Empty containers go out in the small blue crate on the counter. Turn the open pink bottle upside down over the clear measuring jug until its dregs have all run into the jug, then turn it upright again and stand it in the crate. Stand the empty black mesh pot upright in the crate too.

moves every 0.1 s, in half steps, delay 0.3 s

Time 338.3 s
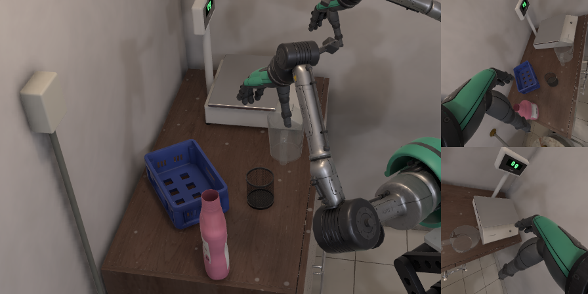C540 R561723635500600500444500583096t515488623i521606624m504606625r487607622l472604602e652711611 L515702520500600500556500417096t515512623i521394624m504394625r487393622l472396602e545712442

hold
L495502496505496497500
L489508490511492495500
L482516483519486493500e487554491
L477522479522482491500e503550479
L474528474524480490500
R502498499 L473536468526480489500
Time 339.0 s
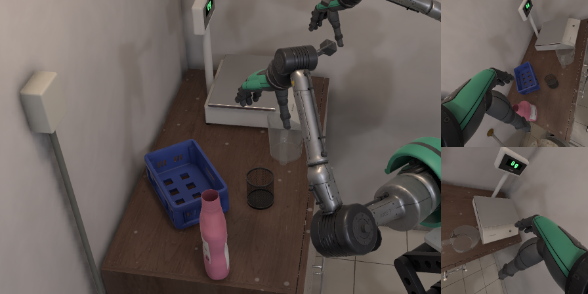C540 R561724635500600500444500583096t515488623i521606624m504606625r487607622l472604602e652712611 L513704519502600507560504420096t515512623i521394624m504394625r487393622l472396602e543718441

L469546462529478489500
L466552460530478488500
L465556458529478486500
L466560460529478486500
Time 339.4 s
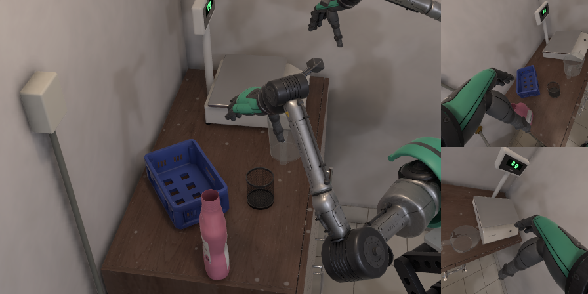C540 R561723635500600500444500583096t515488623i521606624m504606625r487607622l472604602e652711611 L508711514508596526571513431096t515512623i521394624m504394625r487393622l472396602e553725431

R500500500 L466564460529476486500
L466568460530476488500
L466570460529478489500
L467570462529478489500
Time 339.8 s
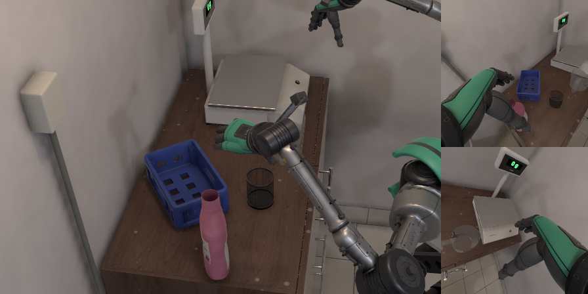C540 R561723635500600500444500583096t515488623i521606624m504606625r487607622l472604602e652711611 L501722507511588547582518446096t515512623i521394624m504394625r487393622l472396602e567731423

L468572464528478487500
L469574465529478486500
L469574470529478486500
L471572473528476487500
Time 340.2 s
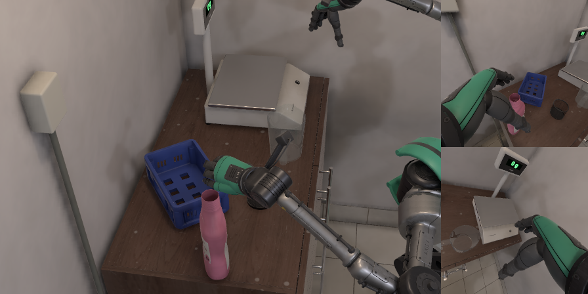C540 R561723635500600500444500583096t515488623i521606624m504606625r487607622l472604602e652711611 L494736500510575565591520463096t515512623i521394624m504394625r487393622l472396602e577739419

L473572476528476487500
L476570480529478489500
L477568486530478488500
Re500502500 L481564493528478487500e518502498
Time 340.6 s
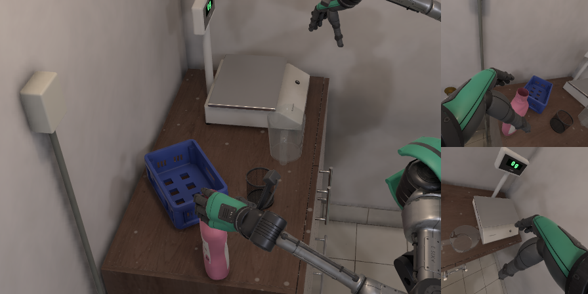C540 R561723635500600500444500583096t515488623i521606624m504606625r487607622l472604602e652711611 L488750495505560580597517482096t515512623i521394624m504394625r487393622l472396602e584747418

L483558496528478487500e515474493
L487552501526480489500e506472494
L489546505522480491500e502494499
L494538509520482490500e503504501
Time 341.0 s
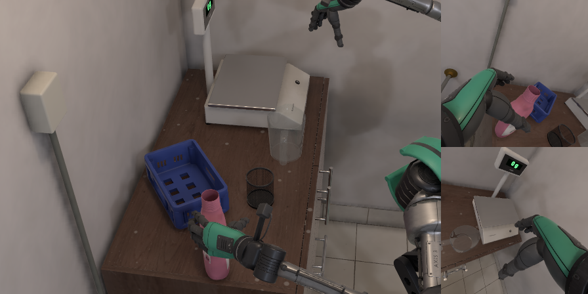C540 R561723635500600500444500583096t515488623i521606624m504606625r487607622l472604602e652712611 L483763494497542591599510499096t515512623i521394624m504394625r487393622l472396602e587750418

L495530510518486491500e501512502
L497524511515488493500e499512503
L497516511511492495500
hold
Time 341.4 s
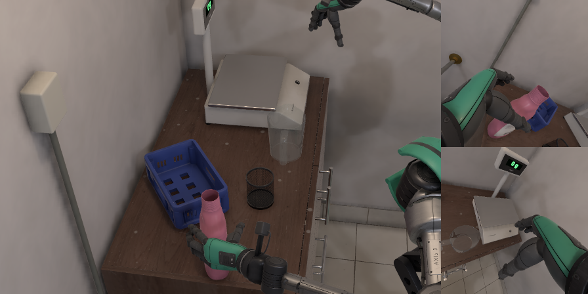C540 R561724635500600500444500583096t515488623i521606624m504606625r487607622l472604602e652712611 L481770496488529595599503512096t515512623i521394624m504394625r487393622l472396602e588750418

hold
hold
hold
hold
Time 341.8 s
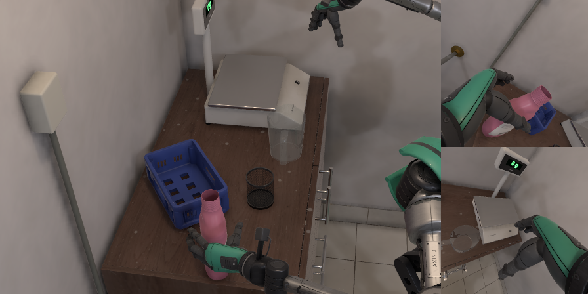C540 R561723635500600500444500583096t515488623i521606624m504606625r487607622l472604602e652712611 L481772497485524596599500516096t515512623i521394624m504394625r487393622l472396602e588752419

hold
L501498502
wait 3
L500520519t500496501i500505501m500505500r500505500l500503502
L500540538
L496556554500502500500i500505501m500505500r500505500l500503502
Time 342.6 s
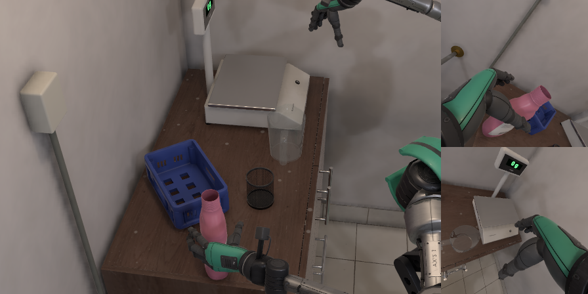C540 R561723635500600500444500583096t515488623i521606624m504606625r487607622l472604602e652712611 L481772497485524596599500515096t515512623i521394624m504394625r487393622l472396602e588752419

L494558555t500497501i500501500m500501500r500504500l500503502
L493556554t500490502i500504501m500502500
L494548546t500497500i500502500m500502500
L496538538t500495501i500503501
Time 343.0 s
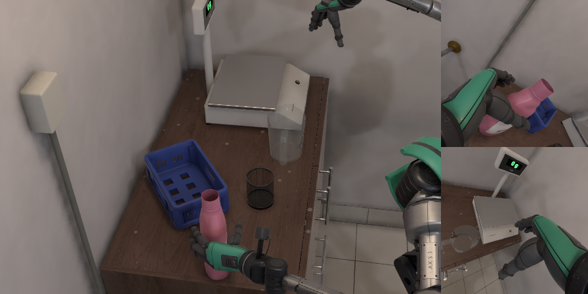C540 R561723635500600500444500583096t515488623i521606624m504606625r487607622l472604602e652712611 L480780505486524596599500514094t515508624i521400625m504399625r488399622l472399604e582758421

L497530530t500488501i500507501m500505500
L499518517t500502499i500499499m500501500
L500508507
Li500495499
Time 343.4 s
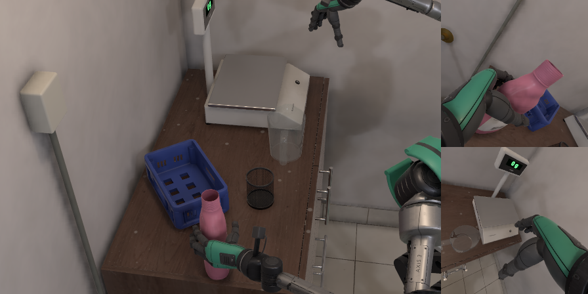C540 R561723635500600500444500583096t515488623i521606624m504606625r487607622l472604602e652712611 L479789514486524596599500514085t515502625i521403626m504401625r488401622l472401605e578764424

hold
hold
L500498500
Lt500496500i500503500m500503500r500503500
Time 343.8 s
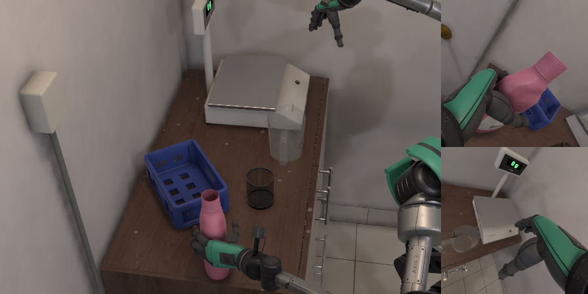C540 R561723635500600500444500583096t515488623i521606624m504606625r487607622l472604602e652712611 L479791516486524596599500515087t515504624i521402625m504402625r488401622l472401605e577764425

Lt500491500i500508500m500508500r500508500l500505502
Lt500487500i500511500m500512500r500512500l501508503
Lt500488500i500511500m500512500r500512500
Lt500488500i500511500m500512500r500512500l500508502
Lt499500500i500511500r500512500l500511501
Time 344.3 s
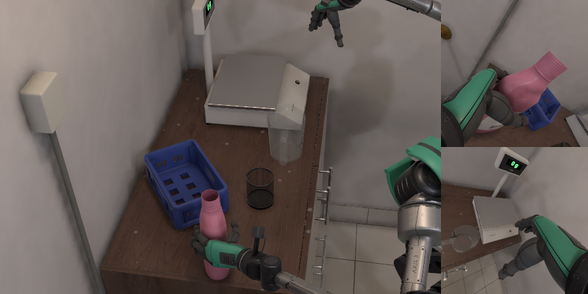C540 R561723635500600500444500583096t515488623i521606624m504606625r487607622l472604602e652712611 L479791516486524596599500515072t515496624i521409626m504409625r488409622l472405607e577764425

Lt500494500i500501500m500501500r500501500l500507501
Lt501478498i500504500m500501499r500501500
Lt502463494i500509499m500503499
Lt502464493i500515498m500508498r500503499
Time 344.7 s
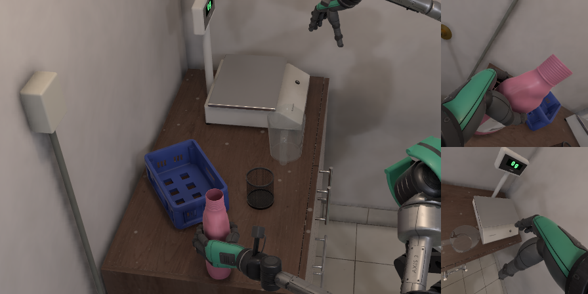C540 R561723635500600500444500583096t515488623i521606624m504606625r487607622l472604602e652712611 L479791516486524596599500515062t515495624i521418626m504417626r487419622l473417609e577764425

L500496500t501466493i500519498m500512498l500502500
L501478502i500520498m501513498l500503500
L500454504r501505500
L502430515498502501500
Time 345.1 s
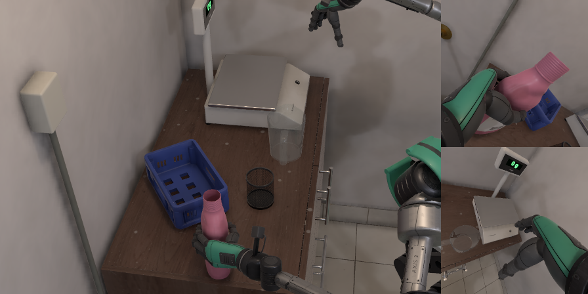C540 R561723635500600500444500583096t515488623i521606624m504606625r487607622l472604602e652712611 L479791516486524596599500515059t516488624i521415625m504414625r487415621l473417609e577764425

L504416528498504504500
L507410550495510508500
L510410565492516514500
L512420580491520515500
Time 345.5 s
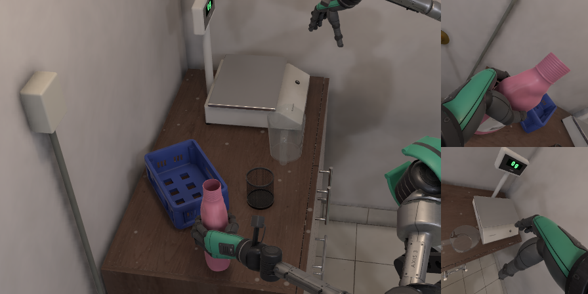C540 R561723635500600500444500583096t515488623i521606624m504606625r487607622l472604602e652712611 L479779518487525596599501513059t516489625i521416626m504415625r488416622l473418609e573751422

L512430587491520515500e437424528
L513442596491520515500
L516450601491518515500
L516458605491518515500t499466492l500502500e431438555
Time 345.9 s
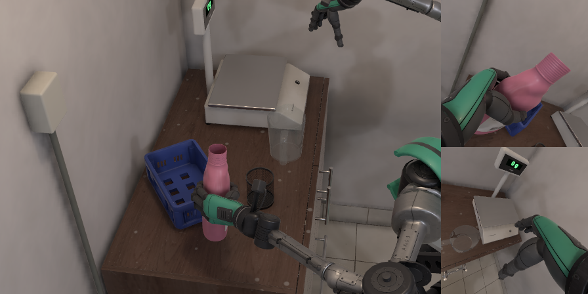C540 R561723635500600501444500583096t515488623i521606624m504606625r487607622l472604602e652712611 L482763533496530595599511501059t516489625i521416626m504415625r488416622l473418609e562735425

L517468607491516513500e432442564
L518474609492516514500e432454573
L517482607492516514500
L514486598491514513500
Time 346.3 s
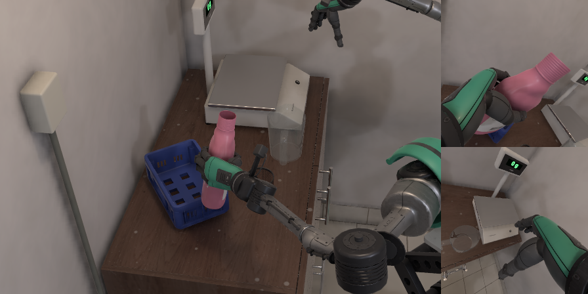C540 R561723635500600501444500583096t515488623i521606624m504606625r487607622l472604602e652711611 L486755553505537593597520487059t516489624i521416626m504415625r488416622l473418609e548722436

L511492585493512511500
L512494575493512511500
L512498568495510510500
L508500561494510509500
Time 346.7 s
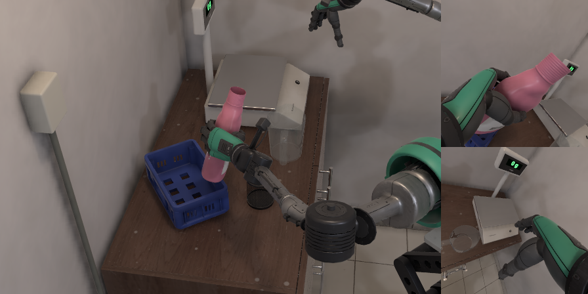C540 R561724635500600500444500583096t515488623i521606624m504606625r487607622l472604602e652712611 L489753573511542590593527476059t516489624i521416626m504415625r488416622l473418609e537720449

L507502560494508509500e476482555
L508502566495510510500e476474564
L512508575493512511500e476470579
L514514583492516514500e478470589
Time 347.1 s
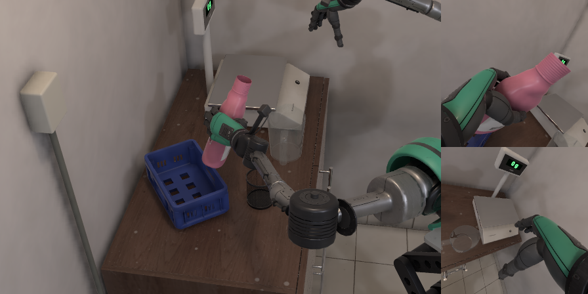C540 R561723635500600501444500583096t515488623i521606624m504606625r487607622l472604602e652712611 L491754586515546587590531468059t516489624i521416626m504415625r488416622l473418609e531720459

L517526591491518515500e479482598
L518538597490520518500
L515550592488522519500
L513558577488524519500e484542576
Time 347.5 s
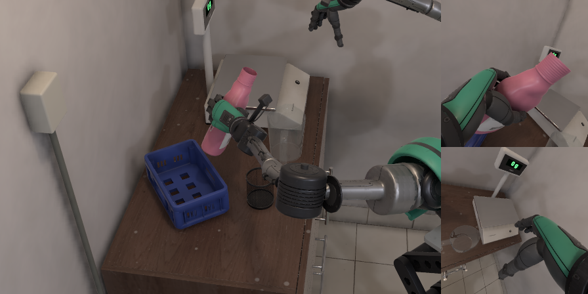C540 R561724635500600501444500583096t515488623i521606624m504606625r487607622l472604602e652712611 L494757602519552583583536458059t516489624i521416626m504415625r488416622l473418609e526715475

L508560551489522516500
L506556529491518515500e493548530
L500544512493512511500
L501520506
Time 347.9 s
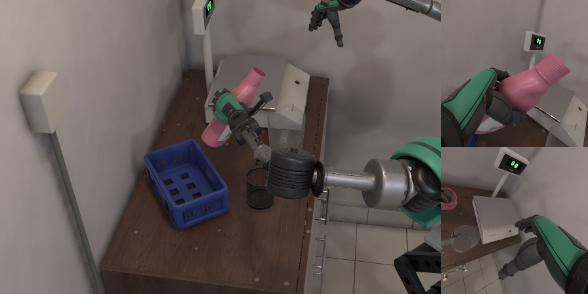C540 R561724635500600500444500583096t515488623i521606624m504606625r487607622l472604602e652711611 L497769618525561575571541443059t516489624i521416626m504415625r488416622l473418609e523724491

hold
L501498502499500503500
L500498500
hold
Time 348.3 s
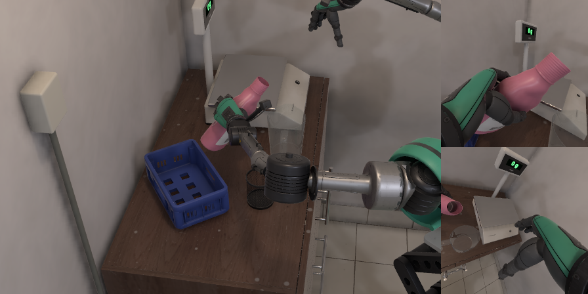C540 R561723635500600500444500583096t515488623i521606624m504606625r487607622l472604602e652712611 L497775619526564572566543438059t516489624i521416626m504415625r488416622l473418609e522728493

L501498497499500503500
L504498500499500513500
L507498503496500524500
L508496505493498535500
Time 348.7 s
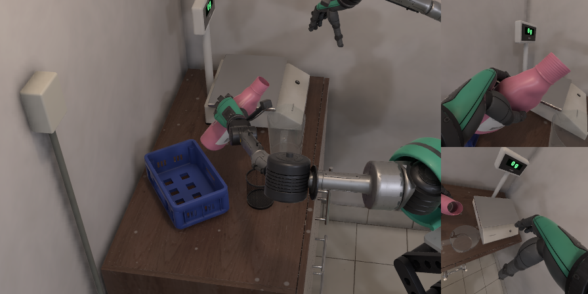C540 R561724635500600500444500583096t515488623i521606624m504606625r487607622l472604602e652712611 L497775619525565572565543438059t516489624i521416626m504415625r488416622l473418609e522728493

L507496503490496541500
L508498502490496544500
L508500502489498542500
L509500504490498541500e522456536
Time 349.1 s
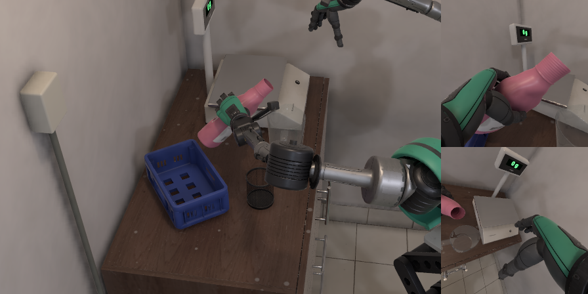C540 R561724635500600500444500583096t515488623i521606624m504606625r487607622l472604602e652712611 L498775620511571569556554436059t516489624i521416626m504415625r488416622l473418609e525718498

L509500504490498541500e516472525
L510502501490498541500e509486518
L510500501490498541500e506492513
L513502501489500540500e505496511
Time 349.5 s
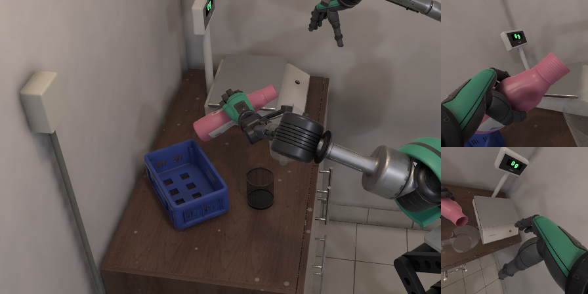C540 R561724635500600500444500583096t515488623i521606624m504606625r487607622l472604602e652712611 L499776620488575565540563434059t516489624i521416626m504415625r488416622l473418609e529708505

L513502501491500539500e504498510
L511500503492500533500e502502511
L509496504493500530500e500504507
L510496501494500528500e499506506
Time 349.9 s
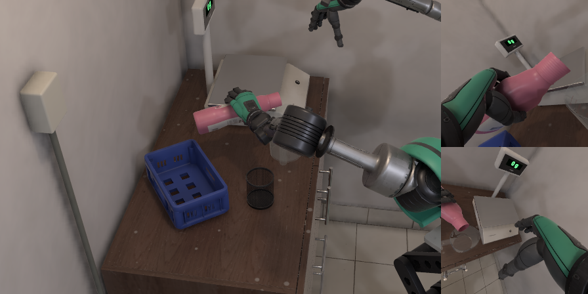C540 R561724635500600500444500583096t515488623i521606624m504606625r487607622l472604602e652712611 L500776620467573560522568430059t516489624i521416626m504415625r488416622l473418609e530707507

L510492501494500528500e497506499
L510490501494500525500e497506499
L511488503494502525500e496506493
L510486501494502525500i499518498l501502500e496506493
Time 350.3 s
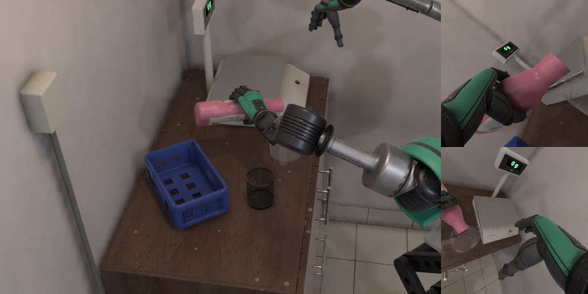C540 R561723635500600500444500583096t515488623i521606624m504606625r487607622l472604602e652712611 L501775620453567557509568427059t516489624i521416626m504415625r488416622l473418609e530708508

L511484503494500525500e496506493
L513482501495500527500e497504495
L515482502495500527500e497506499
L515482502495500527500e498506501
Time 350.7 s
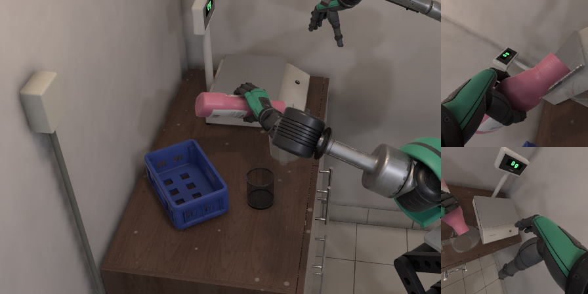C540 R561724635500600500444500583096t515488623i521606624m504606625r487607622l472604602e652712611 L503772621442560555497565424059t516489624i521416626m504415625r488416622l473418609e529709507

L519484504493500526500e497508499
L524484504492500529500e498510504
L525480506492500533500e499506506
L529480505493500538500e503500512
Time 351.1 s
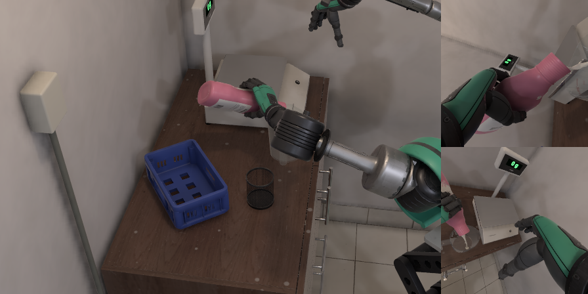C540 R561724635500600500444500583096t515488623i521606624m504606625r487607622l472604602e652712611 L505769621432551553485561422059t516489624i521416626m504415625r488416622l473418609e528710507

L535476507492500540500e501506513
L538478507492500540500e497512507
L539478509491500539500e500508512
L539484509489500540500e501512516
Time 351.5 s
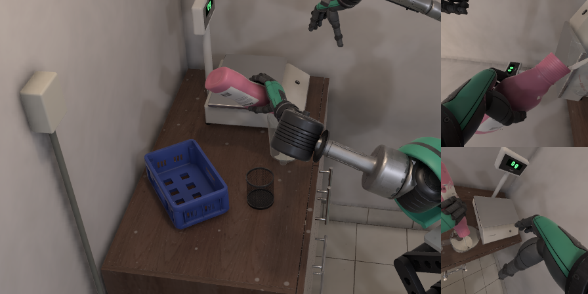C540 R561724635500600500444500583096t515488623i521606624m504606625r487607622l472604602e652712611 L511764622421535551471551419059t516489624i521416626m504415625r488416622l473418609e529711509

L541486510490500541500e503508520
L543488508490500541500e502516522
L546490509490502541500e504516526
L543494508490502541500e500522519
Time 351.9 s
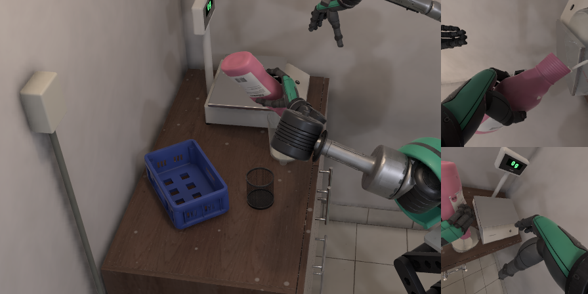C540 R561724635500600500444500583096t515488623i521606624m504606625r487607622l472604602e652712611 L518760624414515549459536416059t516489624i521416626m504415625r488416622l473418609e529714511

L543496508492502540500e504518526
L540498508492500536500e505516523
L538496507493500535500e505512523
L532502506493500530500e506516520
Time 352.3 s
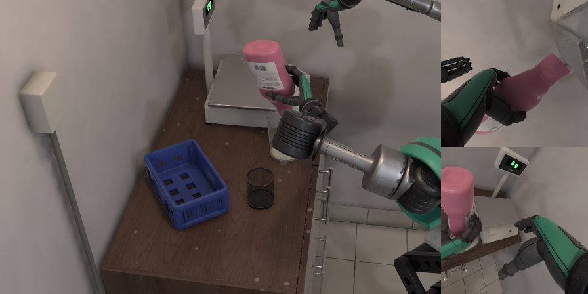C540 R561724635500600500444500583096t515488623i521606624m504606625r487607622l472604602e652712611 L527758626413493549450518415059t516489624i521416626m504415625r488416622l473418609e529717516

L526496507494500525500
L517498504497500514500
hold
hold
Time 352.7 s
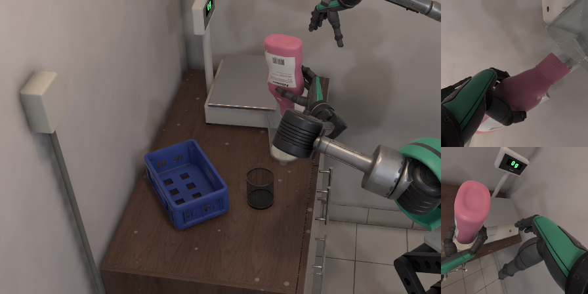C540 R561723635500600500444500583096t515488623i521606624m504606625r487607622l472604602e652712611 L533757627416477550448504414059t516489624i521416625m504415625r488416622l473418609e530719520

hold
L500500500500500500500
hold
hold
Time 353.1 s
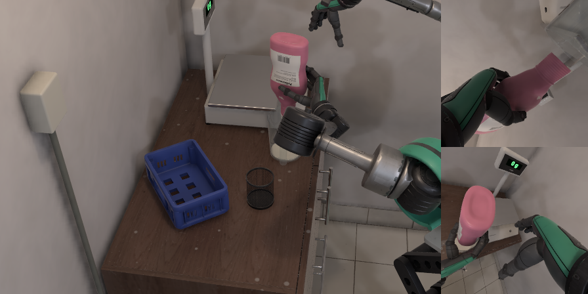C540 R561723635500600500444500583096t515488623i521606624m504606625r487607622l472604602e652712611 L534757627417475550448502415059t516489624i521416625m504415625r488416622l473418609e531719521

Lt498466493r501505500l499502501
hold
hold
hold
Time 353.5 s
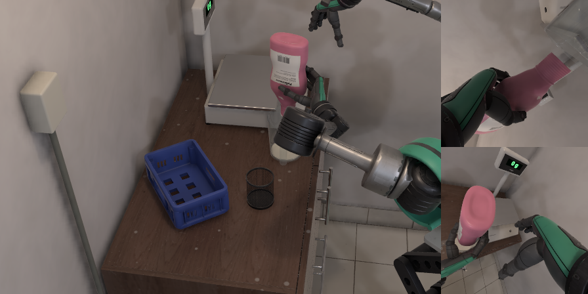C540 R561724635500600500444500583096t515488623i521606624m504606625r487607622l472604602e652712611 L535757628417475550448502415059t515489624i521416626m504415625r488416622l473418609e531719521

hold
Ll501501500
hold
hold
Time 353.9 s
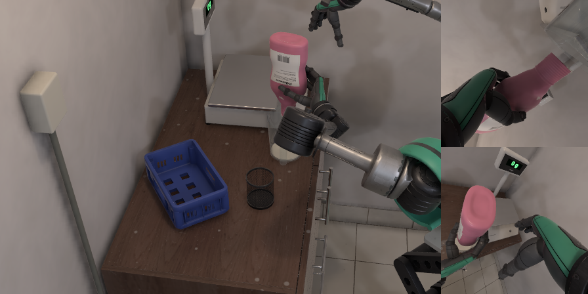C540 R561724635500600500444500583096t515488623i521606624m504606625r487607622l472604602e652712611 L534757628417475550448502415059t515489624i521416625m504415625r488416622l472418609e531719521

hold
hold
hold
Lt500466493l500502500
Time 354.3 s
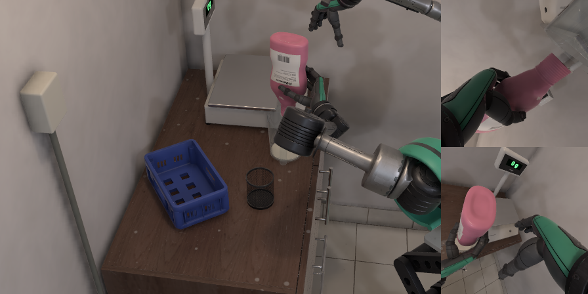C540 R561724635500600500444500583096t515488623i521606624m504606625r487607622l472604602e652712611 L534757628417475550448502415059t515489624i521416625m504415625r488416622l473418609e531719521

hold
hold
hold
hold
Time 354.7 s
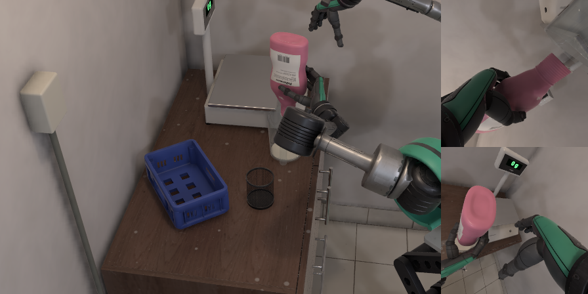C540 R561724635500600500444500583096t515488623i521606624m504606625r487607622l472604602e652712611 L534757628417475550448502415059t515489624i521416625m504415625r488416622l473418609e531719521

hold
hold
hold
Lt501466493
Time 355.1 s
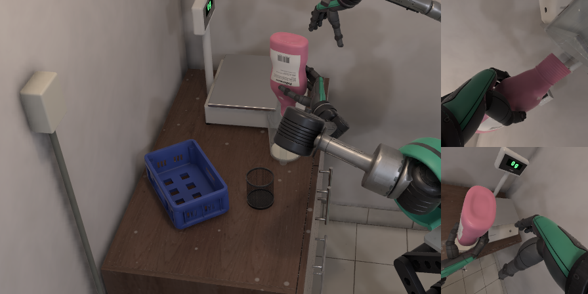C540 R561724635500600500444500583096t515488623i521606624m504606625r487607622l472604602e652712611 L534757628417475550448502415059t515489624i521416625m504415625r488416622l473418609e531719521

hold
hold
hold
hold
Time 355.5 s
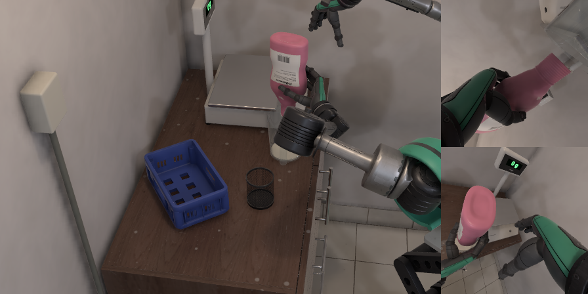C540 R561724635500600500444500583096t515488623i521606624m504606625r487607622l472604602e652712611 L534757628417475550448502415059t515489624i521416625m504415625r488416622l473418609e531719521

hold
hold
hold
hold
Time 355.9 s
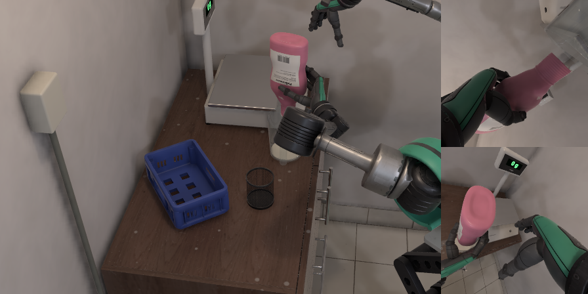C540 R561724635500600500444500583096t515488623i521606624m504606625r487607622l472604602e652712611 L534757628417475550448502415059t515489624i521416625m504415625r488416622l473418609e531719521

hold
hold
hold
hold
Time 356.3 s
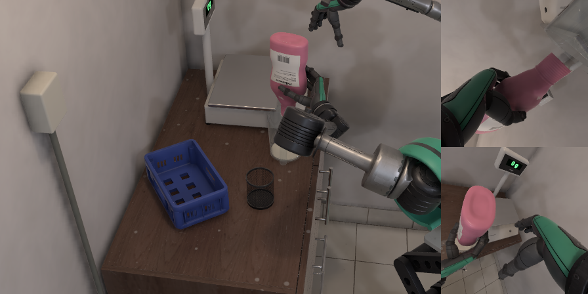C540 R561724635500600500444500583096t515488623i521606624m504606625r487607622l472604602e652712611 L534757628417475550448502415059t515489624i521416625m504415625r488416622l473418609e531719521

hold
hold
hold
hold
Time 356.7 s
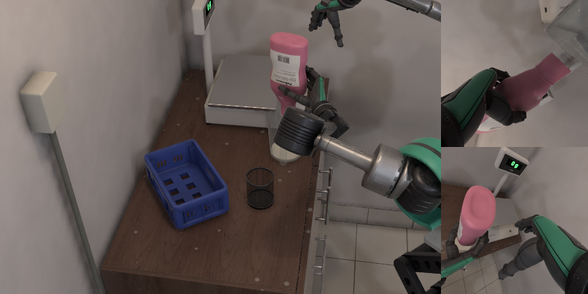C540 R561724635500600500444500583096t515488623i521606624m504606625r487607622l472604602e652712611 L534757628417475550448502415059t515489624i521416625m504415625r488416622l473418609e531719521

hold
hold
hold
hold
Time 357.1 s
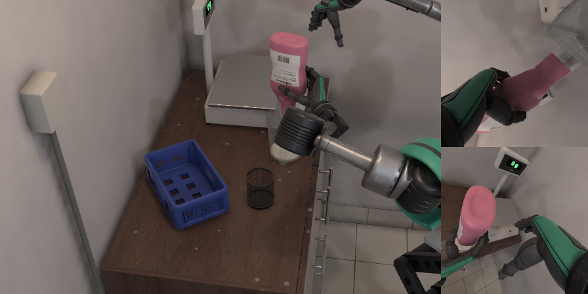C540 R561724635500600500444500583096t515488623i521606624m504606625r487607622l472604602e652712611 L534757628417475550448502415059t515489624i521416625m504415625r488416622l473418609e531719521

hold
L485498495503500486500
L471498492505500473500
L460498489508498464500
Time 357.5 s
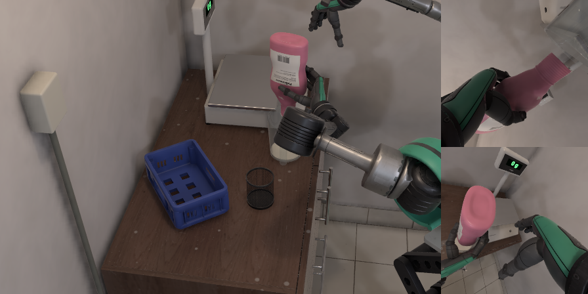C540 R561724635500600500444500583096t515488623i521606624m504606625r487607622l472604602e652712611 L534757628417475550448502415059t515489624i521416625m504415625r488416622l473418609e531719521

L459500490509498461500
L456504490511498460500
L456504490511500460500
L459506490511500460500
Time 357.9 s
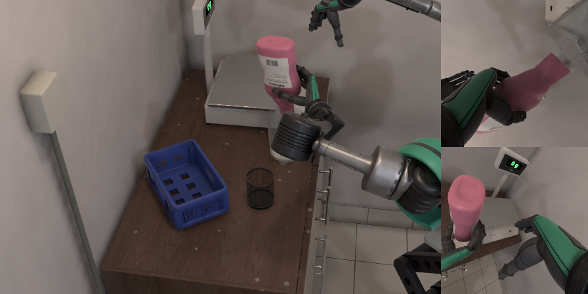C540 R561723635500600500444500583096t515488623i521606624m504606625r487607622l472604602e652712611 L527758626413492548451517415059t515489624i521416625m504415625r488416622l473418609e528720515

L459506490510500459500e492494472
L459510490510500459500e499488479
L459510490511498460500e499482479
L460518489508498460500e496496479
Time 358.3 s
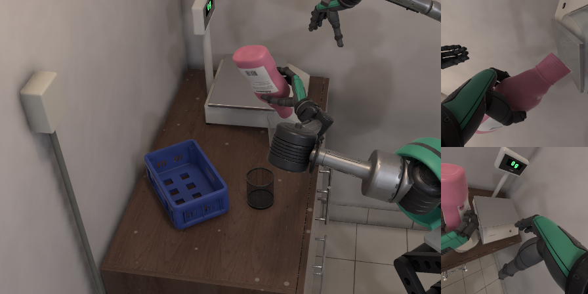C540 R561724635500600500444500583096t515488623i521606624m504606625r487607622l472604602e652712611 L519760624413513548458535416059t515489624i521416625m504415625r488416622l473418609e526721509

L464520492508498460500e497500483
L464522492511500460500e497500483
L467520492511500460500e500492488
L471520492511500460500e502486492
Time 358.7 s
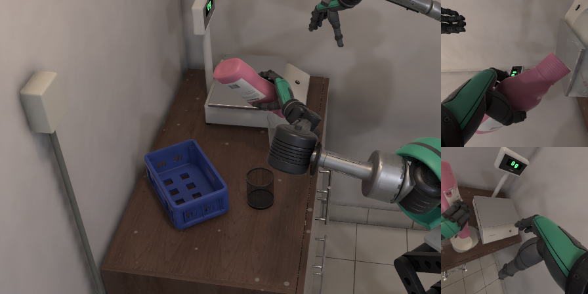C540 R561724635500600500444500583096t515488623i521606624m504606625r487607622l472604602e652712611 L511765623420534549471550418059t515489624i521416625m504415625r488416622l473418609e525719505

L474522493510498459500e502488496
L475522494510500459500e500494493
L477522493508500460500e500494493
L480522494509500461500e499502494
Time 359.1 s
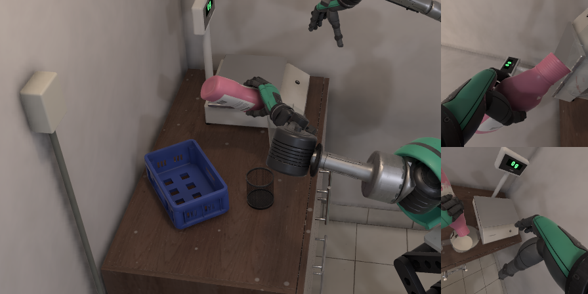C540 R561723635500600500444500583096t515488623i521606624m504606625r487607622l472604602e652712611 L505770621432552552487562422059t515489624i521416625m504415625r488416622l473418609e525718503

L483518496511498460500e501496497
L486516497510500459500e502494499
L487506499510500459500e501492494
L490504495508500460500e501492494
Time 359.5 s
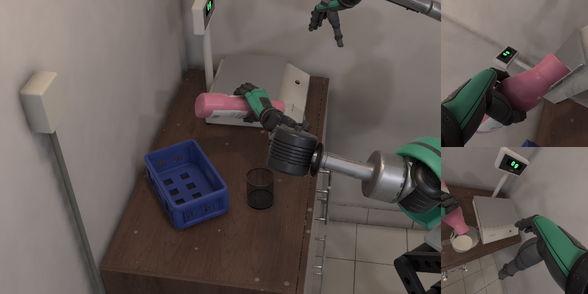C540 R561724635500600500444500583096t515488623i521606624m504606625r487607622l472604602e652712611 L502775620448566555506567426059t515489624i521416625m504415625r488416622l473418609e525717502

L488494496511498460500e501492490
L484482493513496464500e504484491
L478468488515492464500e505478485
L467456481519488467500e505476478
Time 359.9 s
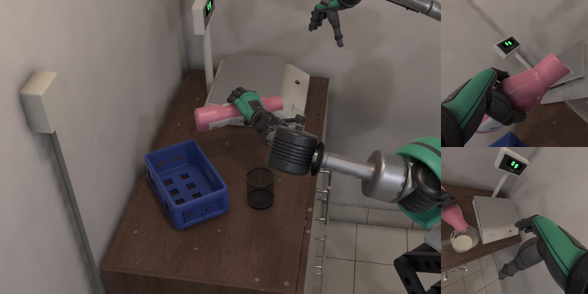C540 R561723635500600500444500583096t515488623i521606624m504606625r487607622l472604602e652712611 L500776620468574559525567430059t515489624i521416625m504415625r488416622l473418609e525716501

L458456474519484467500e501488471
L448460469520484468500e499496468
L443462465522484467500t501465493m500511499r500505499l500502500e499496465
L438470461522484467500e499500468
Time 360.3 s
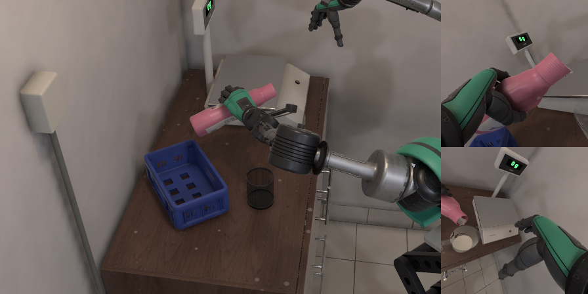C540 R561724635500600500444500583096t515488623i521606624m504606625r487607622l472604602e652712611 L494769617482573566546566441059t515489624i521416625m504415625r488416622l473418609e526712497

L433472461520484468500e499504468
L433476461520484468500e497508473
L432480460520484468500e497512473
L435482460520484468500e497514476
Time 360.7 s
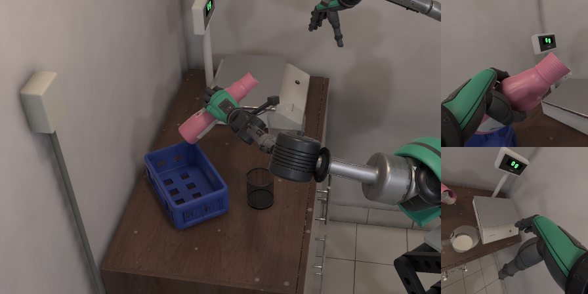C540 R561723635500600500444500583096t515488623i521606624m504606625r487607622l472604602e652712611 L482762610490566575567560456059t516490624i521416625m504415626r488416621l473419609e526712490

L438488461520484468500e496516479
L443488465520484468500e498510485
L446494466520482468500e497508492
L451496471520484468500e499504498
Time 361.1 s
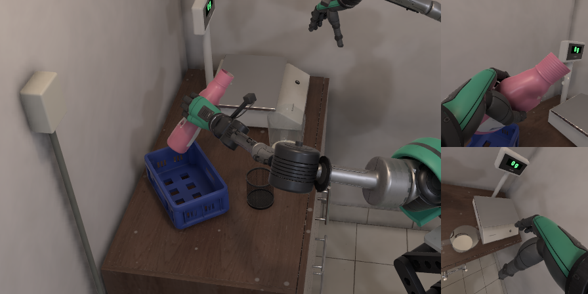C540 R561724635500600500444500583096t515488623i521606624m504606625r487607622l472604602e652712611 L469759603495556583583548472059t516489624i521416625m504415626r487416621l473419609e525715485

L455500474520484468500e500502500
L462502477520484468500e499500506
L467504478522484467500e501494506
L473506484522484467500e502492511
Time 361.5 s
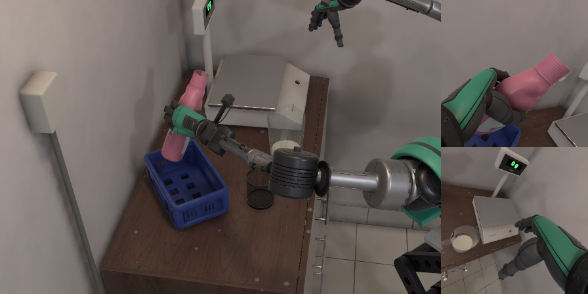C540 R561724635500600500444500583096t515488623i521606624m504606625r487607622l472604602e652712611 L459758597497545589594531487059t516489624i521416625m504415626r487416621l473419609e525717484

L477508486520484468500e502488515
L484518489517484471500e500492519
L486534490515486474500e500498519
L494562494509492485500e496518519
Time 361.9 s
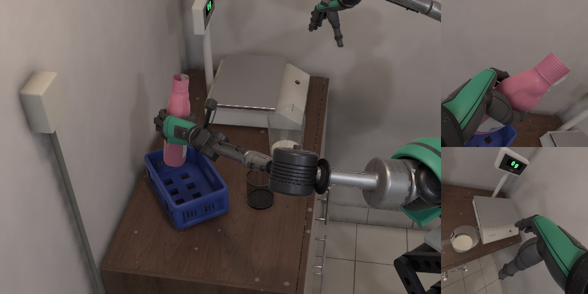C540 R561723635500600500444500583096t515488623i521606624m504606625r487607622l472604602e652712611 L453758594496532595600509501059t516489624i521416625m504415626r487416621l473419609e525716486

L496582498e489540521
L500588500e488550519
L501580497e491538527
L502568499e497528530
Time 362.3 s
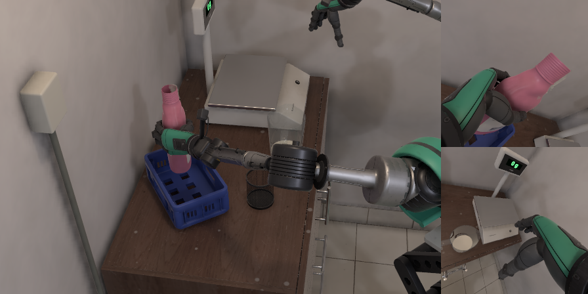C540 R561723635500600500444500583096t515488623i521606624m504606625r487607622l472604602e652712611 L451769593494526596600497508059t516489624i521416625m504415626r487416621l473419609e524719490

L502554499t500465492l500502500e499518532
L502540499e500514523
L502534499e500514519
L500518500e499510513
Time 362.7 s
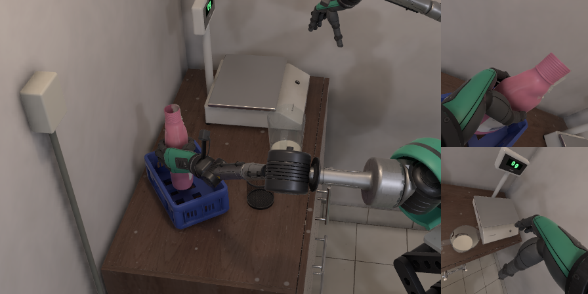C540 R561723635500600501444500583096t515488623i521606624m504606625r487607622l472604602e652711611 L451783593494526596600497507059t516489624i521416625m504415626r487416621l473419609e523725495

Le500502504
hold
hold
hold
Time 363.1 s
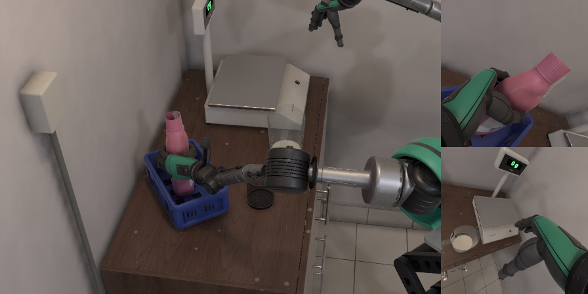C540 R561723635500600500444500583096t515488623i521606624m504606625r487607622l472604602e652711611 L451788593493526596600497508059t516489624i521416625m504415626r488416621l473419609e523727498

L500502500t499482498i500509499m500506499r500502500l500501500
L501500497t499500500i500501500m500501500r500500501l500499500
Lt500501500i500499500m500499500r500499500
L501498497t500501500i500498500m500498500r500498500l500498500
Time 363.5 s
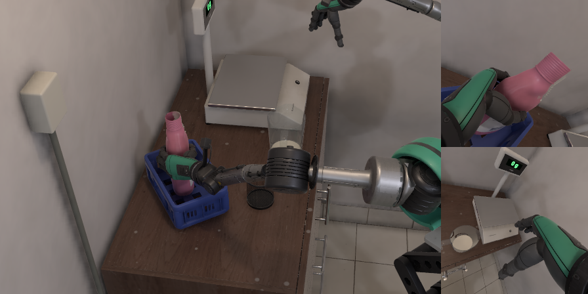C540 R561723635500600500444500583096t515488623i521606624m504606625r487607622l472604602e652712611 L451788593493526596600497508059t516490624i521416625m504415626r488416621l473419609e523727498

L501496497t500501500i500497500m500497500r500497499l500497500
L500492496502500499500t500501500i500497500m500497500r500497500l500497500
L501480483t500509500i500492500m500492500r500492500l500489498
L503466470t499512500i500490501m500488500r500488500l500486497
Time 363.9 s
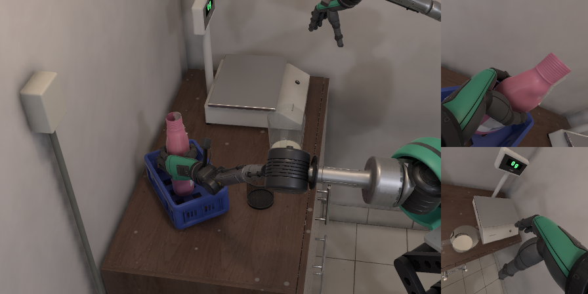C540 R561724635500600500444500583096t515488623i521606624m504606625r487607622l472604602e652712611 L451788592493526596600497508065t516493624i521413625m504413625r487414621l473417609e523727497

L503450456t499512500i500488500m500489500r500489500l500488496
L505438447t499506500i500495500m500495500
L506424442l500498499
L509414443497502502500e521464414
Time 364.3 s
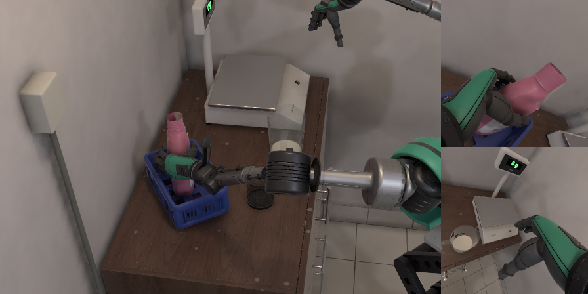C540 R561724635500600500444500583096t515488623i521606624m504606625r487607622l472604602e652712611 L451782587493526596600497508088t515504625i521402626m504401626r487402621l473403606e523724489

L516416457487510506500e525460427
L521428473478518509500e524464445
L526440486471524514500e522468460
L531450490470524516500e521468470
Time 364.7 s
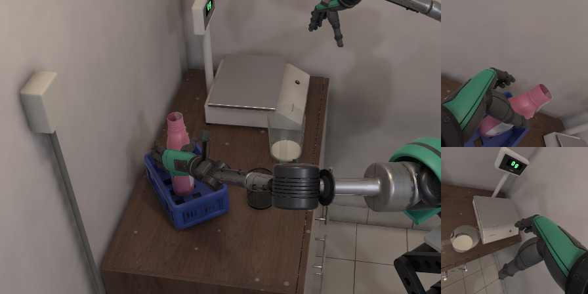C540 R561723635500600500444500583096t515488623i521606624m504606625r487607622l472604602e652712611 L453766576494529596600498506091t515506625i521401626m504400626r487400622l473401605e526716473

L539458494470524516500e523464476
L546466497472524515500
L550476501471524514500
L553484505471522514500
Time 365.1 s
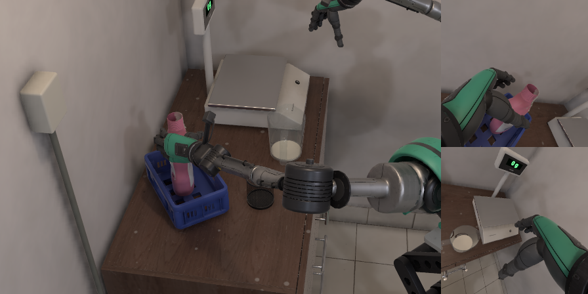C540 R561724635500600500444500583096t515488623i521606624m504606625r487607622l472604602e652712611 L459757573505547588599508490091t515506625i521401626m504400626r487400622l473401605e531709467

L556492510469522515500
L560500512469522515500
L561510514471524514500
L562514516472524515500
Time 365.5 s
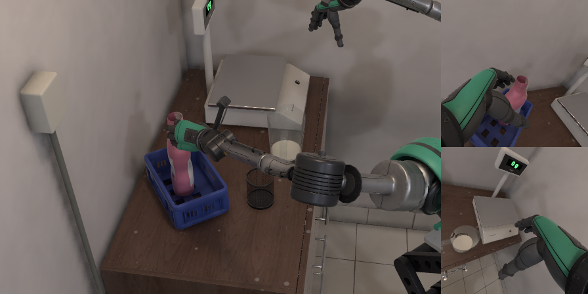C540 R561723635500600500444500583096t515488623i521606624m504606625r487607622l472604602e652712611 L470754573512565575595515473091t515506625i521401626m504400626r487400622l473401605e535701466

L561522518472522515500
L562528520469522515500
L560536521471522514500
L559542522471524514500
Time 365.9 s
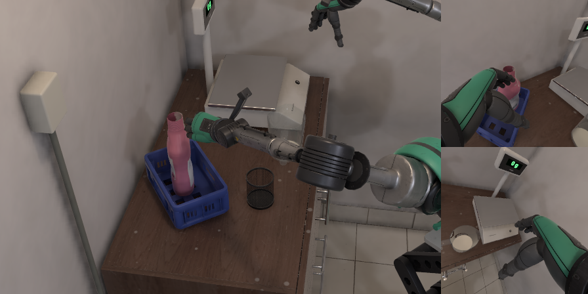C540 R561723635500600500444500583096t515488623i521606624m504606625r487607622l472604602e652712611 L482757575514580559588517455091t515506625i521401626m504400626r487400622l473401605e539693470

L555550520471524514500
L552554519471522514500
L544554517474520514500
L537552514477518512500
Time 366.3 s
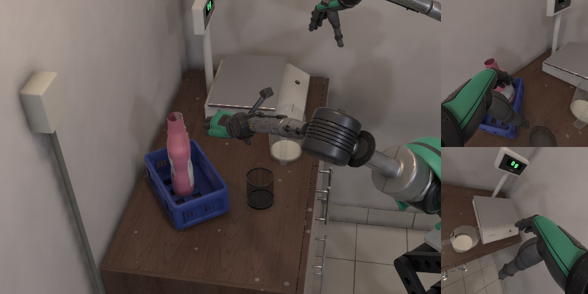C540 R561723635500600500444500583096t515488623i521606624m504606625r487607622l472604602e652712611 L494766579513591538578514439091t515506625i521401626m504400626r487400622l473401605e542686480

L530554514479518511500e497502549
L526558512477518512500e485518536
L520560509477516512500e480524532
L516556507479516511500e481524531
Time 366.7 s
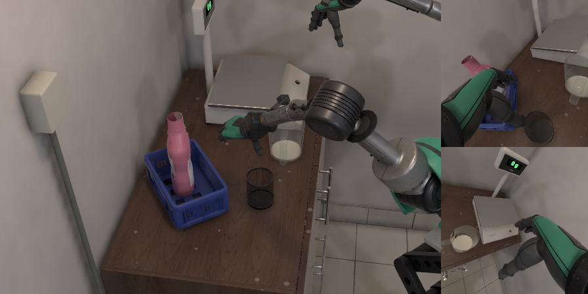C540 R561723635500600500444500583096t515488623i521606624m504606625r487607622l472604602e652712611 L502778581509597521568509427091t515506625i521401626m504400626r487400622l473401605e544683493

L511550507482514509500e480526524
L508544505484512508500e477530517
L504534502490508506500e481526507
L500516500495504503500e489514502
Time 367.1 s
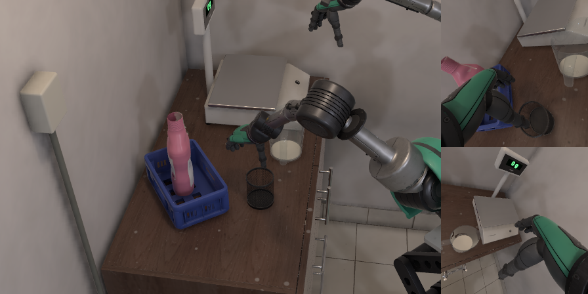C540 R561723635500600500444500583096t515488623i521606624m504606625r487607622l472604602e652712611 L505789582503600505559503419091t515506625i521401626m504400626r487400622l473401605e540688499

hold
hold
L502500499
hold
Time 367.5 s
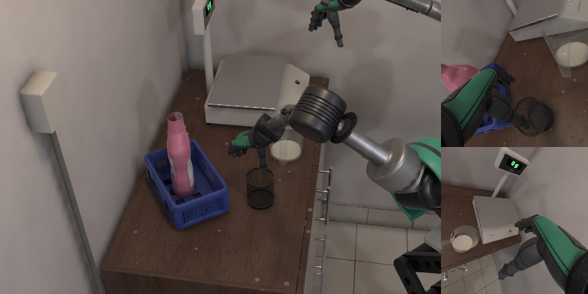C540 R561723635500600500444500583096t515488623i521606624m504606625r487607622l472604602e652712611 L505794582500600500556500417091t515506625i521401626m504400626r487400622l473401605e538691500

hold
hold
hold
L498516501t500496500i500504500m500504500r500505500l500499500e486518497
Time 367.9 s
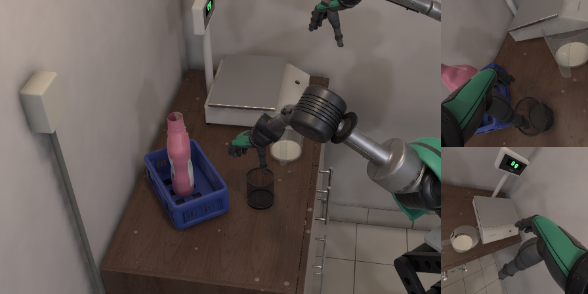C540 R561724635500600500444500583096t515488623i521606624m504606625r487607622l472604602e652712611 L505794582500600500556500417091t515506625i521401626m504400626r487400622l473401605e538691500

L496536500t500490500i500509500m500510500r500511500l500503502e471538492
L494548499t500489500i500510500m500511500r500512500l500506503e464550487
L494544499t500490499i500509499m500511499r500512500l500508504e467550485
L497536499t500490500i500509500m500512500r500512500l500509503e473546486
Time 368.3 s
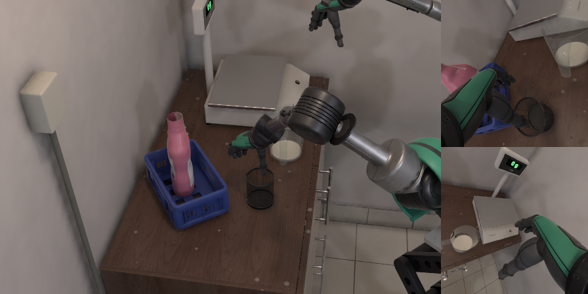C540 R561723635500600500444500583096t515488623i521606624m504606625r487607622l472604602e652712611 L505797583500600500556500417082t515502625i521405626m504404626r487405622l473400605e535695500

L499530498t500490500i500510500m500512500r500512500l500510502e480536487
L500516500t500489500i500512500m500512500r500512500l500512501e490520495
Lt500490500i500511500m500512500r500507500l500512500e496508498
Lt500491500i500506500m500505500r500505500l500511500
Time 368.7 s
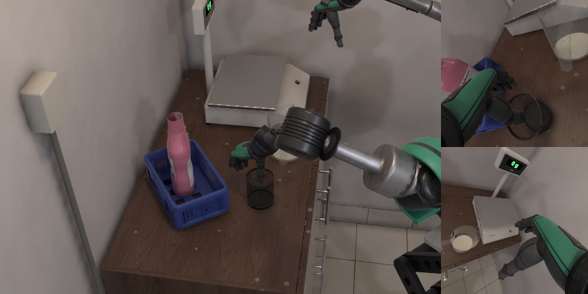C540 R561724635500600500444500583096t515488623i521606624m504606625r487607622l472604602e652712611 L504805582500600500556500417055t515489625i521418626m504420625r487421622l473412609e530703497

Lt500496500i500506500m500505500r500503500l500505500
Lt500497500r500503500l500504500
Lm500502500l500503500
Lt501491498i500505499m500503499r500506500l500509500
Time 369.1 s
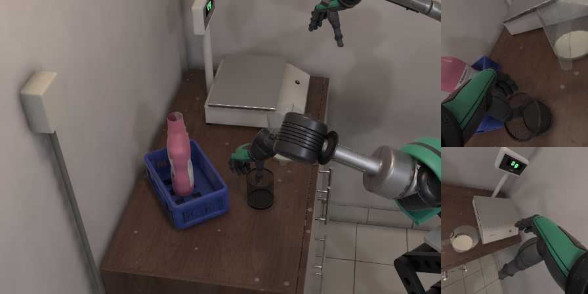C540 R561723635500600500444500583096t515488623i521606624m504606625r487607622l472604602e652712611 L504806583500600500556500417034t515478625i521428626m504430625r487429622l473426609e529705497

Lt500495500i500506500m500505500r500504500l500503500
Lt500496500m500505500r500505500l500505500
Lt500498500i500504500m500504500r500505500l500505500
Lt500496500i500506500m500505500r500505500
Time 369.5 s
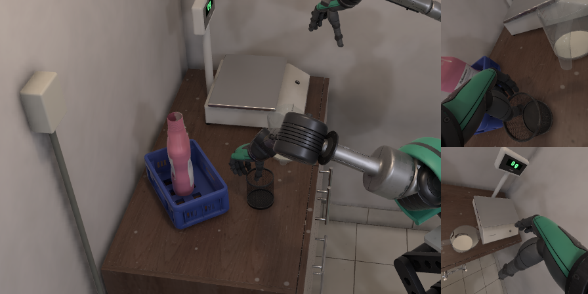C540 R561723635500600500444500583096t515488623i521606624m504606625r487607622l472604602e652712611 L504806582500600500556500417023t515472624i521435625m504434625r487435622l473432609e529705497

Li500506500m500505500r500505500l500506500
Lt500497500i500505500m500505500r500505500l500506500
Lt500496500i500506500m500505500r500505500l500506500
Lt500496500i500506500m500505500r500505500l500506500
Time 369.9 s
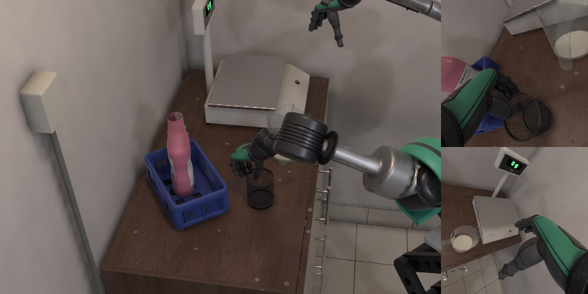C540 R561723635500600500444500583096t515488623i521606624m504606625r487607622l472604602e652712611 L504806582500600500556500417013t515469624i521441626m504440625r487440622l473438610e529705497

Lt500496500i500506500m500505500r500505500l500505500
Lt500496500i500500499m500505500r500504500
Lt499496500
Lt500494498i500507498m500501499r500505500l500504500
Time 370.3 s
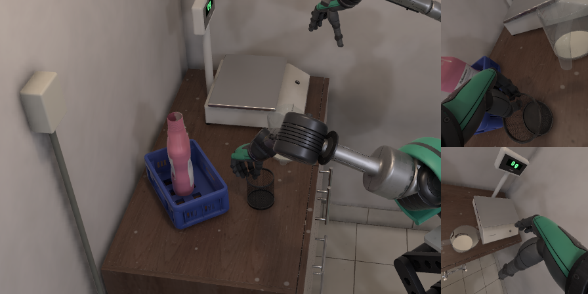C540 R561724635500600500444500583096t515488623i521606624m504606625r487607622l472604602e652712611 L504806583500600500556500417003t516465624i521447626m504446625r487446622l473445610e529705497

Lt502483493i499514495m500503497l500504500
Lt503473486i498520492m501507495
Lt504471485i498519491m501508496
L500494500t504471486
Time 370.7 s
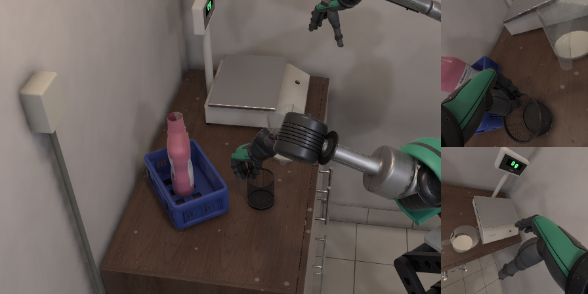C540 R561723635500600500444500583096t515488623i521606624m504606625r487607622l472604602e652712611 L504806582500600500556500417000t515462624i522448626m504449625r487452622l472449610e529704497

L500476500e501494487
L500452500e503490475
L497426499500498500500e509478466
L496414498500494500500e516468469
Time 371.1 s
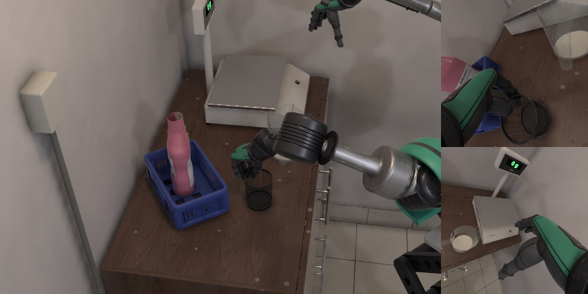C540 R561724635500600500444500583096t515488623i521606624m504606625r487607622l472604602e652712611 L504805582500600500556500417000t515461623i520449625m504448625r487453622l473451610e529704496

L488414496500482500500
L481426493499470498500e512480481
L470440490497462499500e504494483
L464448487500460500500
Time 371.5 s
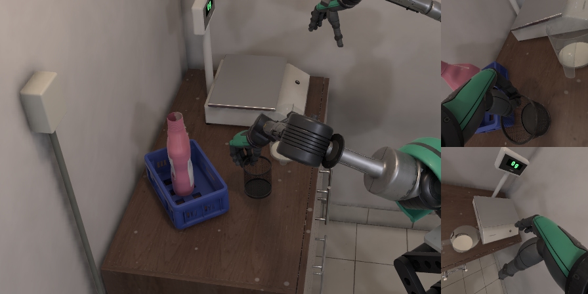C540 R561723635500600500444500583096t515488623i521606624m504606625r487607622l472604602e652712611 L502789582500600501560501420000t515461623i519449625m504448625r487453622l473451610e532699490

L453458485500460500500
L449464482500460500500
L441472480498460501500
L436478476498462501500t505472487i500519491e497504511
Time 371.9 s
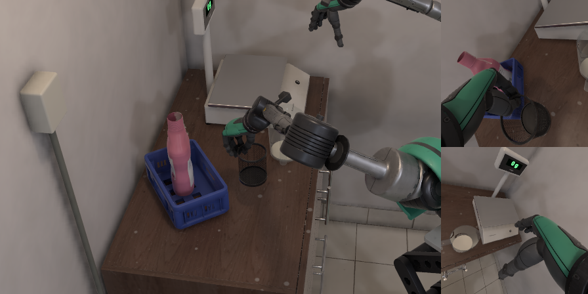C540 R561724635500600500444500583096t515488623i521606624m504606625r487607622l472604602e652712611 L495779580500600501579500439000t515461623i519449625m504448625r487453622l473451610e533697487

L430486475498462501500e490516511
L427490475500460500500e491516515
L429496474500460500500
L432498474498460501500
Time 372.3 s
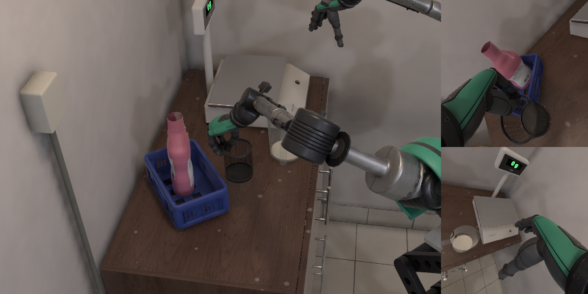C540 R561724635500600500444500583096t515488623i521606624m504606625r487607622l472604602e652712611 L483774575500600500593500463000t515461623i520449626m504448625r487453622l473451610e532698489

L436500476498462501500
L441502480498460501500e489526531
L449504482500462500500
L456508483500464500500
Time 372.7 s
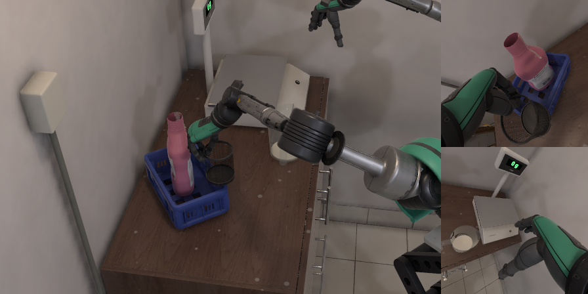C540 R561723635500600500444500583096t515488623i521606624m504606625r487607622l472604602e652712611 L469774570500600500599500489000t515461623i520449626m504448625r487453622l473451610e531700495

L467506488500468500500e494520532
L476508492498470501500e494524528
L484510493498474501500e494522525
L488512496500480500500
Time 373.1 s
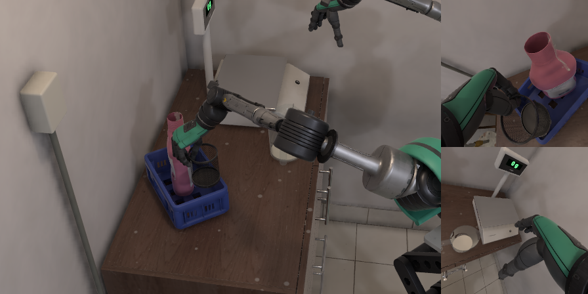C540 R561723635500600500444500583096t515488623i521606624m504606625r487607622l472604602e652712611 L460775567501600500599499515000t515461623i520449626m504448625r487453622l473451610e530705501

L493508497500488500500
hold
hold
hold
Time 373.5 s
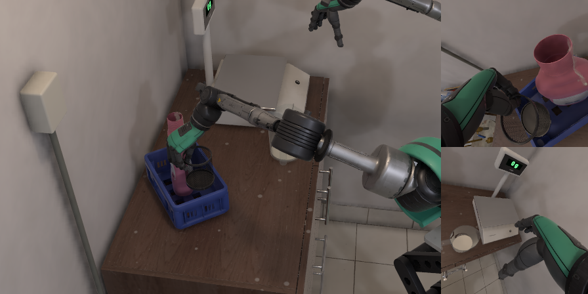C540 R561724635500600500444500583096t515488623i521606624m504606625r487607622l472604602e652712611 L457778566500600500596500529000t515461623i520449626m504448625r487453622l473451610e529708505

L496522505
L492546510
L494568509502500499500t505473487i499520491
L498570504
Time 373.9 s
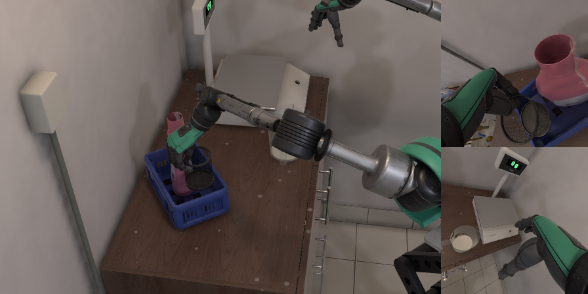C540 R561723635500600500444500583096t515488623i521606624m504606625r487607622l472604602e652712611 L456778567500600500596500529000t515461623i520449626m504448625r487453622l473451610e529709506

L501568497
L501560497
L501550497503500501500
L502542499
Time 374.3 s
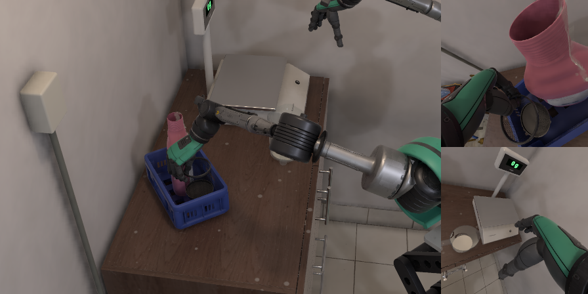C540 R561724635500600500444500583096t515488623i521606624m504606625r487607622l472604602e652712611 L456793568501600500596499529000t515461624i521449626m504448625r487453622l473451610e527715510

L500532500
L500524500
L500510500
L502504499t505472487m500507497
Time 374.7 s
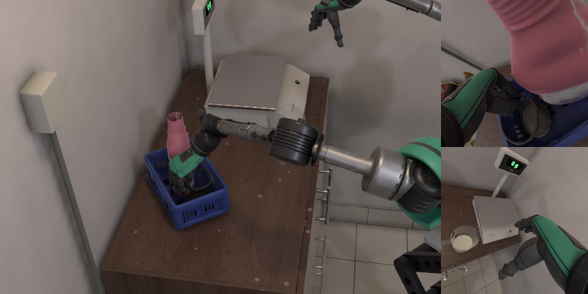C540 R561724635500600500444500583096t515488623i521606624m504606625r487607622l472604602e652712611 L456802568500600501596499529000t515461624i521449626m504448625r487453622l473451610e527719511

hold
hold
Lt504479491i498515493m500505497
L502502499t501493497i499505498m500502499
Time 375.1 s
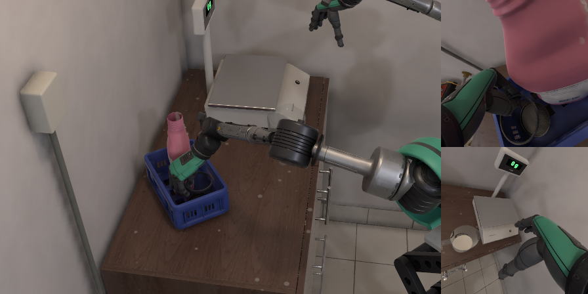C540 R561723635500600500444500583096t515488623i521606624m504606625r487607622l472604602e652712611 L455803568500600502596500529000t515461624i521449626m504448625r487453622l473451610e527720511

L502500499t500501500i499499500m500499500r500499500l500499500
L502498499t500501500i499498500m500498500r500498500l500498500
L502496499t500501500i500498500m500498500r500497500l500497500
Lt500501500i500498500m500497500r500497500l500497500
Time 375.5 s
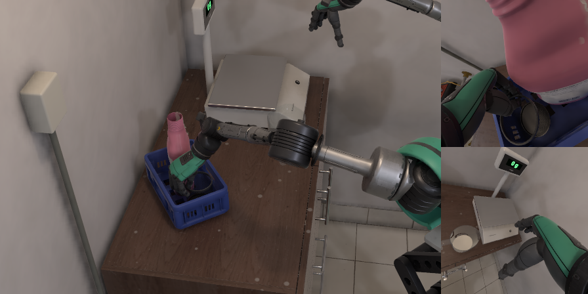C540 R561724635500600500444500583096t515488623i521606624m504606625r487607622l472604602e652712611 L455803568500600502596499529000t515463624i522449626m504448625r487453622l473451610e527720511

L499494498t500505500i500491501m500494500r500493500l499493500
L500492500t500511500i499486500m500489500r500485500l500484500
L500488500i499486500m500489500l500485500
L500482500t500505500i499493499r500492500
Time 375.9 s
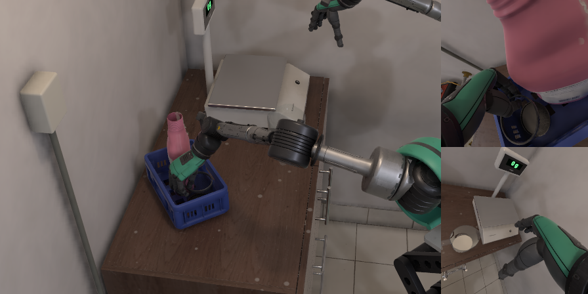C540 R561723635500600500444500583096t515488623i521606624m504606625r487607622l472604602e652712611 L456802568500600501596499529006t515465624i522445626m504444625r487448622l473446610e527720511

L500474500r500494500l500495500
L502466499
L505456497
L504452495
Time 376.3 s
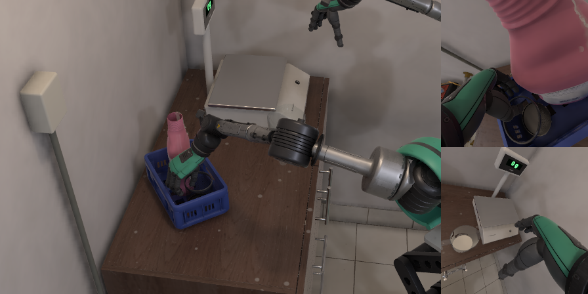C540 R561724635500600500444500583096t515488623i521606624m504606625r487607622l472604602e652712611 L455799568500600502596499529026t515474624i521433626m504433625r487435622l473431610e527718510

L503468498
L502486499
hold
hold
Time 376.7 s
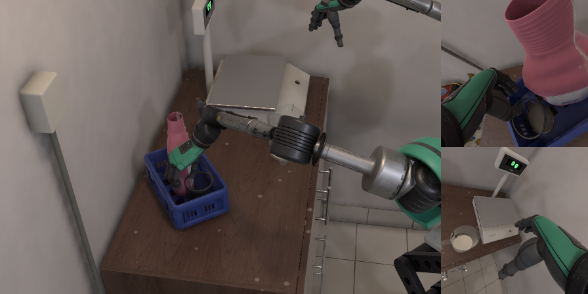C540 R561723635500600500444500583096t515488623i521606624m504606625r487607622l472604602e652712611 L456791567500600502596499529026t515473624i521433625m504433625r487432622l473430610e527714508

hold
hold
L520462490t500504500i500497500m500496500r500497500l500497500
L538428478t500509500i500491500m500491500r500491500l500491500
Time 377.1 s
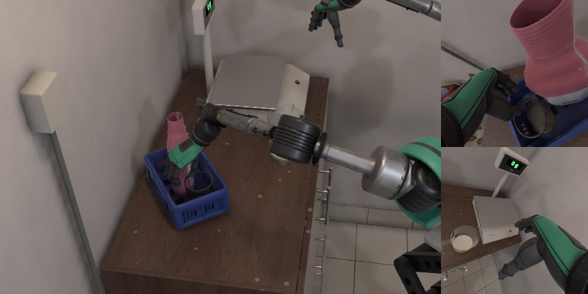C540 R561724635500600500444500583096t515488623i521606624m504606625r487607622l472604602e652712611 L456791567500600501596499529026t515473624i521433625m504433625r487432622l473430610e527714508

L560416467t500514500i500486500m500486500r500486500l500486500
L572436460499500498500t500517501i500483500m501484501r500484500l500484499
L573456459t500518500i500483500m501482500r500483500l500488498
L567470463t500518500i500483500m500482500r500482500l500489497
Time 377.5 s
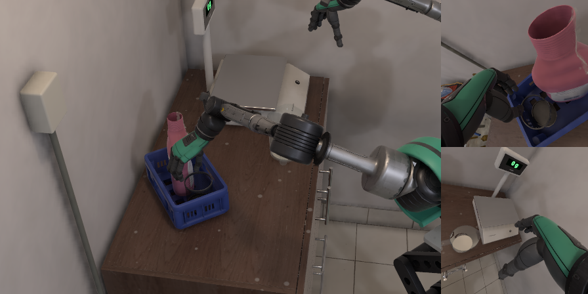C540 R561724635500600500444500583096t515488623i521606624m504606625r487607622l472604602e652712611 L462780564500600502596500529042t515481624i521424626m503424625r487424622l473421610e528707499

L558480468t500516500i500483499m500482500r500485500l500488495
L548484475t500514499i500487499m500486500r500487500l500489496
L530490484l499492496
L515496493r500495499l499495497
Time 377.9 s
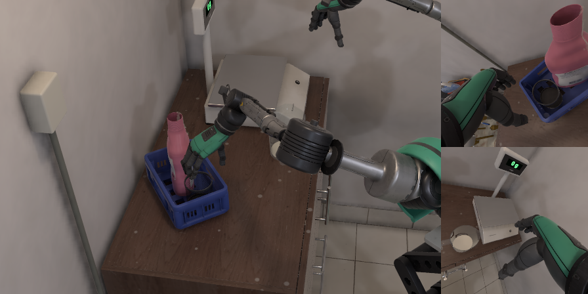C540 R561724635500600500444500583096t515488623i521606624m504606625r487607622l472604602e652712611 L476773556500600502596500529087t515504624i521401626m504402626r487402622l473405607e530701486

hold
Li500498499
hold
hold
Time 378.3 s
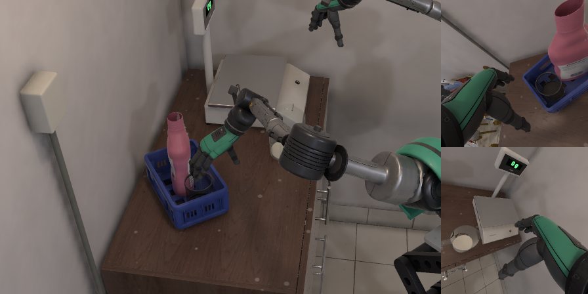C540 R561723635500600500444500583096t515488623i521606624m504606625r487607622l472604602e652712611 L480772554500600501596499529096t515512623i521396625m504394625r487393621l472399604e531701482

hold
hold
hold
hold
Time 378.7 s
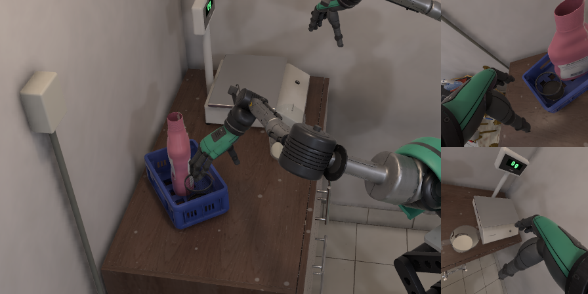C540 R561723635500600500444500583096t515488623i521606624m504606625r487607622l472604602e652712611 L480772554500600501596499529096t515512623i521398625m504394625r487393621l472399604e531701483

hold
hold
hold
hold
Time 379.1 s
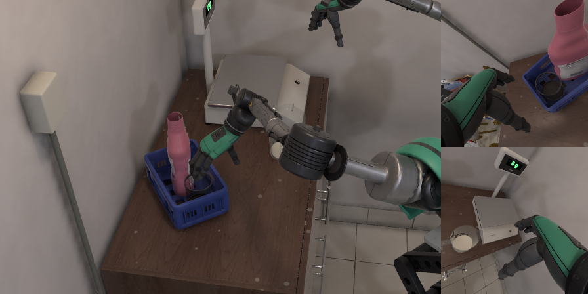C540 R561724635500600500444500583096t515488623i521606624m504606625r487607622l472604602e652712611 L480772554501600501596499529096t515512623i521398625m504394625r487393621l472399604e531701483

hold
hold
hold
hold
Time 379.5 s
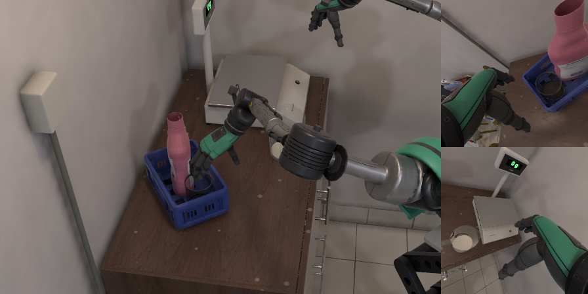C540 R561723635500600500444500583096t515488623i521606624m504606625r487607622l472604602e652712611 L480772554500600501596499529096t515512623i521398625m504394625r487393621l472399604e531701483

hold
hold
hold
hold
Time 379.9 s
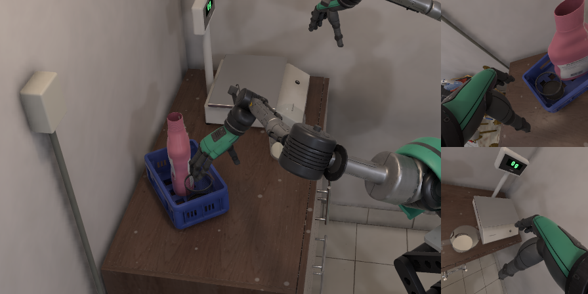C540 R561723635500600500444500583096t515488623i521606624m504606625r487607622l472604602e652712611 L480772554500600501596499529096t515512623i521398625m504394625r487393621l472398604e531701483

hold
hold
hold
hold
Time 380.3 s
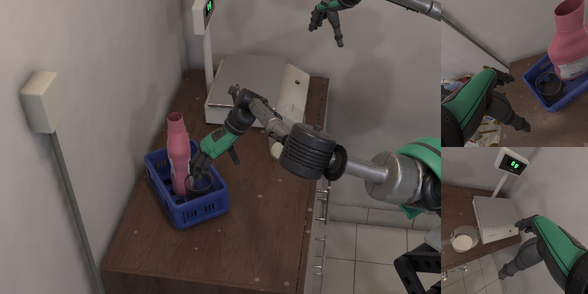C540 R561723635500600500444500583096t515488623i521606624m504606625r487607622l472604602e652712611 L480772554500600501596499529096t515512623i521398625m504394625r487393621l472398604e531701483

hold
hold
hold
hold
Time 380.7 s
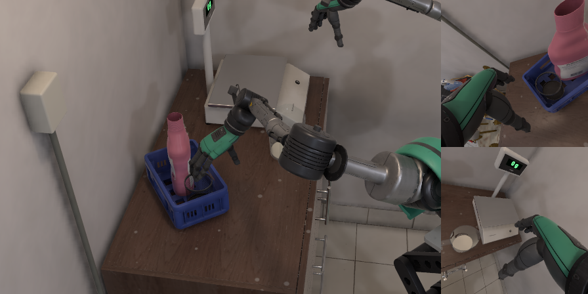C540 R561723635500600500444500583096t515488623i521606624m504606625r487607622l472604602e652712611 L480772554500600501596499529096t515512623i521398625m504394625r487393621l472398604e531701483

done
